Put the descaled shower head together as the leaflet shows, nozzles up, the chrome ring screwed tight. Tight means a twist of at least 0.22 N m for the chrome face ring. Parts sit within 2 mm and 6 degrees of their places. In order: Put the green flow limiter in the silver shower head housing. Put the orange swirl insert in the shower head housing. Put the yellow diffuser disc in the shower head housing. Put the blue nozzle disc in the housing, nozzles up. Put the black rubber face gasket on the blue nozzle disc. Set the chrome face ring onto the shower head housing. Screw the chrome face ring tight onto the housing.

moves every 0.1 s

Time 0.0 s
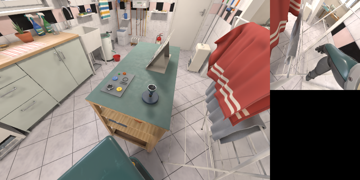C548 R631575271500600499572500570096t515488623i521606624m504606625r487607622l472604602e610591205 E546548

R498499500
Rm500498500
Ri498500500m500481499r500489501l500498501
Ri496500500m500456485r500458494l502476507
Ri495500500m502444462r502436467l506446496
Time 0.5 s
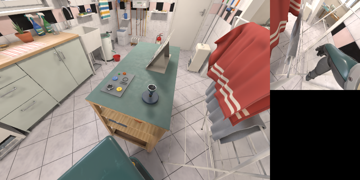C548 R631575271500600499572500570086t515488623i518605624m504573618r487578620l473590608e610591205 E546548

Rm502458456r503448447l507438468
Ri498500500m502482468r502476456l504462454
Rl502488462
Rm500499494l500500484
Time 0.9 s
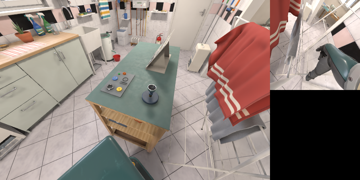C548 R631575271500600499572500570072t515488623i516605624m506544578r490540571l478539563e610591205 E546548

Ri500499500m500500496r500501495l501500494
R497500496t500506501i500494501e500499491
R495500490500499500500t500511501i499489501m500500498e501495480
R490499479500494499500t500512501i499485501e501492463
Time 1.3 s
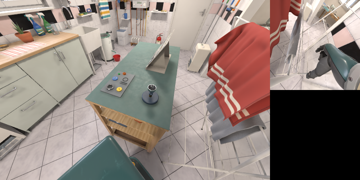C548 R630575269500600499571500571059t515496624i515596625m506544575r490540566l479539559e610590201 E546548

R485500468500488499500t500513500i500486500e497490446
R480501458500484500500t500513500i500487500e491484428
R476502451500482501500t500513500i500488500e482484422
R473502450501482501500t500513500i500487500e475493432
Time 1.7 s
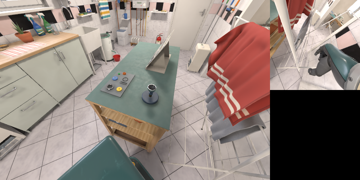C548 R624576254500600499556500583038t515509624i515581625m506544574r490540566l479539559e607585176 E546548

R472502452501482500500t500512500i500489500e472507450
R471504453500482500500t500510500i500495500e470516461
R470506453499481501500t500498500i500499500e469522469
R469507453499481501500t500508499i501488498m500500499r500500498l500501499e468525475
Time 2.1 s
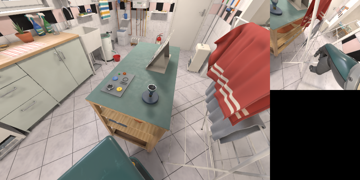C548 R611578233500600500530500595024t515519624i515572625m506543574r490540566l479539559e595590159 E546548

R469507454500482500500t500501500i500498500m500500501r500499500l500500501e468525479
R473506460500485500500t500508499i500493499m501500500r500500499l500500501e471519481
R479505470499489500500t500500501i499504501m500500501r500500501e477512485
R486503482499493501500e485506490
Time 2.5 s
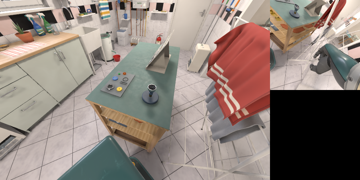C547 R602580219501600501512499599016t515524624i515568625m506543574r490540566l479539560e584598152 E546548

R493502492
Rt500499500
R499500500499500500500i500501500
hold
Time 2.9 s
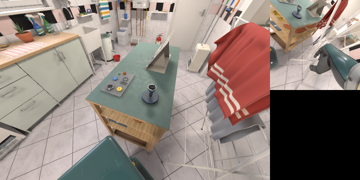C547 R601580217500600500510500599018t515523625i515570625m506543574r490540566l479539560e582598151 E546548

B500502501
B498508504
B496518508
B494528512
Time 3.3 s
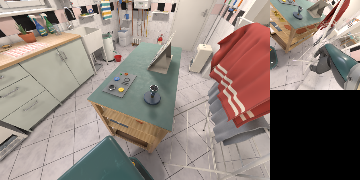C547 R600581218500600500510500599019t515523625i515570625m506543574r490540566l479539560e583598150 E546548

B492537515
B490546519
B489553523
B487559526
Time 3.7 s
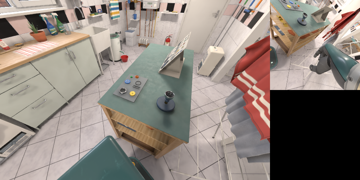C547 R600580218500600500510500599019t515523625i515570625m506543574r490540566l479539560e584598148 E546548

B486564528
B484568529
B484571530
B484572531
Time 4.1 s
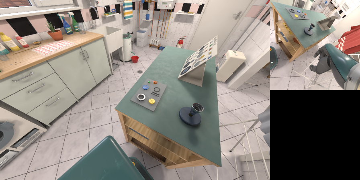C547 R600580218500600500510500599019t515523625i515570625m506543574r490540566l479539560e585598147 E546548

B484572532
B484571531
B484569530
B485565528
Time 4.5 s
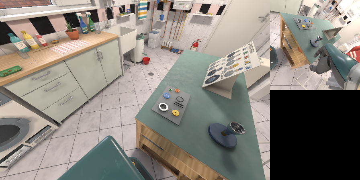C548 R601580217500600500510500599019t515523625i515570625m506543574r490540566l479539560e583598150 E546548

B487559526
B489553523
B490546520
B492538516
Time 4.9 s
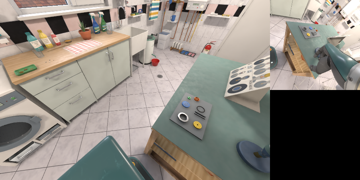C548 R601580217500600500510500599019t515523625i515570625m506543574r490540566l479539560e584598148 E546548

B494528512
B496519508
B498509504
hold
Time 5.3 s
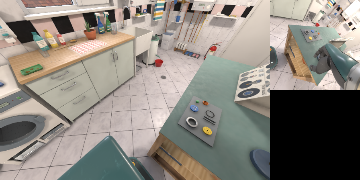C548 R601580217500600500510500599019t515523625i515570625m506543574r490540566l479539560e583598150 E546548

hold
hold
hold
hold
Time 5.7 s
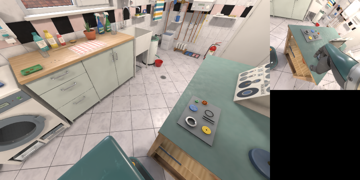C547 R601581217500600500510500599019t515523625i515570625m506543574r490540566l479539560e582598151 E546548

hold
hold
hold
E490500
E466500
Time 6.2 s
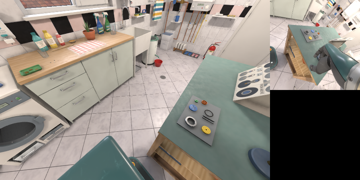C547 R601580219500600500509500600019t515523625i515570625m506543574r490540566l479539560e584598152 E545548

E432499
E397499
E370499
E354499
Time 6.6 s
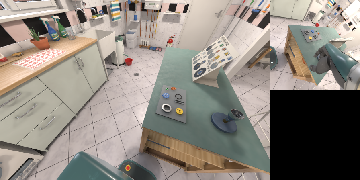C547 R598581259500600500468500595019t515523625i515570625m506543574r490540566l479539560e609598191 E521547

E351498
E362498
E386499
E421499
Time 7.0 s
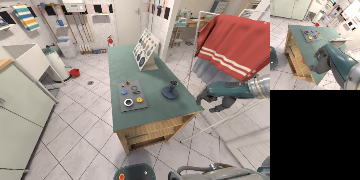C547 R570581306500600500423500564019t515523625i515570625m506543574r490540566l479539560e615598254 E489547

hold
hold
hold
hold
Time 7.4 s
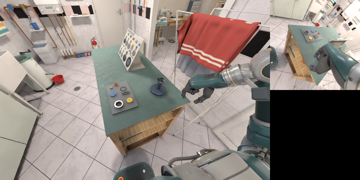C547 R562581313500600500417500555019t515523625i515570625m506543574r490540566l479539560e613598265 E484547

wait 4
R498500501500500501500
R497502505500500503500
R497504511499501505500e493510504
R495505516498501507500e490513508
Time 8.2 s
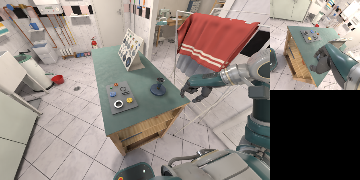C547 R561582315496600499417497556019t515523625i515570625m506543574r490540566l479539560e612600266 E483547

R493507521498501509500e488515510
R490510526498501510500e485517511
R488513531498500511500e482519514
R483516535497500512500e479520517
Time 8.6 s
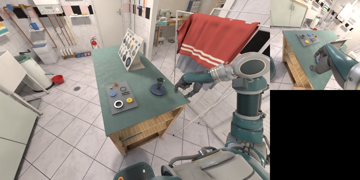C547 R557586325483598496418488557019t515523625i515570625m506543574r490540566l479539560e606606271 E483547

R478519538496500513500e475521520
R471522541496499512500e472520523
R463524543496498511500e469518526
R455526544496497509500e466515529
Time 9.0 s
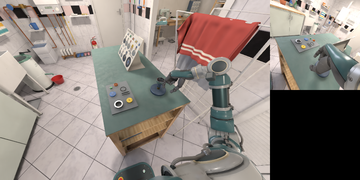C547 R546594342466593489420478556019t515523625i515570625m506543574r490540566l479539560e595613281 E483547

R447526544497497508500e463512531
R439526542497496505500e460508532
R432526538498494503500e459504533
R427524533500493500500e458500534
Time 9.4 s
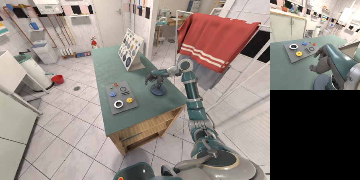C547 R522605359460590481418475552019t515523625i515570625m506543574r490540566l479539560e579616294 E483547

R424522528501493498500e458496533
R423520523503492495500e458491532
R424518518504492493500e458486530
R428516513506492492500e460484527
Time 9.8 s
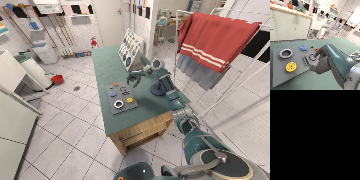C547 R496613368467592478412479543019t515523625i515570625m506543574r490540566l479539560e562612307 E483547

R434513510508492491500e462482524
R442512508509493490500e465481522
R449510507509494489500e468480519
R457508505510494490500e472480516
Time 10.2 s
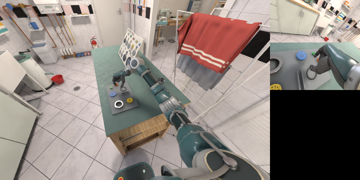C547 R469620373484598485405489530019t515523625i515570625m506543574r490540566l479539560e548604317 E483547

R464506505510495491500e475481513
R472504504509496492500e479483510
R479503503507496493500e483486508
R485501502506497495500e487489506
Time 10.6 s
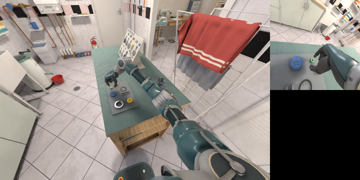C547 R458622376497600496403498522019t515523625i515570625m506543574r490540566l479539560e539598321 E483547

R490501501504498496500e491493503
R494499500
hold
R499499499501500500500
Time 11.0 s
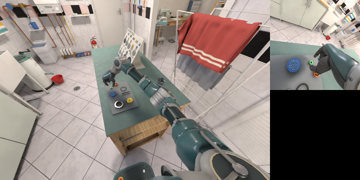C547 R455623377500600499402500521019t515523625i515570625m506543574r490540566l479539560e537595322 E483547

hold
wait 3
R500499498
hold
R499499498
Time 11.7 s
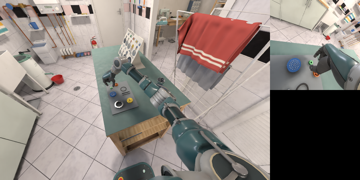C547 R455622377500600500402500521019t515523625i515570625m506543574r490540566l479539560e537596322 E483547

hold
hold
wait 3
R500505500
R501510501
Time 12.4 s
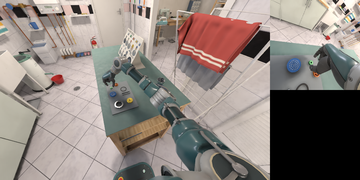C547 R455623377500600500402500521019t515523625i515570625m506543574r490540566l479539560e537596322 E483547

R501513500
R500512499
R500510499
R499507499
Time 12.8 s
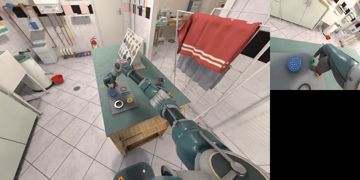C547 R455628377500600500402500521019t515523625i515570625m506543574r490540566l479539560e537598321 E483547

R499503499
hold
hold
Rt500506500i500495500
R500500498
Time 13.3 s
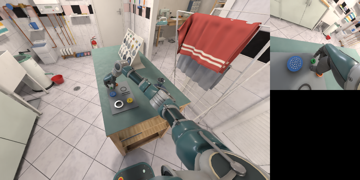C547 R455629378500600500402500521019t515523625i515570626m506543574r490540566l479539560e537598321 E483547

R500499498t500507500i500495500
Rt500506500i500494500
Rt500505500i500495500
R499500499t500506500i500494500
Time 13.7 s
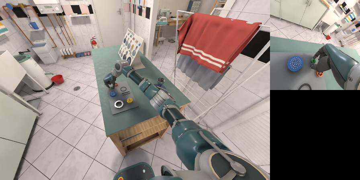C547 R455628377500600500402500521008t515530625i515563626m506543574r490540566l479539560e537598321 E483547

Rt500502499i500497499
Rt501505498i501495498m500500498r500500498l500500498
Rm500500497r500500497l501500497
Rt500507499i501494499
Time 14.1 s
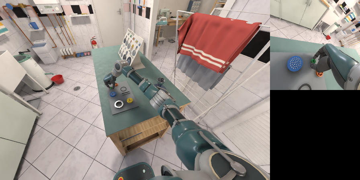C547 R455629377500600500402500521007t515531624i516562625m506544572r490540564l479539558e537598321 E483547

Rt500507499m500500497r500500497l501501498
R500499499
R500496499m500500497r500501498l500501498
R501490499
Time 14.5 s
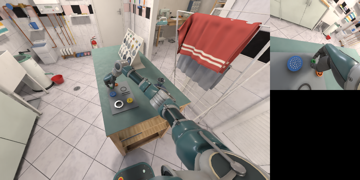C547 R456628377500600500402500521006t515531625i516562626m506544569r490541562l479540556e537598321 E483547

R504479498
R510470498
R522463497
R533461497
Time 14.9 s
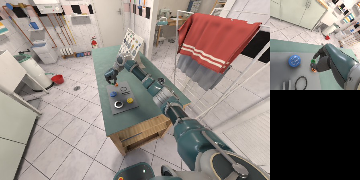C547 R462616377500600500402500521006t515531625i516562626m506544569r490541561l479540555e541595322 E483547

R541464497
R545469497
R548474496
R549477496
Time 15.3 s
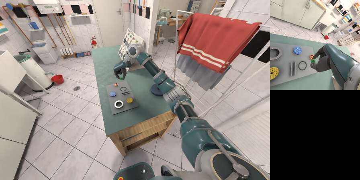C547 R480603376500600500402500521006t515531625i516562626m506544569r490541561l479540555e554592323 E483547

R551481496
R552484496
R553486496
R553487496
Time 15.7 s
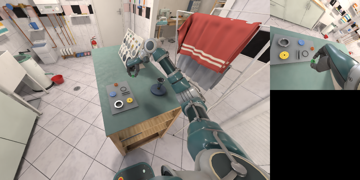C547 R499598375500600500402500521006t515531625i516562626m506544569r490541561l479540555e568590320 E483547

R553490496500500500500e536493487
R553492496
R554494496
R554496496
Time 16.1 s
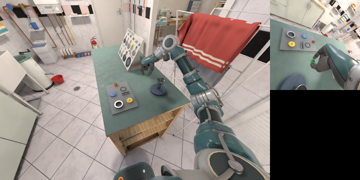C547 R521594374500600500402499521006t515531625i516562626m506544569r490541561l479540555e582588313 E483547

R554500496
R553503496
R545508497
R533511497
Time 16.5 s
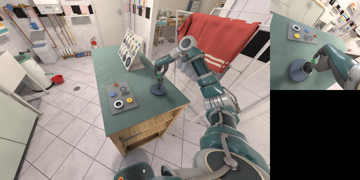C547 R542595373500600500402499521006t515531625i516562626m506544569r490541561l479540555e593586306 E483547

R518511498
R507507499
R501504499
hold
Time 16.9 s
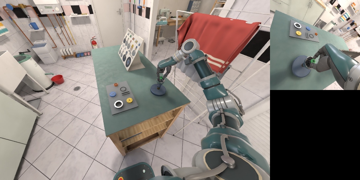C547 R547599373500600500402500521006t515531625i516562626m506544569r490541561l479540555e596587303 E483547

hold
Rt502506498r500500499
hold
hold
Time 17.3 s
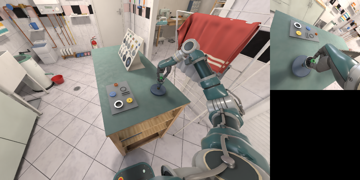C547 R547599373500600500402500521006t516531624i516562626m506544569r490541561l479540555e596587303 E483547

hold
hold
hold
R499502499
R499505499
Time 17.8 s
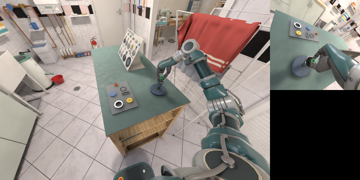C547 R547599373500600500402500521006t516531624i516562626m506544569r490541561l479540555e596587303 E483547

R499509499t499506499
R499510498
R499509498
R500506499
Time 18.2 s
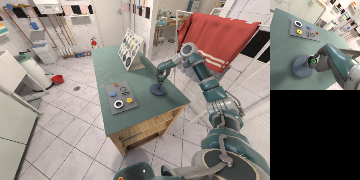C547 R547604373500600500402500521006t515531625i516562626m506544569r490541561l479540555e596588302 E483547

R500503499
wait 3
Rt500503499i500497499
R499500498t500499500i500499500
Ri500501500
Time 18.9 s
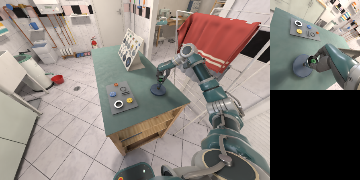C547 R547604373500600500402500521007t515530625i515562626m506544569r490541561l479540555e597589302 E483547

R499499499t500499500i500502500
R497494499t500498500i500503500
R493490500t500497500i499503500
R481487501t500492500i499508500m500500502r500500502l500500502
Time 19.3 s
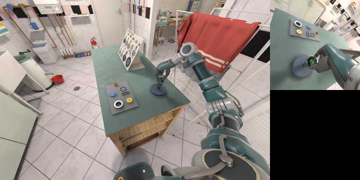C547 R546603373500600500402500521011t515528625i515565626m506544569r490541561l479540555e596588303 E483547

R469487504t500488499i499512499m500499503
R456489506t500491499i500510499m500499503r500501503
R449492507m500500502r500500502l500500502
R445495507m500501503r500500502
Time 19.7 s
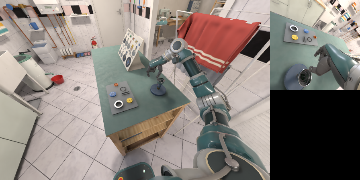C547 R530599376500600500402500521026t515518624i515576625m506543572r490541563l478540557e586588310 E483547

R445498507r500500502
R445501507r500500502l500499501
R445504507
R445506507r500499501
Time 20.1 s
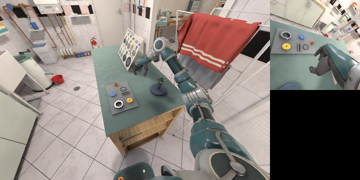C547 R508599379500600500402500521027t515518624i515576625m506544574r490541566l478539559e572589318 E483547

R445508507l501500501
R446510507
R447513507
R448517507
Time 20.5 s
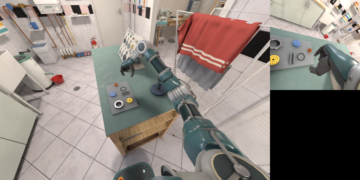C547 R487603383500600500402500521027t515517624i515576625m506544574r490540566l479539560e556589323 E483547

R450521507
R454527506
R459532505
R470534503
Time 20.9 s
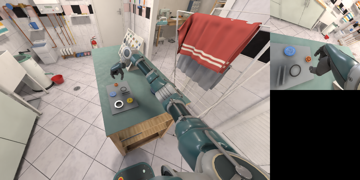C547 R468614386500600500402500521027t515517624i515576625m506544574r490540566l479539560e542590324 E483547

R482531502
R493522500500501500500
R498513499
hold
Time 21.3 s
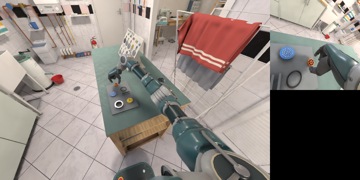C547 R463624386500600499402500521027t515517624i515576625m506544574r490540566l479539560e538593323 E483547

hold
hold
hold
R500504499
R500508499
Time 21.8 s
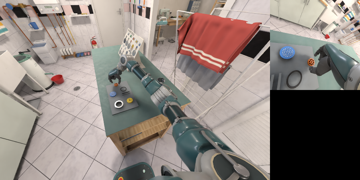C547 R463625387500600500402500521027t515517624i515576625m506544574r490540566l479539560e538593323 E483547

R500510499
R499509499
R499508498
R499506498
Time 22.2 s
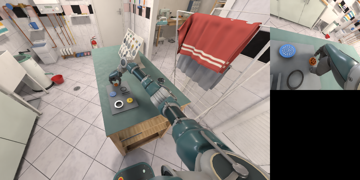C547 R463629387500600499402500521027t515517624i515576625m506544574r490540566l479539560e538595322 E483547

hold
R500502499
hold
Rt500503500i500497500r500500499l500500499
Rt500504500i500496500m500500497r500500497l500500498
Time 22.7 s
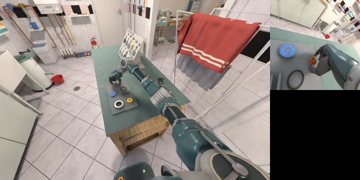C547 R463629387500600500402500521027t515518624i515576625m506544574r490540566l479539559e537595322 E483547

Rl500500497
Rt500504500m500500497r500500497
R500501498t500504500i500497500m500500497r500501498l500500498
R500500498
Rt500504500i500497500m500500498r500501498l500501498
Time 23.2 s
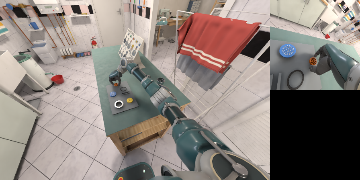C547 R463629387500600500402500521021t515522624i515572625m506544569r490541562l479539556e537595322 E483547

R500499499i501496500
Rt500503500
Rt500503500i500496500
Rt500503500
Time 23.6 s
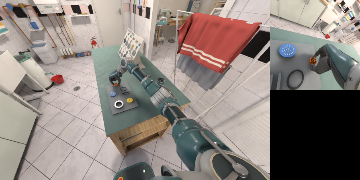C547 R464629387500600500402500521016t515525624i515569625m506544568r490541561l479540555e538595322 E483547

R499500498t500503499i500496499
Rt500504499
Ri500496499
hold
R500499499
R500495499
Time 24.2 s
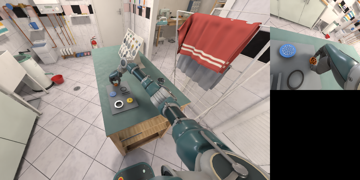C547 R464629387500600500402500521015t515526624i515569625m506544568r490541561l479540555e538595322 E483547

R501490498
R504479497
R510470497e511488506
R521461496
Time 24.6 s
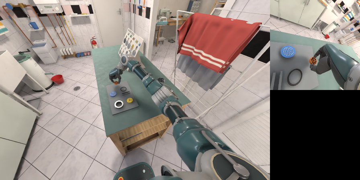C547 R465623386500600500402500521015t515526624i515569625m506544568r490541561l479540555e540593323 E483547

R533459493
R542462491
R547468491
R551473491
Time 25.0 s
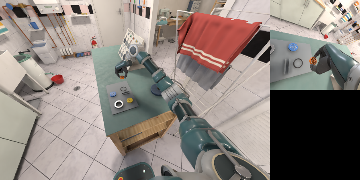C547 R481606384500600500402500521015t515526624i515569625m506544568r490541561l479540555e553589324 E483547

R553477490
R554481489
R555484489
R556487490
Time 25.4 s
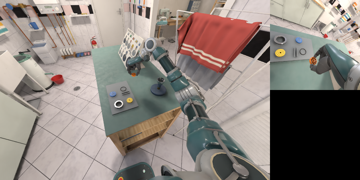C547 R503598380500600500402500521015t515526624i515569625m506544568r490541561l479540555e569588320 E483547

R556490490500500500500
R556492490
R557495489
R557499489
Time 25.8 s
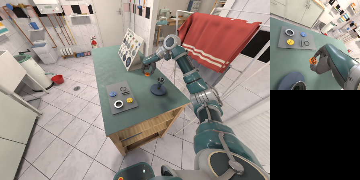C547 R526595376500600501402500522015t515526624i515569625m506544568r490541561l479540555e584587313 E483547

R555503490
R546508492
R534512494
R518512496
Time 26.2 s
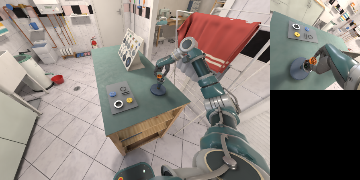C547 R545598373500600500402500521015t515526624i515569625m506544568r490541561l479540555e594587304 E483547

R506508497
R500503498
Rt499504500i501496500
hold
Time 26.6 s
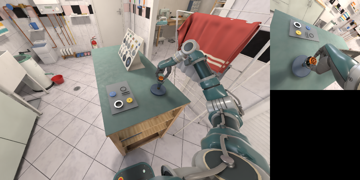C547 R547600373500600500402500521015t515526624i515569625m506544568r490541561l479540555e596587303 E483547

hold
hold
hold
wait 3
R500502499
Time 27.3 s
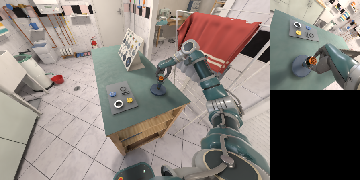C547 R547600373500600500402500521015t514526624i515569626m506544568r490541561l479540555e596587303 E483547

R500504498
R500505498
R500504498
hold
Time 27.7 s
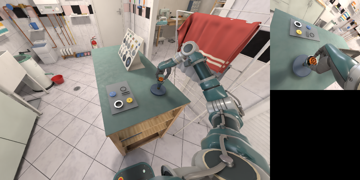C547 R547602373500600500402500521015t514526624i515569626m506544568r490541561l479540555e596588302 E483547

R499500499
hold
hold
Rt501503499
R499500499t500501500i500499500
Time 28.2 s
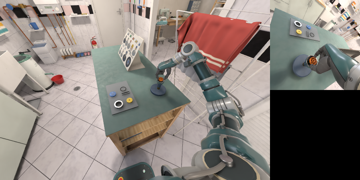C547 R547602373500600500402500521015t514526624i515569626m506544568r490541561l479540555e596588302 E483547

Rt500499500i500501500
R499499498t500499500i500502500
R498495497t500498500i500502500
R495490496t500497500i500503500e501495501
R484486492t500494500i500505500m500500501r500500501l500500501
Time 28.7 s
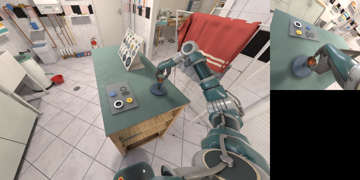C547 R547601372500600500402500521019t514524624i515571626m506544568r490541561l479540555e596587302 E483547

R472486486t501489500i500510500m500500503r500500502l500500502
R460491480i500508500m500500504r500499503
R453495477m500500504r500499503l500500502
R449501475m500500503l500500502
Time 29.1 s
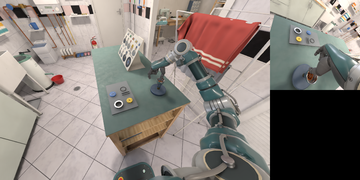C547 R532597366500600500402500521034t515513624i515580626m506544572r491540564l478540557e594589304 E483547

R449505475r500500502
R450511475
R451515476l501499502
R453520477
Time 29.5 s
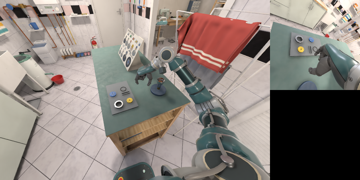C547 R512601356500600500402500521035t515513624i515581626m506543574r491540565l478540559e587594307 E483547

R455525478l500499501
R460533480
R466538482
R477538488
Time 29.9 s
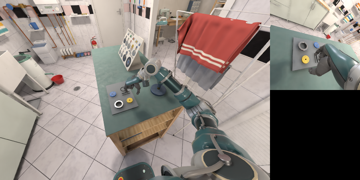C547 R496614349500600500402500521035t515513624i515581626m506543574r491540566l478539560e581602307 E483547

R486533493
R494523497
R497513498
hold
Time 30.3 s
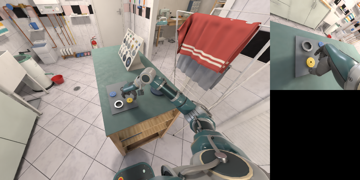C547 R493624347500600500402500521035t515513624i515581626m506543574r491540566l478539560e580607304 E483547

hold
R500499499
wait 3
R500506498
R500513498
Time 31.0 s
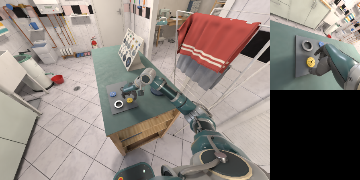C547 R493624347500600500402500521035t515513624i515581626m506543574r491540566l478539560e580607303 E483547

R500513498
R500508499
hold
hold
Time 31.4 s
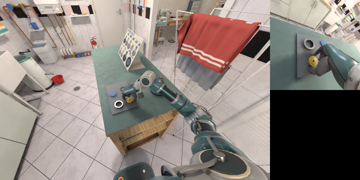C547 R493629347500600500402500521035t515513624i515581626m506543574r491540566l478539560e580608302 E483547

hold
Rt500505500i499495500
R499500498
R499499498i500495500
Rt500504500i500494500
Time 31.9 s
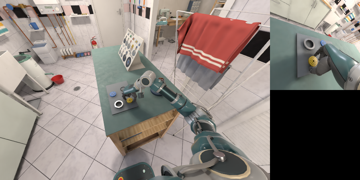C547 R493629347500600500402500521029t515516624i515577626m506543574r491540566l478539560e580608302 E483547

Rt500504500i500493500
Rt500504500i500493500
R500500499t500504500i500493500
Rt500502500i501496499
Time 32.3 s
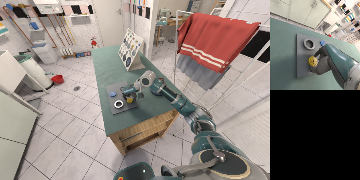C547 R493628347500600500402500521024t515519625i515571626m506543574r491540566l478539560e580608302 E483547

Rt500504499i501494498m500500498r499500498l501500498
Rt500507499i501493498m500500497r499500497
Rt500506499m500500497l501500497
R499499499m500500497r500501498
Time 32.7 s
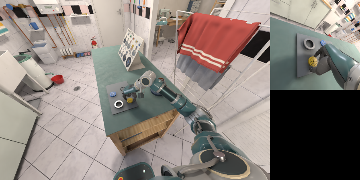C547 R493629347500600500402500521023t515519624i515570625m507544571r490540563l479539557e580608302 E483547

R499496499
R500490499t501506499m500500498r500501498l500501498
R503479500
R507469502
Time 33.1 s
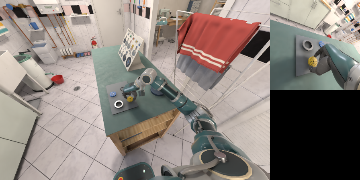C547 R494623347500600500402500521023t515519624i515570625m507544569r490541561l479540555e581607303 E483547

R513462506
R520459509
R528461513500499500500
R533466515
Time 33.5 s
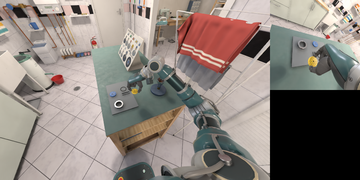C547 R503608352500600500402500521023t515519624i515570625m507544569r490541561l479540555e584599307 E483547

R536471516
R539475518
R541480519
R542483519
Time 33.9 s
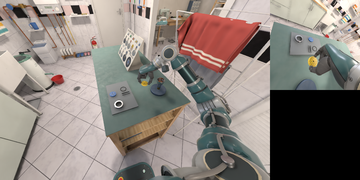C547 R519598359499600500402499521023t515519624i515570625m507544569r490541561l479540555e590592306 E483547

R542487519
R543490520
R544496521
R543500520
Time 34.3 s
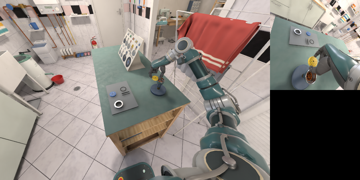C547 R537595368499600500402499520023t515519624i515570625m507544569r490541561l479540555e594587305 E483547

R536508517
R527512512
R515512506
R506508502
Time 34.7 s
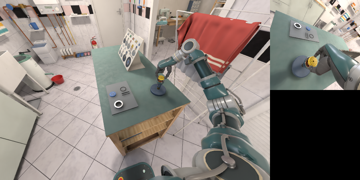C547 R547599373499600500402499520023t515519624i515570625m507544569r490541561l479540555e596586303 E483547

R501504499
hold
hold
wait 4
R498501499
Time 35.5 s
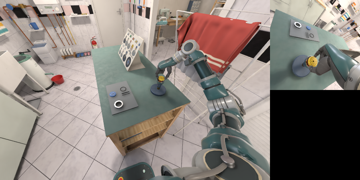C547 R547600373500600500402500521023t515519624i515570625m507544569r490541561l479540555e596587303 E483547

R497503499
R497505499
R499505499
hold
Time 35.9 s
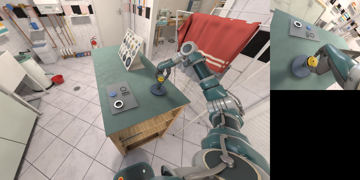C547 R547602373500600500402500520023t515519624i515570625m507544569r490541561l479540555e596587303 E483547

hold
hold
R499500499t500505500i500496500
Rt500502500i500499500
Rt500499500i500501500
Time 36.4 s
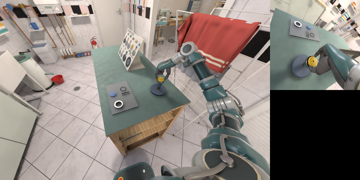C547 R547603373500600500402500521024t515519625i515571626m507544569r490541561l479540555e596587302 E483547

R499499498t500498500
R497495498t500498500i500502500
R493491497t500497500i500502500
R481488496t500495500i500507500m500500502r500500501l500500501
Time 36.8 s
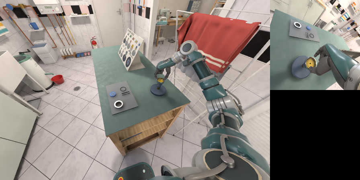C547 R545601373500600500402500521028t515516625i515573625m507544569r490541561l479540555e596587303 E483547

R469487494t500493500i500510500m500500503r500500502l500499502
R455489493t500495500m500500504r500499503l500499503
R447493492m500500503r500499503
R444497491m500500503r500500502
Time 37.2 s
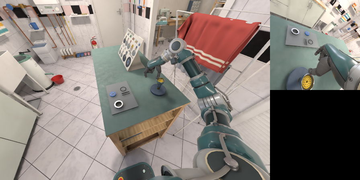C547 R527597371500600500402500521038t515510625i515583625m507543573r490540564l478539558e589588308 E483547

R444499490r500500502l501500502
R444502490
R444504491500500500500
R444507491r500500501
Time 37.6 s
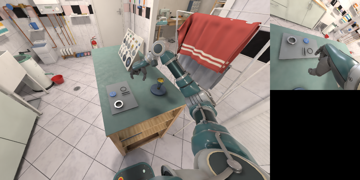C547 R504598367500600500402500521038t515510625i515583625m507543574r490540566l479539560e578591315 E483547

R444509491
R445512490
R446514491
R447518491
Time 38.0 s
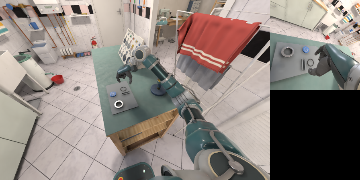C547 R483604364500600500402500521038t515510625i515583625m507543574r490540566l479539560e564594319 E483547

R448522492
R452529492
R458533493
R470534494
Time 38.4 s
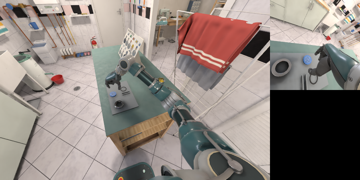C547 R464616362500600500402500520038t515510625i515583625m507543574r490540566l479539560e552599319 E483547

R482531496
R492522498
R497512498
R499504499
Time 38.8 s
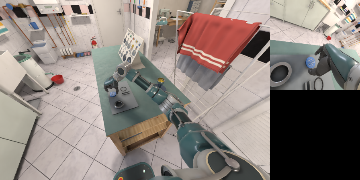C547 R461624361500600500402500521038t515510625i515583625m507543574r490540566l479539560e549603317 E483547

hold
R500500499
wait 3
R500503499
R500507499
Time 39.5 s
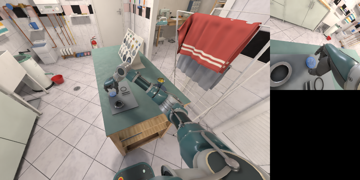C547 R461624361500600500402500521038t515510625i515583625m507543574r490540566l479539560e549604317 E483547

R500510498
R500510498
R499508499
R499506499
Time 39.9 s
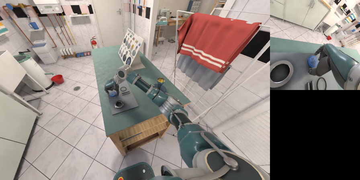C547 R461628361500600500402500521038t515510625i515583625m507543574r490540566l479539560e550605316 E483547

hold
hold
Rt500501500
Ri500501500
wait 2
R500501499t500505500i500495500
R500500499
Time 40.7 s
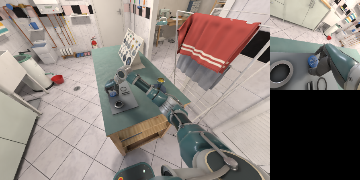C547 R461629361500600500402500521038t515510624i515583625m507543574r490540566l479539560e549605316 E483547

hold
R499500498t500504500i500495500
Rt500504500i500495500
Ri500495500
Rt500504500i500494500
Rt501502500i501497500
Rt501504499i501495499m500500498r500500498l500500498
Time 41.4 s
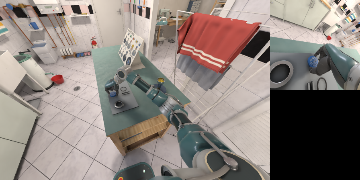C547 R461629361500600500402500521029t514515625i514575626m507543574r490540566l479539560e550605316 E483547

Ri501496499m500500497r500500497
Rt500506499i500494499m500500497l500500497
R500499499m500500497r500500497
R500496499
R501490499m500500497r500501498l500501498
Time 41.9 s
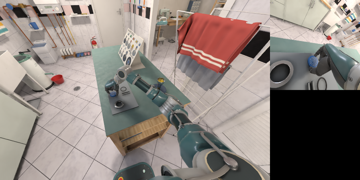C547 R461629361500600500402500521028t515516624i514574625m507543570r490540562l479539557e550605316 E483547

R504479500500499500500
R510469500500498500500
R522461502501498500500
R534459503500498500500
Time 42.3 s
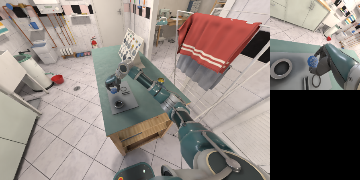C547 R466617361500600500402500519028t515516624i514574625m507543568r490541561l478540555e553601318 E483547

R543462505500497500500
R548467506500497499500
R552473506500497499500
R554477506499497500500
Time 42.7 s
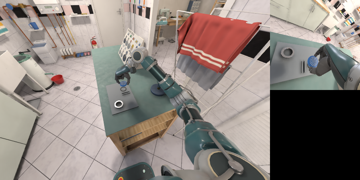C547 R485604364500600501401500515028t515516624i514574625m507543568r490541561l478540555e564595319 E483547

R555481507499497500500
R556484507
R557487507500498499500
R557489507500497499500
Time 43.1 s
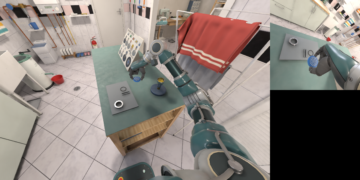C547 R508597367500600500401500512028t515516624i514574625m507543568r490541561l478540555e577590315 E483547

R557492507500497500500
R558495507500497500500
R558499507
R556503506500497499500
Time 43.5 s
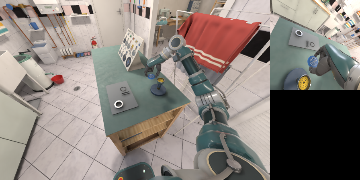C547 R532595371500600500400500508028t515516624i514574625m507543568r490541561l478540555e588587310 E483547

R546509505500497499500
R534512504500497499500
R518511502
R507508500500499500500
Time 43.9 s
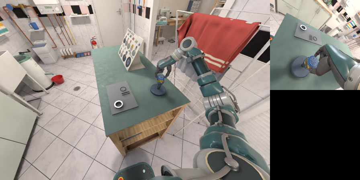C547 R547599373500600500400500504028t515516624i514574625m507543568r490541561l478540555e593586306 E483547

hold
hold
R499499498
hold
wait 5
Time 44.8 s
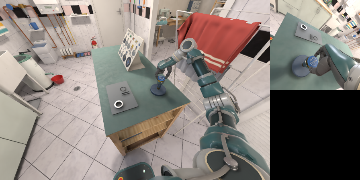C547 R547600373500600500400500504028t515516624i514574625m507543568r490541561l478540555e593586306 E483547

R499502499
R499505499
R499506498
R499505498
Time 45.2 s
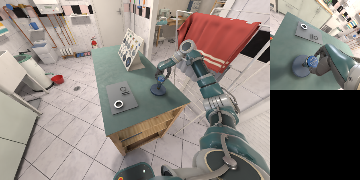C547 R547602373500600500400500504028t515516624i514574625m507543568r490541561l478540555e593587305 E483547

R499503498
R499501499
hold
hold
Rt499505500i501495500
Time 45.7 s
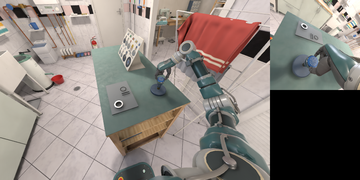C547 R547603373500600500400500504028t515516624i514574625m507543568r490541561l478540555e593587305 E483547

Rt499502501i501500501
Rt499492502i500512502m500500502
Rt501484501i500520500m500500504r500500502l501500501
Rt501475498i500528497m500500506r500500503l500500502
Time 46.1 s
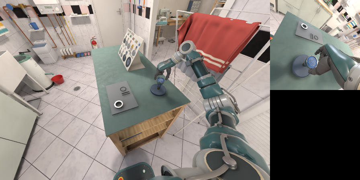C547 R547603373500600500400500504046t514505626i515590627m507543571r490541562l479540556e593587305 E483547

Rt502480498r500501503
Rt501487497r500500502l500500502
Rr500500502l500500502
hold
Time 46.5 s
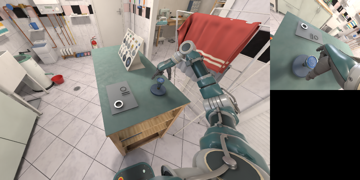C547 R547603373500600500400500504071t515489623i515605624m507543574r490541565l478540558e593587305 E483547

Rt499499500r500499501
Rt499507502i500493502r500499501l501499501
R496494499t500513502i500487502
R491489499t500515500i500484498
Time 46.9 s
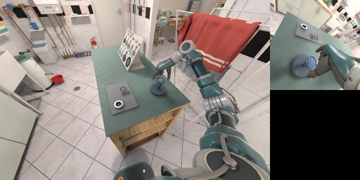C547 R546602373500600500400500504057t515497625i515595626m507543574r490540566l479539559e593587306 E483547

R478486499t500511497i500488495
R465487500t500509492i500490488
R453491501t501511485i501489485
R445497501t501510486i501490488
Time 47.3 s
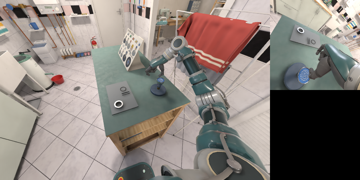C547 R532598374500600500400500504034t516512614i516578611m507543574r490540566l479539559e587587311 E483547

R442504501t501510490i502490494
R442508501t501511495i501491498
R443514500t501512498i501489500
R444517500t501511499i500495500e470507511
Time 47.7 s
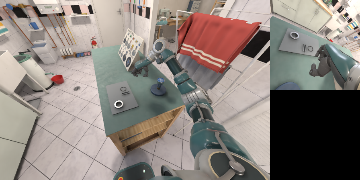C547 R508602375500600500400500504015t517525607i517567608m507543574r490540566l479539559e574590317 E483547

R447524501500500500500i501495500
R451529501i501496500
R456537500t500499500i500499499
R463542500t499496499i500497499m500500498r500500498l500500499
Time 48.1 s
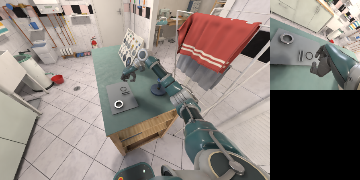C547 R489615375501600499400501504009t517530606i518563608m507543574r490540566l479539559e562594319 E483547

R475542500t500499500i500499500m499500500r499500500l500500501
R486536500i500499500l500500501
R495524499t501503500i500499500m500500499r500501499l500500499
R498513498t500503500m500500501r500501500l501500500
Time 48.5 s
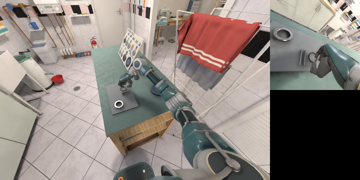C547 R484628376500600500400500504008t517530606i518562607m506543573r490540565l479539559e558600317 E483547

R500504499t500501499i500498499m501500500l500500499
Rt500501500i500500501m500500501r500500501l500500501
Ri500499500
Rt500502500i500498500m500500498r500500498l500500498
Rt500501500i500501500m500500501r500499500l501500500
Ri500501500
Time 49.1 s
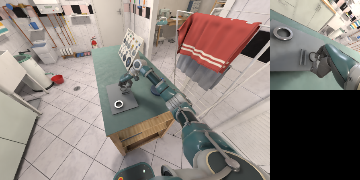C547 R484629376500600500400500504005t517532606i518561608m506543573r490540565l479539559e558601317 E483547

R499500498r500500501l500500501
R499503498
R500507498
R500509499
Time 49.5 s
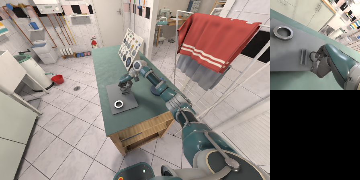C547 R484631376500600500400500504005t517532606i518562608m506543575r490540566l478539559e558601317 E483547

R500510499
R499508499
R499506498
R499503498
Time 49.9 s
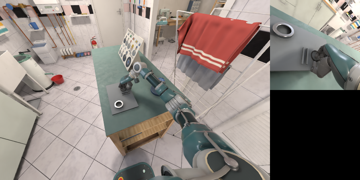C547 R484634376500600500400500504005t517532606i518561607m506543575r490540566l478539559e558602316 E483547

hold
hold
Rt500505501i500496501
hold
hold
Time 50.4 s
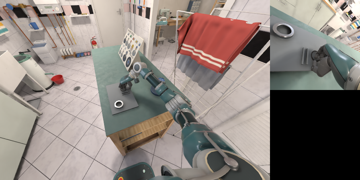C547 R484633376500600500400500504000t517536606i518559607m506543575r490540566l478539559e558603316 E483547

Rt500502500i500496501
Ri500496501
Ri500495501
Rt500502500i500495500
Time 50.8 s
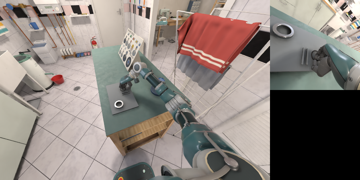C547 R484633376500600500400500504000t517538606i519555608m506543575r490540566l478539559e558603316 E483547

Rt500503500i500496500
R501501499t500500499i500499500
R501498499t501502498i501498498m500500498r500500499l501500499
R503489499m500500497r500500497l501500497
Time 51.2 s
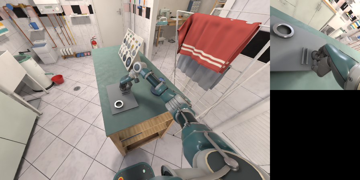C547 R484633376500600500400500504000t518538606i519553608m506543574r490540565l479539559e558602316 E483547

R505476498i500497499m500500497
R512464498t500502499i500497499m500500497r500500497
R522458498m500500497r500500497l500501498
R532457498m500500497r500501498
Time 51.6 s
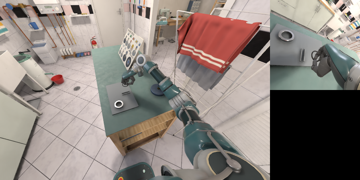C547 R489621375500600500400500504000t518538606i519553608m507543570r490540562l479539556e562598318 E483547

R539461497
R544467497
R548471498m500501499r500501499l500500499
R550476498
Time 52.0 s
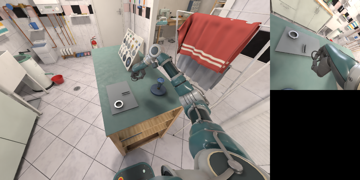C547 R509606375500600500400500504000t518538606i519553608m507544568r490541561l479540555e572592317 E483547

R552481497
R553485497
R554488497
R554492497
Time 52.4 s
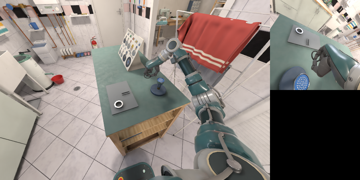C547 R531600374500600500400500504000t518538606i519553608m507544568r490542560l478540554e584588312 E483547

R555497497e528489484
R551503497
R541508498
R526512498
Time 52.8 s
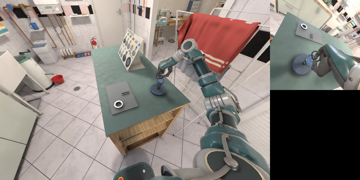C547 R550602374500600500400500504000t518538606i519553608m507544568r490542560l478540554e594586306 E483547

R512511498
R503507498
hold
hold
hold
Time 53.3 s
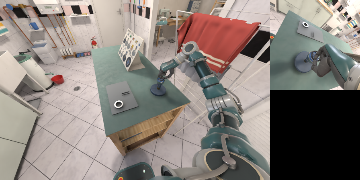C547 R552605373500600500400500504000t518538606i519553608m507544568r490541560l478540554e595586304 E483547

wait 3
R500501498
R500503498
R500505498
R499505498
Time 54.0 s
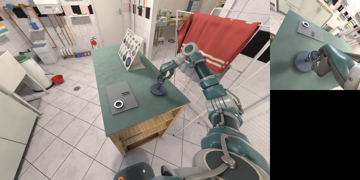C547 R552606373500600500400500504000t518538606i519553608m507544568r490541560l478540554e596587304 E483547

R499505498
R499504498
hold
hold
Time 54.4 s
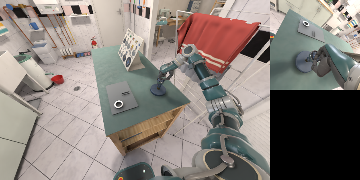C547 R552608373500600500400500504000t518538606i519553608m507544568r490542560l478540554e596587303 E483547

hold
Rt500501500i500498499
Rt500501500i500499500
R499499499t500499500i500501500
R499498499t500498500i500502500
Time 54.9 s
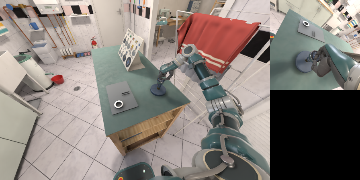C547 R552608373500600500400500504000t518538606i519553608m507544568r490541560l478540554e596587303 E483547

R499496499t500497500i500503500
R500492498t500494500i499508500m500500502r500500502l500500502
R500485498t500496500m500499504l500499504
R500480498
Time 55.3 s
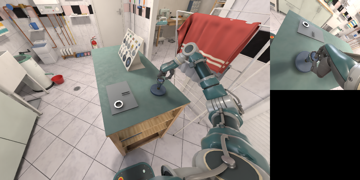C547 R553605373500600500400500504004t518533606i518560608m507544569r490541562l478540556e596586304 E483547

R499480499m500500504r500500502
R499484499l501500502
R499491499r500500502
R499496498m499500501r500500502
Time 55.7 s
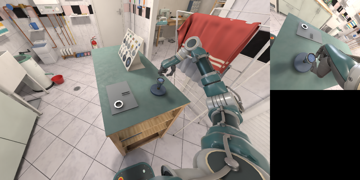C547 R553598373500600500400500504005t518532606i518562608m507544573r490541564l479539559e595584305 E483547

R499499498
Rm500500501r500499501
hold
Rr500499501
hold
Rt500497505i499504506m499500504
Rt500485514i499517515m499504521
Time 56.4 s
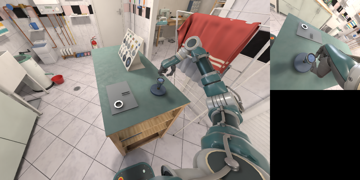C547 R552598373500600500400500504008t518530609i517564612m506543577r490540566l479539560e595584305 E483547

Rt500471518i501532517m498526543
Rt500465513i503535510m499551545
Rt499471503i505525501m500553528
Rt498483498i506512498m502539508
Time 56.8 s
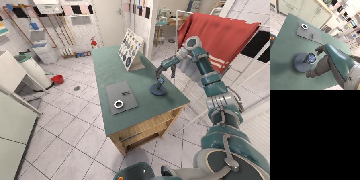C547 R552598373500600500400500504084t517496625i520602625m505587625r490540566l479539560e595584305 E483547

Rt498492498i504504499m502519500
hold
hold
R496494497t499506501i500498500m500498500
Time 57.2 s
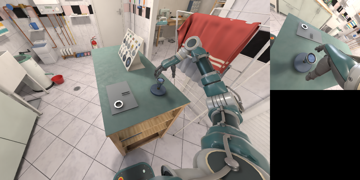C547 R552598373500600500400500504096t515488623i524606624m506606625r490540566l479539560e595584305 E483547

R490489495t500512501i500492501m500492500
R478487489t500514501i500488501m500488500
R466490484t500506500i500488500m500488500
R456493479t500505500i500495500m500495500
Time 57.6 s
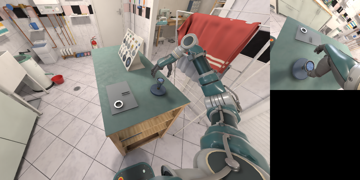C547 R545594370500600500400500504078t515501624i524593625m506595625r490540566l479539560e594584306 E483547

R452497477i500501500
R450501476t500507500i500499500m500498500r500500499l500500499
R450504477t500501500m500497500r499500500l500499500
R450506477
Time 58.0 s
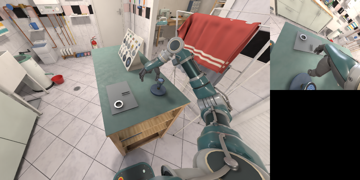C547 R523595360501600500400501504071t515505624i523591625m506591625r490540566l479539559e589589308 E483547

R450508477r500500501l500500501
R450510476
R450512477
R452515477
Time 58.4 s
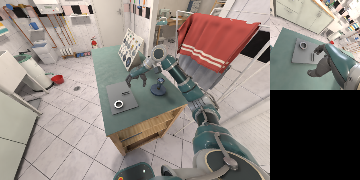C547 R503599351501600500400501504071t515504624i523590625m506590625r490540566l479539560e581594311 E483547

R453518478
R454521478
R455525479
R458530481
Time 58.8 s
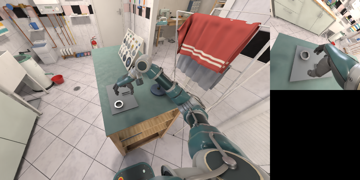C547 R484609343501600500400501503071t515504624i523590625m506590625r490540566l479539560e572600313 E483547

R464534483
R474535487
R484531492
R493522496
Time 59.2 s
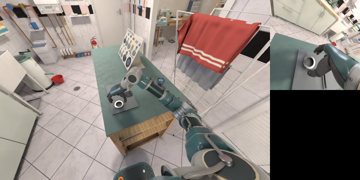C547 R475621339500600500400500504071t515504624i523590625m506590625r490540566l479539560e566607310 E483547

R497513498
hold
hold
hold
R500504498
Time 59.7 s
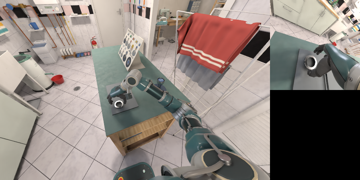C547 R475624338500600500400500503071t515504624i523590625m506590625r490540566l479539560e566609309 E483547

R500508498
R500511498
R500510498501500500500
R500509498
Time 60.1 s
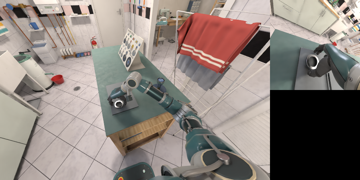C547 R475628338500600500400500504071t515504624i523590625m506590625r490540566l479539560e567610308 E483547

R499507499
hold
hold
R500504499t499500500
Rm500501501
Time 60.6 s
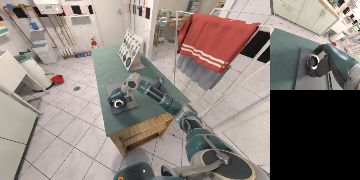C547 R475629339500600501400500503072t516503624i523590625m507589625r490540566l479539560e567610308 E483547

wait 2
R500501499t499500501m500502501
R501499499
R500500498m499502501
R500502498
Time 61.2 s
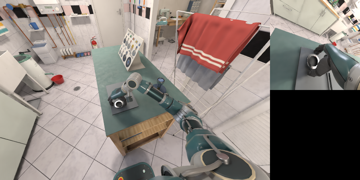C547 R475629338500600501400500503073t515503625i523590625m506591626r490540566l479539560e567610307 E483547

Rt500500499
Rt500498500i500499500m500501500
Rt501503500i500497500m500497499r500500498l500500498
Rr500500497
Rt501506500i500496500m500495500l501500497
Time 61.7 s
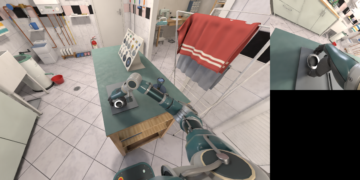C547 R475629338500600501400500503071t515503625i523588625m506589625r490540565l478539559e567610308 E483547

R499500499t501511500i500494500m500494500r500500497
R499499499t501512500i500494500m500494500r500500497l501501497
Rt500511500i500493500m500494500r500500497
Rt500510499i500493500m500493499r500500497l500500498
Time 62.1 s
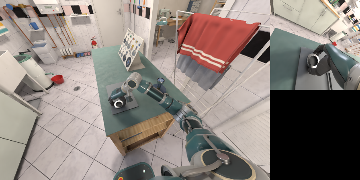C547 R475629338500600500400500503056t516512625i524582625m506582625r490540561l479540555e567610308 E483547

Rt500510499i500492500r500500497l500500498
Rm500494500l500500498
Rt501511499i499493499r500501498l500501498
Rm500494499r500501498l500501498
hold
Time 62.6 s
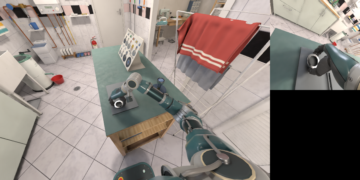C547 R475629338500600500400500503053t515512624i524580625m506580625r491541557l479541552e567610308 E483547

hold
Rr499501499l500501499
R499499499
R500495499
R500490499t500512499r500502499
R504480500
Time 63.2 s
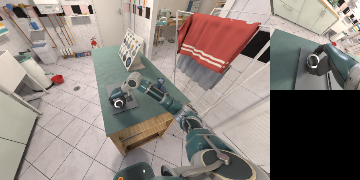C547 R475627338500600500400500503053t516511625i524580625m506580625r490542556l478542551e567610308 E483547

R508470503
R518461508
R527459512
R535462516
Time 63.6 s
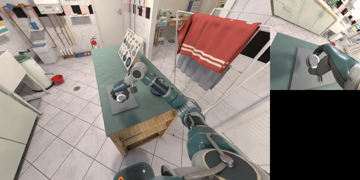C547 R482613341500600501400500503053t515511625i524580625m506580625r490543556l478542551e570603312 E483547

R539467518
R543472520
R545476521
R546480521
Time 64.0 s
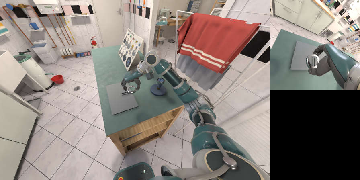C547 R499602350500600501400500504053t515511625i524580625m506580625r490543556l478542551e579595312 E483547

R546483522
R547486522
R548488522
R549491523
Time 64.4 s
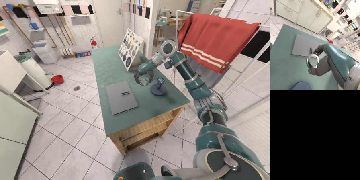C547 R519596359500600500400500504053t515511625i524580625m506580625r490543556l478542551e587590309 E483547

R549494523
R549498523
R547502522
R539508518
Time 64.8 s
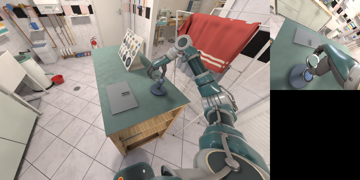C547 R539595369500600500400500504053t515511625i524580625m506580625r490543556l478542551e592585307 E483547

R529512513
R516511507
R507507502
R501503499
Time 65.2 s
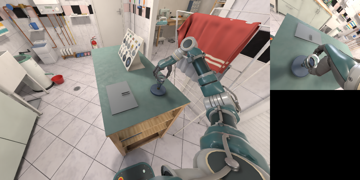C547 R547599373500600500400500504053t515511625i524580625m506580625r490543556l478542551e593585306 E483547

R499501498
hold
Rt502512499
hold
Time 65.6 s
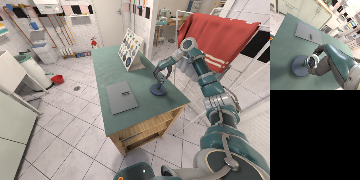C547 R547600373500600500400500504053t515511625i524580625m506580625r490543556l478542551e594585306 E483547

hold
hold
hold
hold
R500502499t499512499
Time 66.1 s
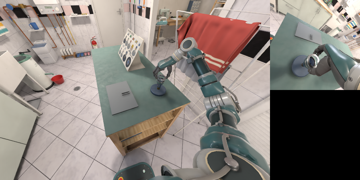C547 R547600373500600500400500504053t517511625i524580625m506580625r490543556l478542551e594585306 E483547

R500505500
R500508500
R499509499
R499508499
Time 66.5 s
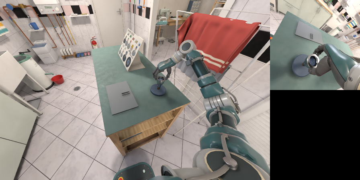C547 R547603373500600500400500504053t516511625i524580625m506580625r490543556l478542551e594586305 E483547

R499506499
hold
hold
hold
R499500499500512500500
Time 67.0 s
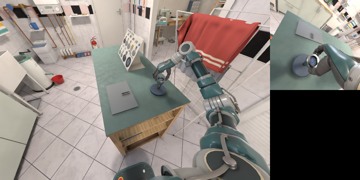C547 R547604374500600500400500504053t516511625i524580625m506580625r490543556l478542551e594587305 E483547

R499500499500525500500
R500500498500539500500
R500500499500548500500
R500500499500554500500
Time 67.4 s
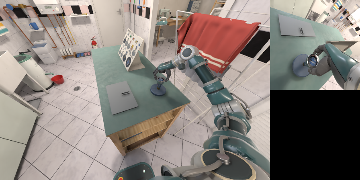C547 R547604374501600500413501550053t515511624i524580625m506580625r490543556l478542551e602587297 E483547

R499500499500555500500
R499500499500555501500
R499500499500554501500t501513499
R500500499500555500500
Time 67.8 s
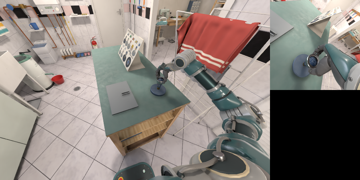C547 R547604374500600500472500596053t515511624i524580625m506580625r490543556l478542551e605586293 E483547

R500500499500555500500
R499500499500555500500
R499500499500553499500
R499500499499544499500e471503526
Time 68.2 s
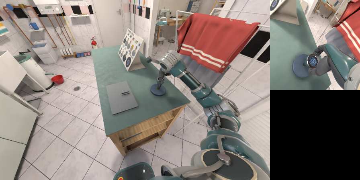C547 R548604374500600500546500589053t515511624i524580625m506580625r490543556l478542551e593592303 E483547

R498500499499533499500e491476521
R498499499499526500500t503512499e506452517
R499499498499525500500t505513499e508442515
R499500498499526500500e501443515
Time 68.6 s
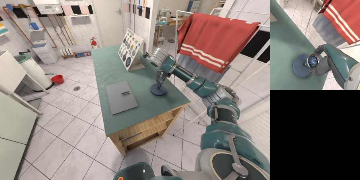C547 R547604374500600500575500566053t514511624i523580625m506580625r490543556l478542551e592577310 E483547

R499500498499527500500e494446515
R499499499499528500500e489452514
R499499499499530501500
R499500499499537501500
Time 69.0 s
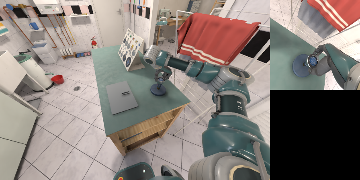C547 R548604373500600500596500528053t515512624i523580625m506580625r490543556l478542551e588558316 E483547

R499500498499546501500e470454515
R499499498499546500500e470461513
R499498499500538500500e476476509
R499499499500523500500
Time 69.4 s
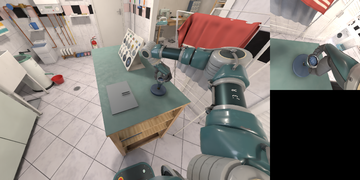C547 R548604373501600500596499471053t516512624i523581625m506580625r490543556l478542551e578544321 E483547

hold
R499499499499502501500
hold
hold
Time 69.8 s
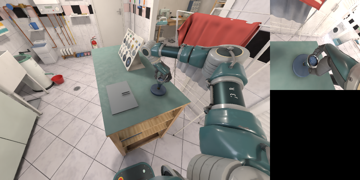C547 R548604373500600500593500463053t516512624i523581625m506580625r490543556l478542551e577544322 E483547

Rt501510499
Rt500504500i500497500m500498500
Rt500499500i500501500m500501500
Rt500499500
Rt500498500i500502500m500502500
Rt500498500i500502500m500502500
Rt500496500i500505500m500505500
Rt500495500i500505500m500506500r500499502l500499501
Rt500497500i500504500r500498506l501498505
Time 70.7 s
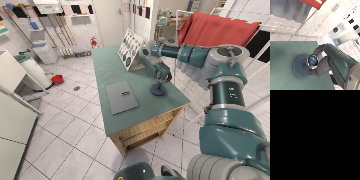C547 R548604373500600499593500463064t515507624i524586625m506586625r490543556l478542551e577544321 E483547

Rr500498504l500498504
R499499498500499500500m501501500r500498507l501499506
R499500498500489500500e501488497
R499500499500476500500r500500505l501500504
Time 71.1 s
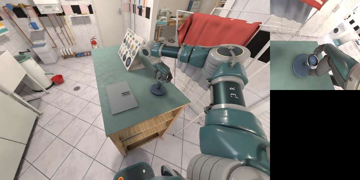C547 R548604373500600499593500464068t515505624i524588625m506588625r490540562l479539557e577542321 E483547

R500499499501461500500r500500502l500500502e517487488
R500499499501451500500
R500499499500446500500
R500499499500446499500
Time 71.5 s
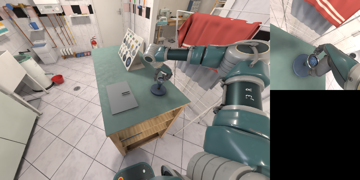C547 R548604373500600499595500530068t515505624i524588625m507589625r490540566l479539559e587538315 E483547

R500499499500446499500
R499499499501445500500
R499499499501445500500e540513464
R499499499501445500500
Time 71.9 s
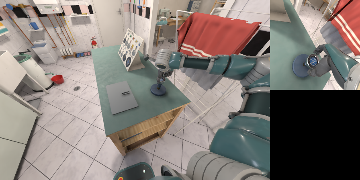C547 R548604373501600499548500588068t515505624i524588625m507589625r490540566l479539559e602543302 E483547

R499499499500447500500
R500500499500449501500
R500499499500452501500
R500499499500455501500
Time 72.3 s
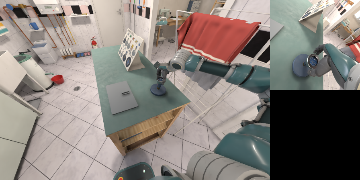C547 R547604373501600499477501597068t515505624i524588625m507589625r490540566l479539559e611549291 E483547

R499499500500457501500e504503494
R499499500500458501500
R499499500501459501500
R499499499500458500500e493506512
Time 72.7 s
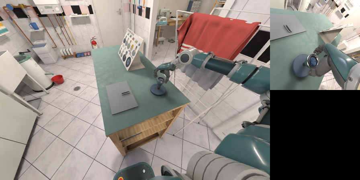C547 R547604373501600500427500568068t515505624i524588625m507589625r490540566l479539559e612550291 E483547

R500499499500454500500e488510519
R499500498500450500500
R499500499500447500500
R498499499500446500500
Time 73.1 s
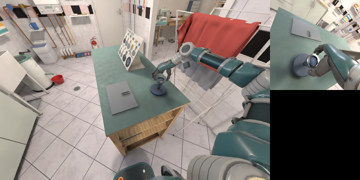C547 R547604373501600500400500507068t515505624i524588625m507589625r490540566l479539559e604553301 E483547

R498499498500445500500
R499500498500447500500e458499537
R499500498500455499500
R499498498500467499500e470494521
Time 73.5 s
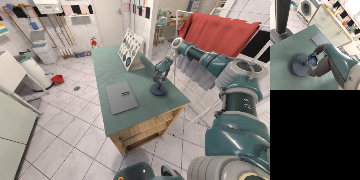C547 R547605373499600501420499440068t515505624i524588625m507589625r490540566l479539559e590553314 E483547

R500499497500482499500
R501498498500493499500
hold
hold
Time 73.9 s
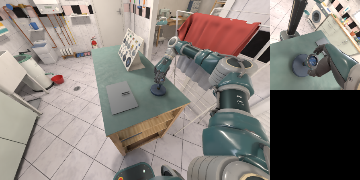C547 R547605373499600500431499428068t515505624i524588625m507589625r490540566l479539559e586552317 E483547

Rt500503500i500496500m500497500
Rt500505500i500494500m500495500
Ri500494500
Rt500504500i500495500m500495500
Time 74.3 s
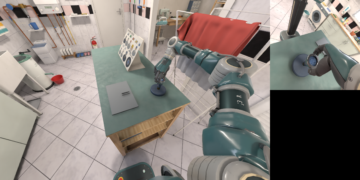C547 R547605373499600500431500428059t515510624i524582625m507584625r490540566l479539559e586552317 E483547

Rt500504500i500495500m500495500
Rt500504500i500500501m500495500
Rt500499500m500495500
Rt500503500i500498500m500499500
Rt500509499i500495499m500497499r500500498l500500498
Rt500514499i500493499m500496499r500500497
R499500499500503500500m500495499l501500497
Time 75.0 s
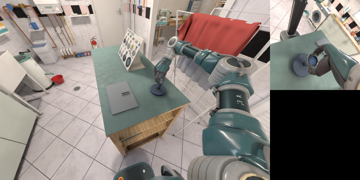C547 R547605373499600500431500428054t515512624i524581625m507581625r490540564l478539558e586552317 E483547

R499499498500513500500t500513499i499492499m500493499r500500497
R500499498500526500500r500500497l501501498
R500499497501541500500t501513499l501501498e534500474
R501499497501553500500r500500497l500500498
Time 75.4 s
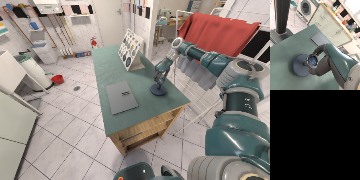C547 R547605373500600500411500454053t515512624i524580625m507580625r490540561l479540555e594552311 E483547

R501499498500558500500i499493500l500500498
R500499498500558501500
R500499498500555501500t504513499r500501498l500501498e529501464
R500499498501551501500
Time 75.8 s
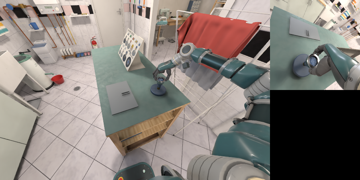C547 R547605373500600500405500532053t514512624i524580626m507581625r491540558l479540553e608552296 E483547

R499499499501547500500
R499499498501544500500r499501499l500501499
R499499498500543500500
R499500498500543500500
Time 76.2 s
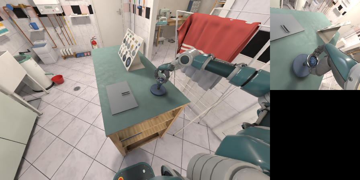C547 R547605373500600500442500581053t515512624i524581626m507580625r490541557l478542552e613553289 E483547

R499500499500544500500r500501499l500500499e497493504
R499499499500545499500
R499499499500551499500e485495522
R499500499500556499500
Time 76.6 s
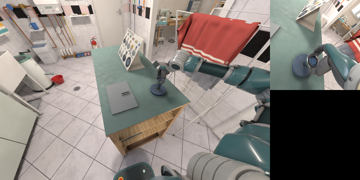C547 R547605373500600499493501600053t515512625i524581626m507580625r490542556l478542551e610550294 E483547

R499500499500559499500
R499500499500560499500e462487540
R499500499500560499500e459485538
R500499499499560499500
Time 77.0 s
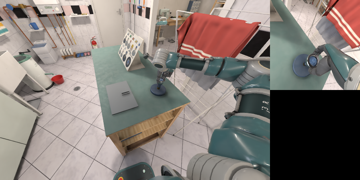C547 R548605373499600500575501566053t515512624i524580626m507580625r490542556l478542551e597546309 E483547

R500500499499560499500e457490531
R499500499499557499500e457481525
R499499499499547499500e464481518
R500499499499534499500e476490511
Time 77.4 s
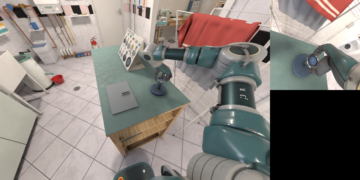C547 R548605373500600500600500496053t515512624i524580626m507580625r490542556l478542551e581540319 E483547

R500499499500519500500
hold
hold
Rt503513499r500501500
Rt502506500i499497500m500497500
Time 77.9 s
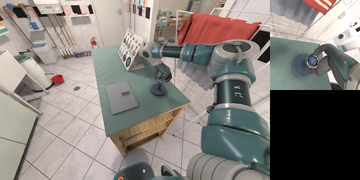C547 R548605373500600500598500479054t515511625i524580626m506580625r490543556l478542551e578539320 E483547

Rt500499500i500501500m500501500r500499500
Rr500499500
Rt500499500i500502500m500502500
Rt500499500i500502500m500502500
Rt500497500i500504500m500503500
Rt500494500i500506500m500506500r500498502l500499501
Rt500496500r500499506l501498505
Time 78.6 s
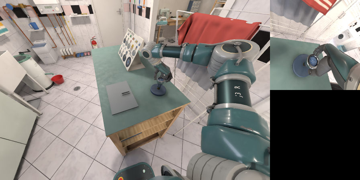C547 R548605373500600500598500479065t515506625i524586626m506586625r490541557l478541551e578539320 E483547

Rr500499505l500499504
Rl501499506
R499499499500492500500r500500502
R499499499500478499500t500501500r500500502l501499504e509495494
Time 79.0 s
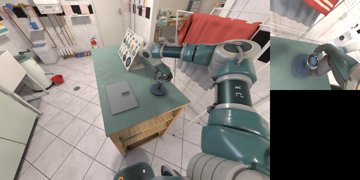C547 R548605373500600500598500482068t515505625i524588626m506588625r490540562l479539557e579539319 E483547

R499499499500463499500r500500502l500500502
R499499498500451500500r500500502
R499500498500444500500r500500502e537500475
R499499498501442500500r500500502
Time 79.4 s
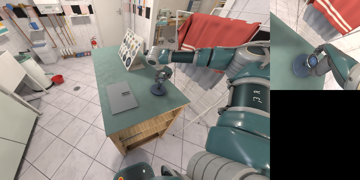C547 R548605373500600499585500553067t515505625i524588626m506588625r490540565l478539559e589538313 E483547

R498499499501442500500
R499499499500442500500e542515463
R499499499500443500500
R499499498501444500500
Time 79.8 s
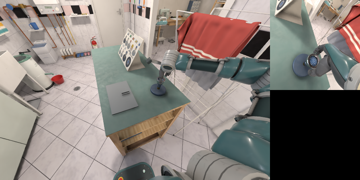C547 R547605373501600499520501598067t515505625i524588626m506588625r490540566l479539559e605543299 E483547

R500499499501448501500
R500499499501453501500e517513478
R500499499500457501500
R499499499500459500500
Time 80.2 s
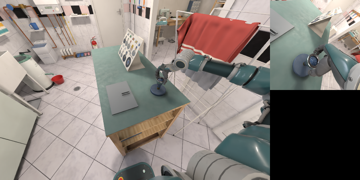C547 R547605373501600500456501590067t515505625i524588626m506588625r490540566l479539559e612549290 E483547

R500499500500459501500
R500499500500459501500
R500499500500457501500e493511513
R499499499500454500500
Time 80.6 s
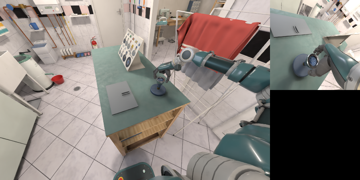C547 R548605373500600500414500550067t515505625i524588626m506588625r490540566l479539559e611551292 E483547

R499501498500451500500e482513527
R499499499501446500500
R499501498500443500500
R499499499500441500500e458498541
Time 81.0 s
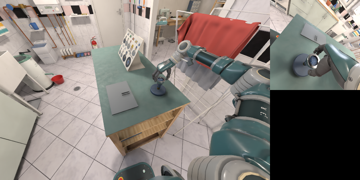C547 R547605373500600501403500477067t515505625i524588626m506588625r490540566l479539559e601554304 E483547

R499499498500445500500
R499498498500455500500e462496530
R500499498500469499500
R501499498500485498500
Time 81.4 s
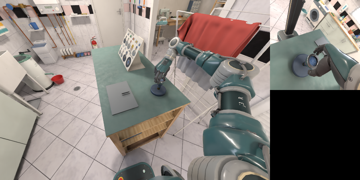C547 R548605373498600500430499429067t515505625i524588626m506588625r490540566l479539559e588553316 E483547

hold
R500499499
hold
hold
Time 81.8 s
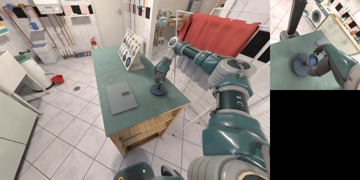C547 R548605373499600500430500428067t515505625i524588626m506588625r490540566l479539559e587553317 E483547

Rt500504500i500497500m500496500
Rm500495500
Rt500504500i500497500m500495500
Rt500504500i500496500m500495500
Rt500504500m500495500
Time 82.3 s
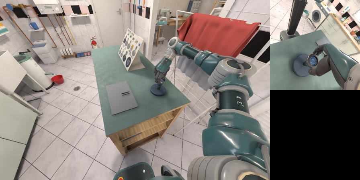C547 R548605373500600500430500428057t515510625i524583626m506582625r490540566l479539559e587553317 E483547

Rt500504500i500496500m500499500
Rt500499500i500496500m500501500
Ri500496500
Rt500503500i500499500m500497500
Rt501509499i499497499m500495499r500500498l500500498
Rt501513499i499495499m500493499r500500497l501500497
Ri499494499
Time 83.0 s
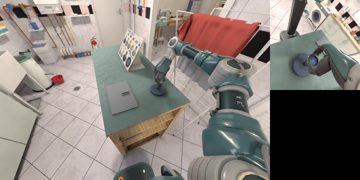C547 R548605373500600500430500428054t515513624i524581625m506581625r490540564l479539558e587553317 E483547

R499499498500504500500t500512499i500492500m500492499r500500497l501501498
R499499498500514500500r500500497l500500498
R499499498500529500500l500500498e522500484
R499499499501544500500i499494499r500500497l500500498
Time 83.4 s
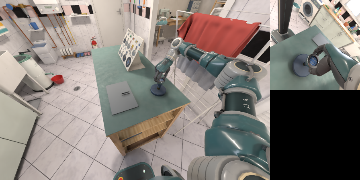C547 R548605373500600500414500450053t514512624i524580626m507581625r490540560l479540555e591553314 E483547

R499499499501554500500
R499499499500559501500t502513499r500501497l500501498e540501460
R499499499500558501500
R499499499501554501500
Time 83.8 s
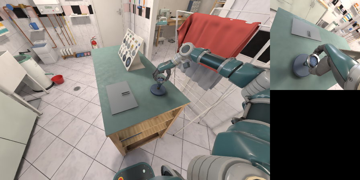C547 R547605373500600500404500526053t515512625i524580625m507581625r491541557l479541553e606553299 E483547

R499499499501550500500r499501499l500501498
R499499499501546500500
R499499500500544500500
R499499499500543501500t501513499r500501499e504495492
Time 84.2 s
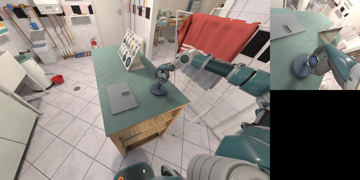C547 R547605373501600500439501579053t515512625i524580625m507580625r490542557l478542551e612553291 E483547

R499499499501543501500
R499499499501543500500
R499499500500546500500
R499499500500552500500
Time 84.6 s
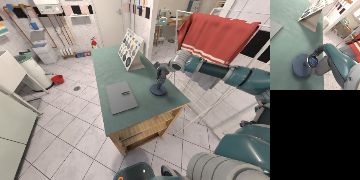C547 R547605373500600500496500600053t515512625i524580625m507580625r490542556l478542551e611551292 E483547

R499499500500557500500
R499499499500560500500
R499499499500560500500
R499499499499560500500
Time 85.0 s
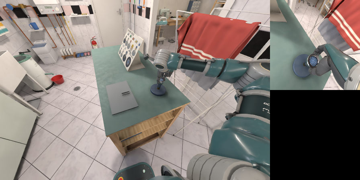C547 R548605373499600500571500571053t514512625i524580625m506580625r490542556l478542551e600548306 E483547

R500499499499560499500e458496535
R499500499499560499500e457488530
R499500498499555499500e458479524
R499499498499545500500e466479516
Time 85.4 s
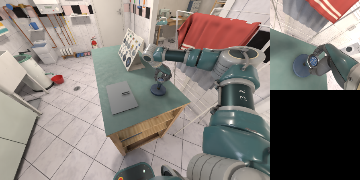C547 R548605373500600500600500508053t514512625i524580625m506580625r490542556l478542551e584543318 E483547

R499499498499531500500e476485510
R499499498499516500500
hold
hold
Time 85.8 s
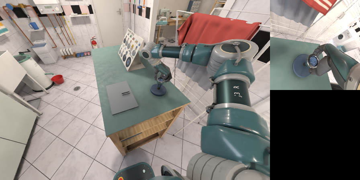C547 R548605373500600499598499479053t514512625i524580625m506580625r490542556l478542551e578539320 E483547

Rt502512499i499496500m500495499r500501500
R499499499t501505500i500498500m500498500
Rt500499500i500501500m500501500r500499500
Rm500501500r500499500
Rt500498500i500502500m500502500
Rt500498500i500502500m500502500
Rt500495500i500505500m500505500
Ri500506500m500506500r500498503l500499501
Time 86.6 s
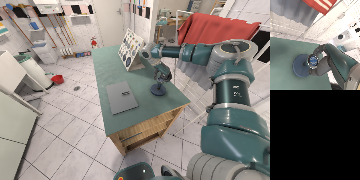C547 R548605373500600499598499479063t514507625i524585625m506585626r490542556l478542551e578539320 E483547

Rt501497500r500499506l500498505
Rr500499505l500499504
Rl501499506
R499499498501489500500r500500502
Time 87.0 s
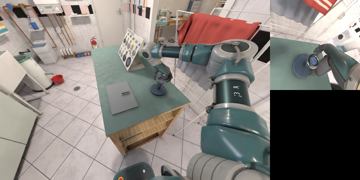C547 R548605373500600499598499480068t515505625i524588625m506588626r490540562l478540557e578539320 E483547

R499499498501475500500r500500502l501499504
R499499498500460500500r500500502l500500502e522495486
R499499498500450500500r500500502
R499499498500444500500r500500502
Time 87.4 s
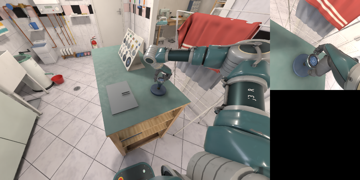C547 R548605373500600499596500529068t515505625i524588625m506589626r490540564l479539559e586538315 E483547

R499499498500442500500r500500502e541506470
R500499499500441500500
R499499499501442500500
R500499499501443500500e538518462
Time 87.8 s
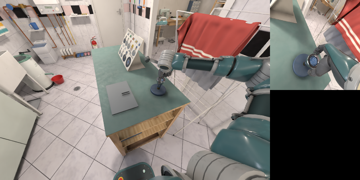C547 R547605373501600499535500594068t515505625i524588625m506589626r490540566l479539559e602542302 E483547

R500499498501445500500
R500499499501449501500
R500500499500455501500
R500500500500458501500
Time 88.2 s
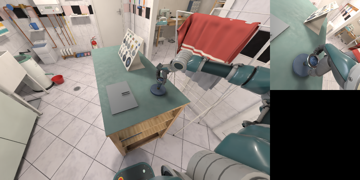C547 R547605373501600500467501594068t515505625i524588625m506589626r490540566l479539559e612548291 E483547

R499499499500459501500
R500499499500459501500
R500498499500459501500
R500499500500457500500e492508514
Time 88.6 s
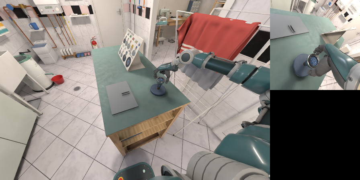C547 R547605373500600500421500561068t515505625i524588625m506589626r490540566l479539559e612550291 E483547

R499500499501455500500
R499501499500451500500
R499499499500447500500
R499499499500443500500
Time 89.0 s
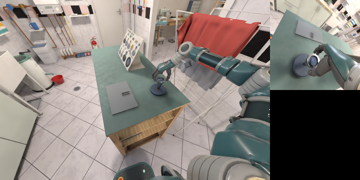C547 R547605373500600500400500496068t515505625i524588625m506589626r490540566l479539559e604552301 E483547

R499499498500441500500
R499499498500446500500e457501538
R499499498500457500500
R500499498500471499500e473494519
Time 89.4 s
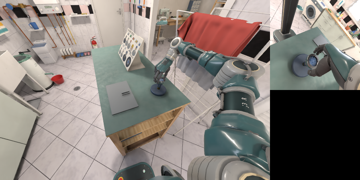C547 R548605373498600500425499433068t515505625i524588625m506589626r490540566l479539559e590552314 E483547

R500499498500485498500
hold
R500500498500500499500
hold
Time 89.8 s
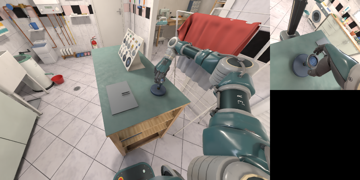C547 R548605373499600500431499428068t515505625i524588625m506589626r490540566l479539559e586551317 E483547

Rt500504500i500495500m500495500
hold
Ri500495500m500495500
Rt500503500i500495500m500495500
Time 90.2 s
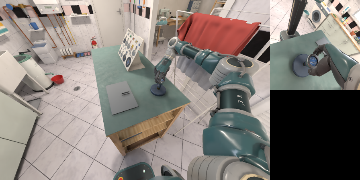C547 R548605373499600500431500428059t515509625i524583625m506583626r490540566l479539559e586551317 E483547

Rt500503500i500495500m500495500
Rt500504500i500495500m500495500
Rt500499500i500499500m500499500
R500499499t500504500i499498500m500498499r500500499
Rt500510499i499496499m500496498r500500497l500500497
Rt500513499i499494500m500494499l501500497
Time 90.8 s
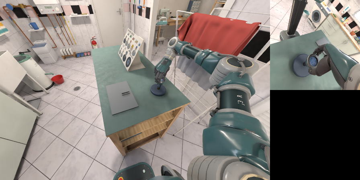C547 R548605373499600500431500428054t515511625i524580625m506581625r490540564l478539558e586551317 E483547

R499499499500505500500t501511499m500494499r500500497
R499499498500516500500t501512499i500492500m500492499r500500497l501501498
R499499498500531500500l500500498
R499499498501545500500t500512499i499492499r500500497l500500498e535500473
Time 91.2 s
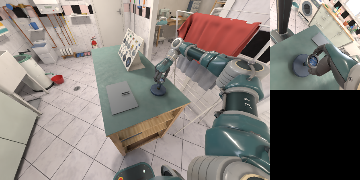C547 R548605373500600500413500451053t515511625i524579626m507580625r490540561l479540555e592552313 E483547

R499499499501555500500i499493499r500500497l500500498
R499499499500559500500
R499499499500558501500r500501497l500501498
R499499499501552501500e526500467
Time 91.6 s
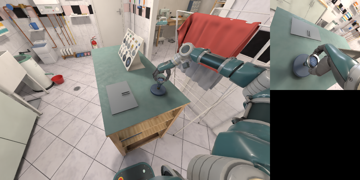C547 R547605373500600500404500528053t515511625i524579625m507580625r490541558l479540553e606552299 E483547

R499499499501548501500
R499499499501545500500t502512499r499501499l500501499
R499499499501544500500
R499499498500543500500
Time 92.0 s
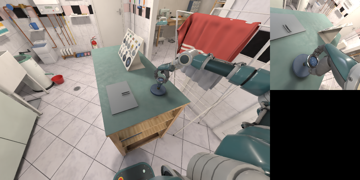C547 R547605373501600500439500579053t515511625i524579625m507579625r490542556l478542552e612552290 E483547

R499499498500543500500r500502499
R499499499500543500500
R499499499500546500500
R499499498500551500500
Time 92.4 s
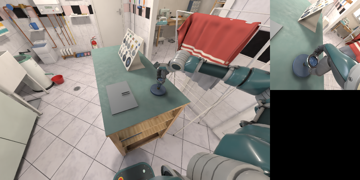C547 R547605373500600500496500600053t515511625i524579625m507580625r490543556l478542551e611551292 E483547

R499499498500555500500e476486530
R499499498500558500500
R499499499499559499500
R499499499499560499500e458491539
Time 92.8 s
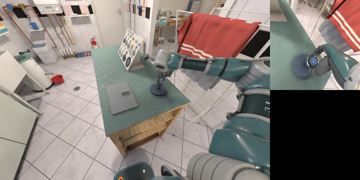C547 R548605373500600500569500572053t514511624i524579625m506580625r490543556l478542551e600546305 E483547

R499499498499560499500
R499499498499560500500e458493530
R498500498498556500500t503513499e459485524
R498499497499546500500e465482517
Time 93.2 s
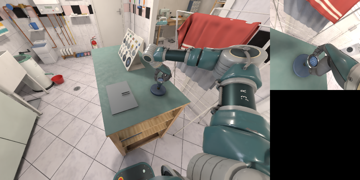C547 R548605373500600500600500501053t514511624i524579625m506580625r490543556l478542551e584542317 E483547

R498498498499533499500
R499499498499517500500
hold
hold
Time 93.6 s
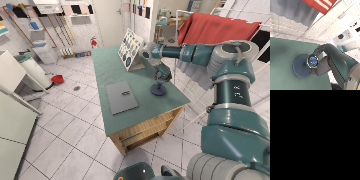C547 R548605373500600500598500479053t515511624i524579625m506580625r490543556l478542551e578540320 E483547

hold
Rt502508499i499495499m500495499
Rt500502500i500499500m500499500
Rt500499500i500501500m500501500
Rt500499500i500501500m500501500
Rt500498500i500502500m500502500
Rt500497500i500502500m500502500
Rt500494500i500508500m500507500r500499502l500499501
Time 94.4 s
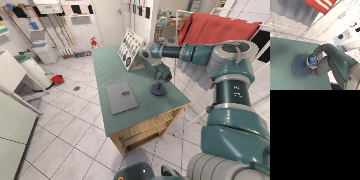C547 R548605373500600499598500479059t515509624i524582625m506583626r490543556l478542551e578540320 E483547

R499499498t500496500i500506500r500496504l500498504
Rr500499505l500499503
Rm500501500r500499503l501499505
R500499499500497500500r500501504l501499504
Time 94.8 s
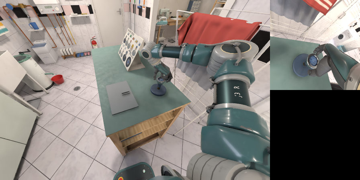C547 R548605373500600499598500479068t515505624i524588625m506589626r490541561l478540555e578540320 E483547

R499499499500484500500l501499504e506495496
R499500499500470500500i499500500r500501503l500500502
R499500499501456500500r500500502l500500501
R500500499501448500500l500500501e532499479
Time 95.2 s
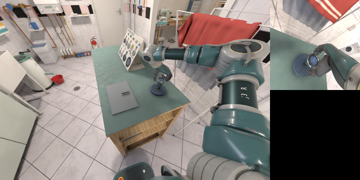C547 R548605373500600499600500508069t515505624i524588625m506588626r490542564l479539559e584538316 E483547

R500499498501445500500r500499501
R499498498500445499500r500499501
R499499498500444499500e540512467
R499499499501444500500
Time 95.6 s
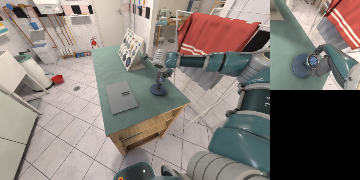C547 R548605373501600499558500581069t515505624i523588625m506588626r490540565l478539560e599540305 E483547

R499499499501444501500r500500501
R500499499501446500500e530518466
R500499499501450500500
R500499499500455501500
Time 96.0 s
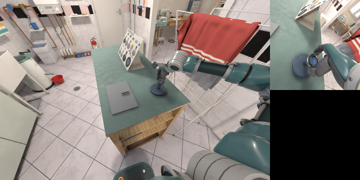C547 R547605373502600500487500599069t515505624i523588625m506588626r490540566l478539560e610547292 E483547

R500499499500457501500
R500499500500458501500
R500499500500459501500
R499499500500458501500
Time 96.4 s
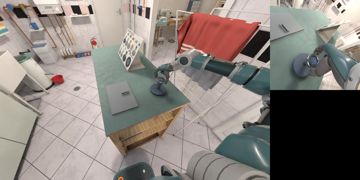C547 R547605373501600500439501579069t515505624i523588625m506588626r490540566l478539560e612550290 E483547

R499498499500457500500e491510516
R499499498500455500500
R500501498500450500500
R499499499501446500500
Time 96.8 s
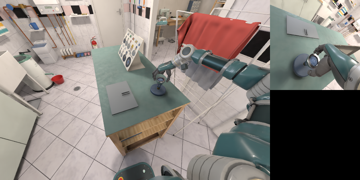C547 R548605373501600500402501521069t515505624i523588625m506588626r490540566l478539560e607552298 E483547

R498499499500444500500
R499499499500444500500e458500541
R499500498500443500500e454495538
R499499498500447499500
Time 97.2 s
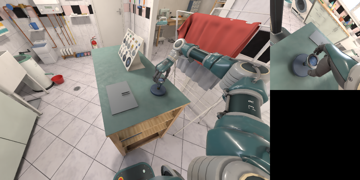C547 R547605373499600501411499454069t515505624i523588625m506588626r490540566l478539560e592552313 E483547

R500498498500457498500
R500499498500470498500
R501499498500485499500
R500499499500495499500
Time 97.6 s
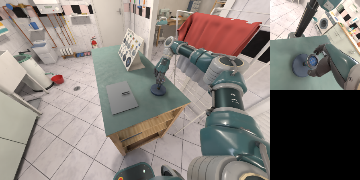C547 R548605373499600500449499414069t515505624i523588625m506588626r490540566l478539560e582552320 E483547

hold
hold
Rt500504500i500496500m500495500
Rt500505500i500495500
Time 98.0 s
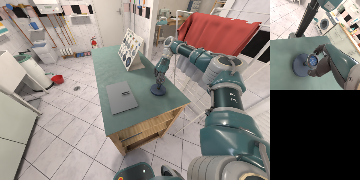C547 R548605373499600500449500414067t515505624i523588625m506587626r490540566l478539560e581552320 E483547

Rt500505500i500495500m500495500
Rt500505500i500495500m500495500
Rt500504500i500495500m500495500
Rt500504500i500499500m500494500
Rt500503500i500499500m500498499
Rt500511499i500495499m500495498r500500498l500500498
Rt501519497i499490499m500491497r500500497l501500497
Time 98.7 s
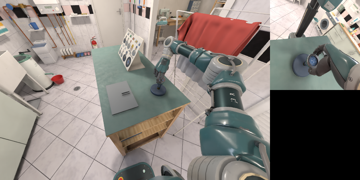C547 R548605373499600500449500414055t515512624i524582625m506581625r490540566l478539559e581552320 E483547

Rt501522497i499489499m500489498
R499499498500504500500t501522497i499488499m499487498r500500497l501501497e500497500
R499499498500515500500i499487499r500500497
R499499499500529500500i499488499l500500498
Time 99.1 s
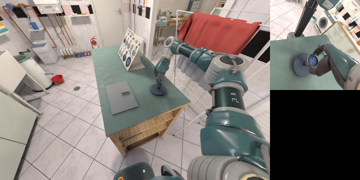C547 R548605373500600500442500418053t515512624i524580625m506580625r490540562l479540556e583551319 E483547

R500499499500543500500t502523496r500500497l500500498
R500499499501551500500e541502470
R500499499501555500500r500500497l500501498
R500499499501556501500e540498462
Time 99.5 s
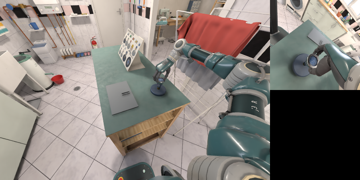C547 R547605373501600500404501471052t515513624i524580625m506580626r490540559l479540553e598552308 E483547

R500499499500556501500
R500499499500555501500r500501498l500501498
R500499499501551500500
R500499499501547500500
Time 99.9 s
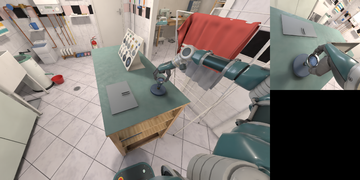C547 R548605373500600500411500545052t516513624i524581625m506580626r491541557l478541551e610552294 E483547

R500499499501544500500t500522496m501488497r499502499
R500499499500542500500
R499499499500542500500
R500499499500543500500e498496503
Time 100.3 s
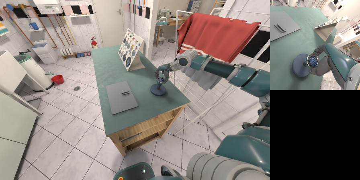C547 R548605373501600500452500588053t515512624i524580625m507580625r490543556l478542551e613552290 E483547

R500499499500545500500
R500499499500548500500
R499499499500552500500
R499499499500555500500
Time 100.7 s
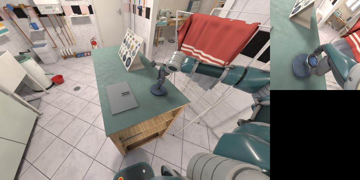C547 R548606373500600500507500600053t515512624i524580625m507580625r490543556l478542551e608550296 E483547

R499499499500556500500
R500499499500557500500e463486536
R500499499500557500500t503523497m499489498
R500499498499551500500
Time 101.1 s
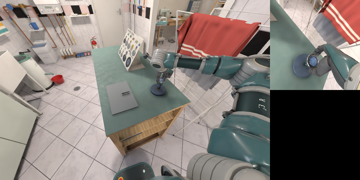C547 R548605373500600500581500558053t513512624i524579626m507579625r490543556l478542551e595545310 E483547

R499499498499543500500e469499523
R499499498499534500500t507524496e474495517
R499499498499526500500e480491511
R500499498499517500500t509524496
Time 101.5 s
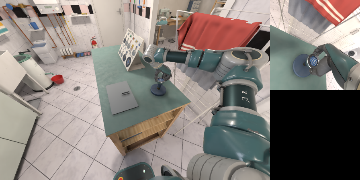C547 R548605373500600500599500513052t511512624i525579626m507580626r490543556l478542551e585543317 E483547

R500499498500509500500
Rt510523497m499488497
hold
Rt511524496i497490498
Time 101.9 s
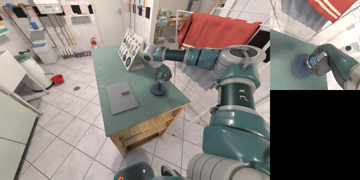C547 R548605373500600500600500506052t512512624i525579626m507580626r490543556l478542551e583542317 E483547

hold
hold
R499499498500505500500e495495502
R499499497500512500500e490492504
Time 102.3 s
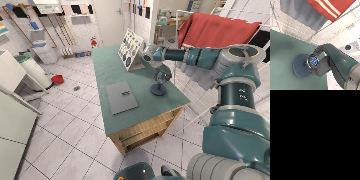C547 R548605373500600500600500503052t514512624i524579625m507580626r490543556l478542551e583542318 E483547

R499499498500513500500
Rt510524496i497489499
hold
hold
Rt507517498i498492499m499492498
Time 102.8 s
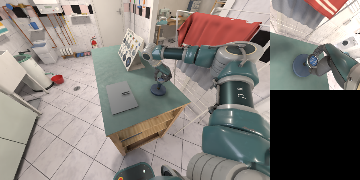C547 R548605373500600500600500494053t514512624i524579625m507580626r490543556l478542551e581540318 E483547

Rt502505500i499498500m500498500
Rt500499500i500501500m500501500
Rt500499500i500501500m500501500
Rt500499500i500502500m500502500
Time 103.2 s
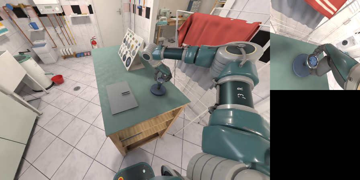C547 R548605373500600499600500494056t514510624i524581625m507581626r490543556l478542551e581540319 E483547

Rt501498500i500502500m500503500
Rt501494500i500506500m500506500r500499502l500499501
Rt501494500i500507500m500506500r500499504l500499504
Rt501496500l500499503
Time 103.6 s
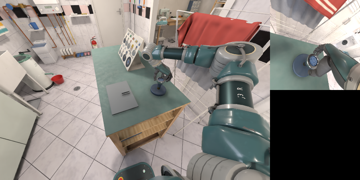C547 R548605373500600499600500493068t514505624i524588625m507588626r490542559l478540553e580540319 E483547

Ri499502500r500499506l501499505
R499497498l500500503
R499490498t500501500r500499505l500500503
R499480498r500499503l500500502e499489498
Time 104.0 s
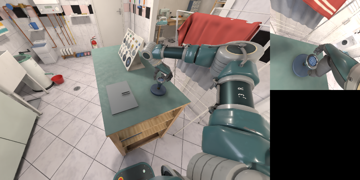C547 R548604373500600499600500493069t515504624i523589625m507588626r490541564l478540557e581540318 E483547

R499471499r500500502e497479496
R500464499r500500501e496476495
R499461498l501500501e496477494
R500462498e495476494
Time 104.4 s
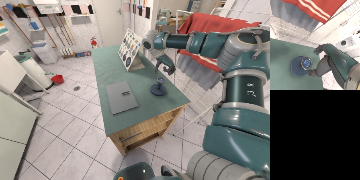C547 R548589373500600500600500493069t515505624i523589625m507588626r490540566l479540559e580531316 E483547

R499467499e495480495
R499474499l500499501
R499486498
hold
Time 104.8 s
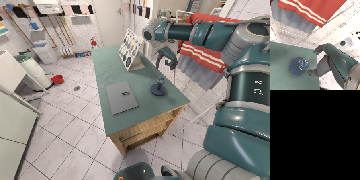C547 R548580373500600499600500493069t515505624i523589625m507588626r490540566l478539560e579525315 E483547

hold
hold
hold
hold
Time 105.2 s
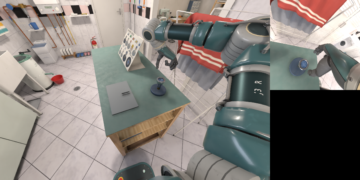C547 R548581373500600499600500493069t515505624i523589625m507588626r490540566l478539560e579525315 E483547

hold
hold
hold
hold
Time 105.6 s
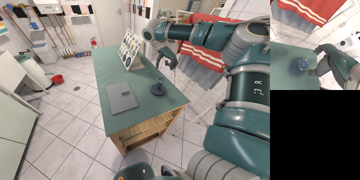C547 R548581373500600499600500493069t515505624i523589625m507588626r490540566l478539560e579525315 E483547

done
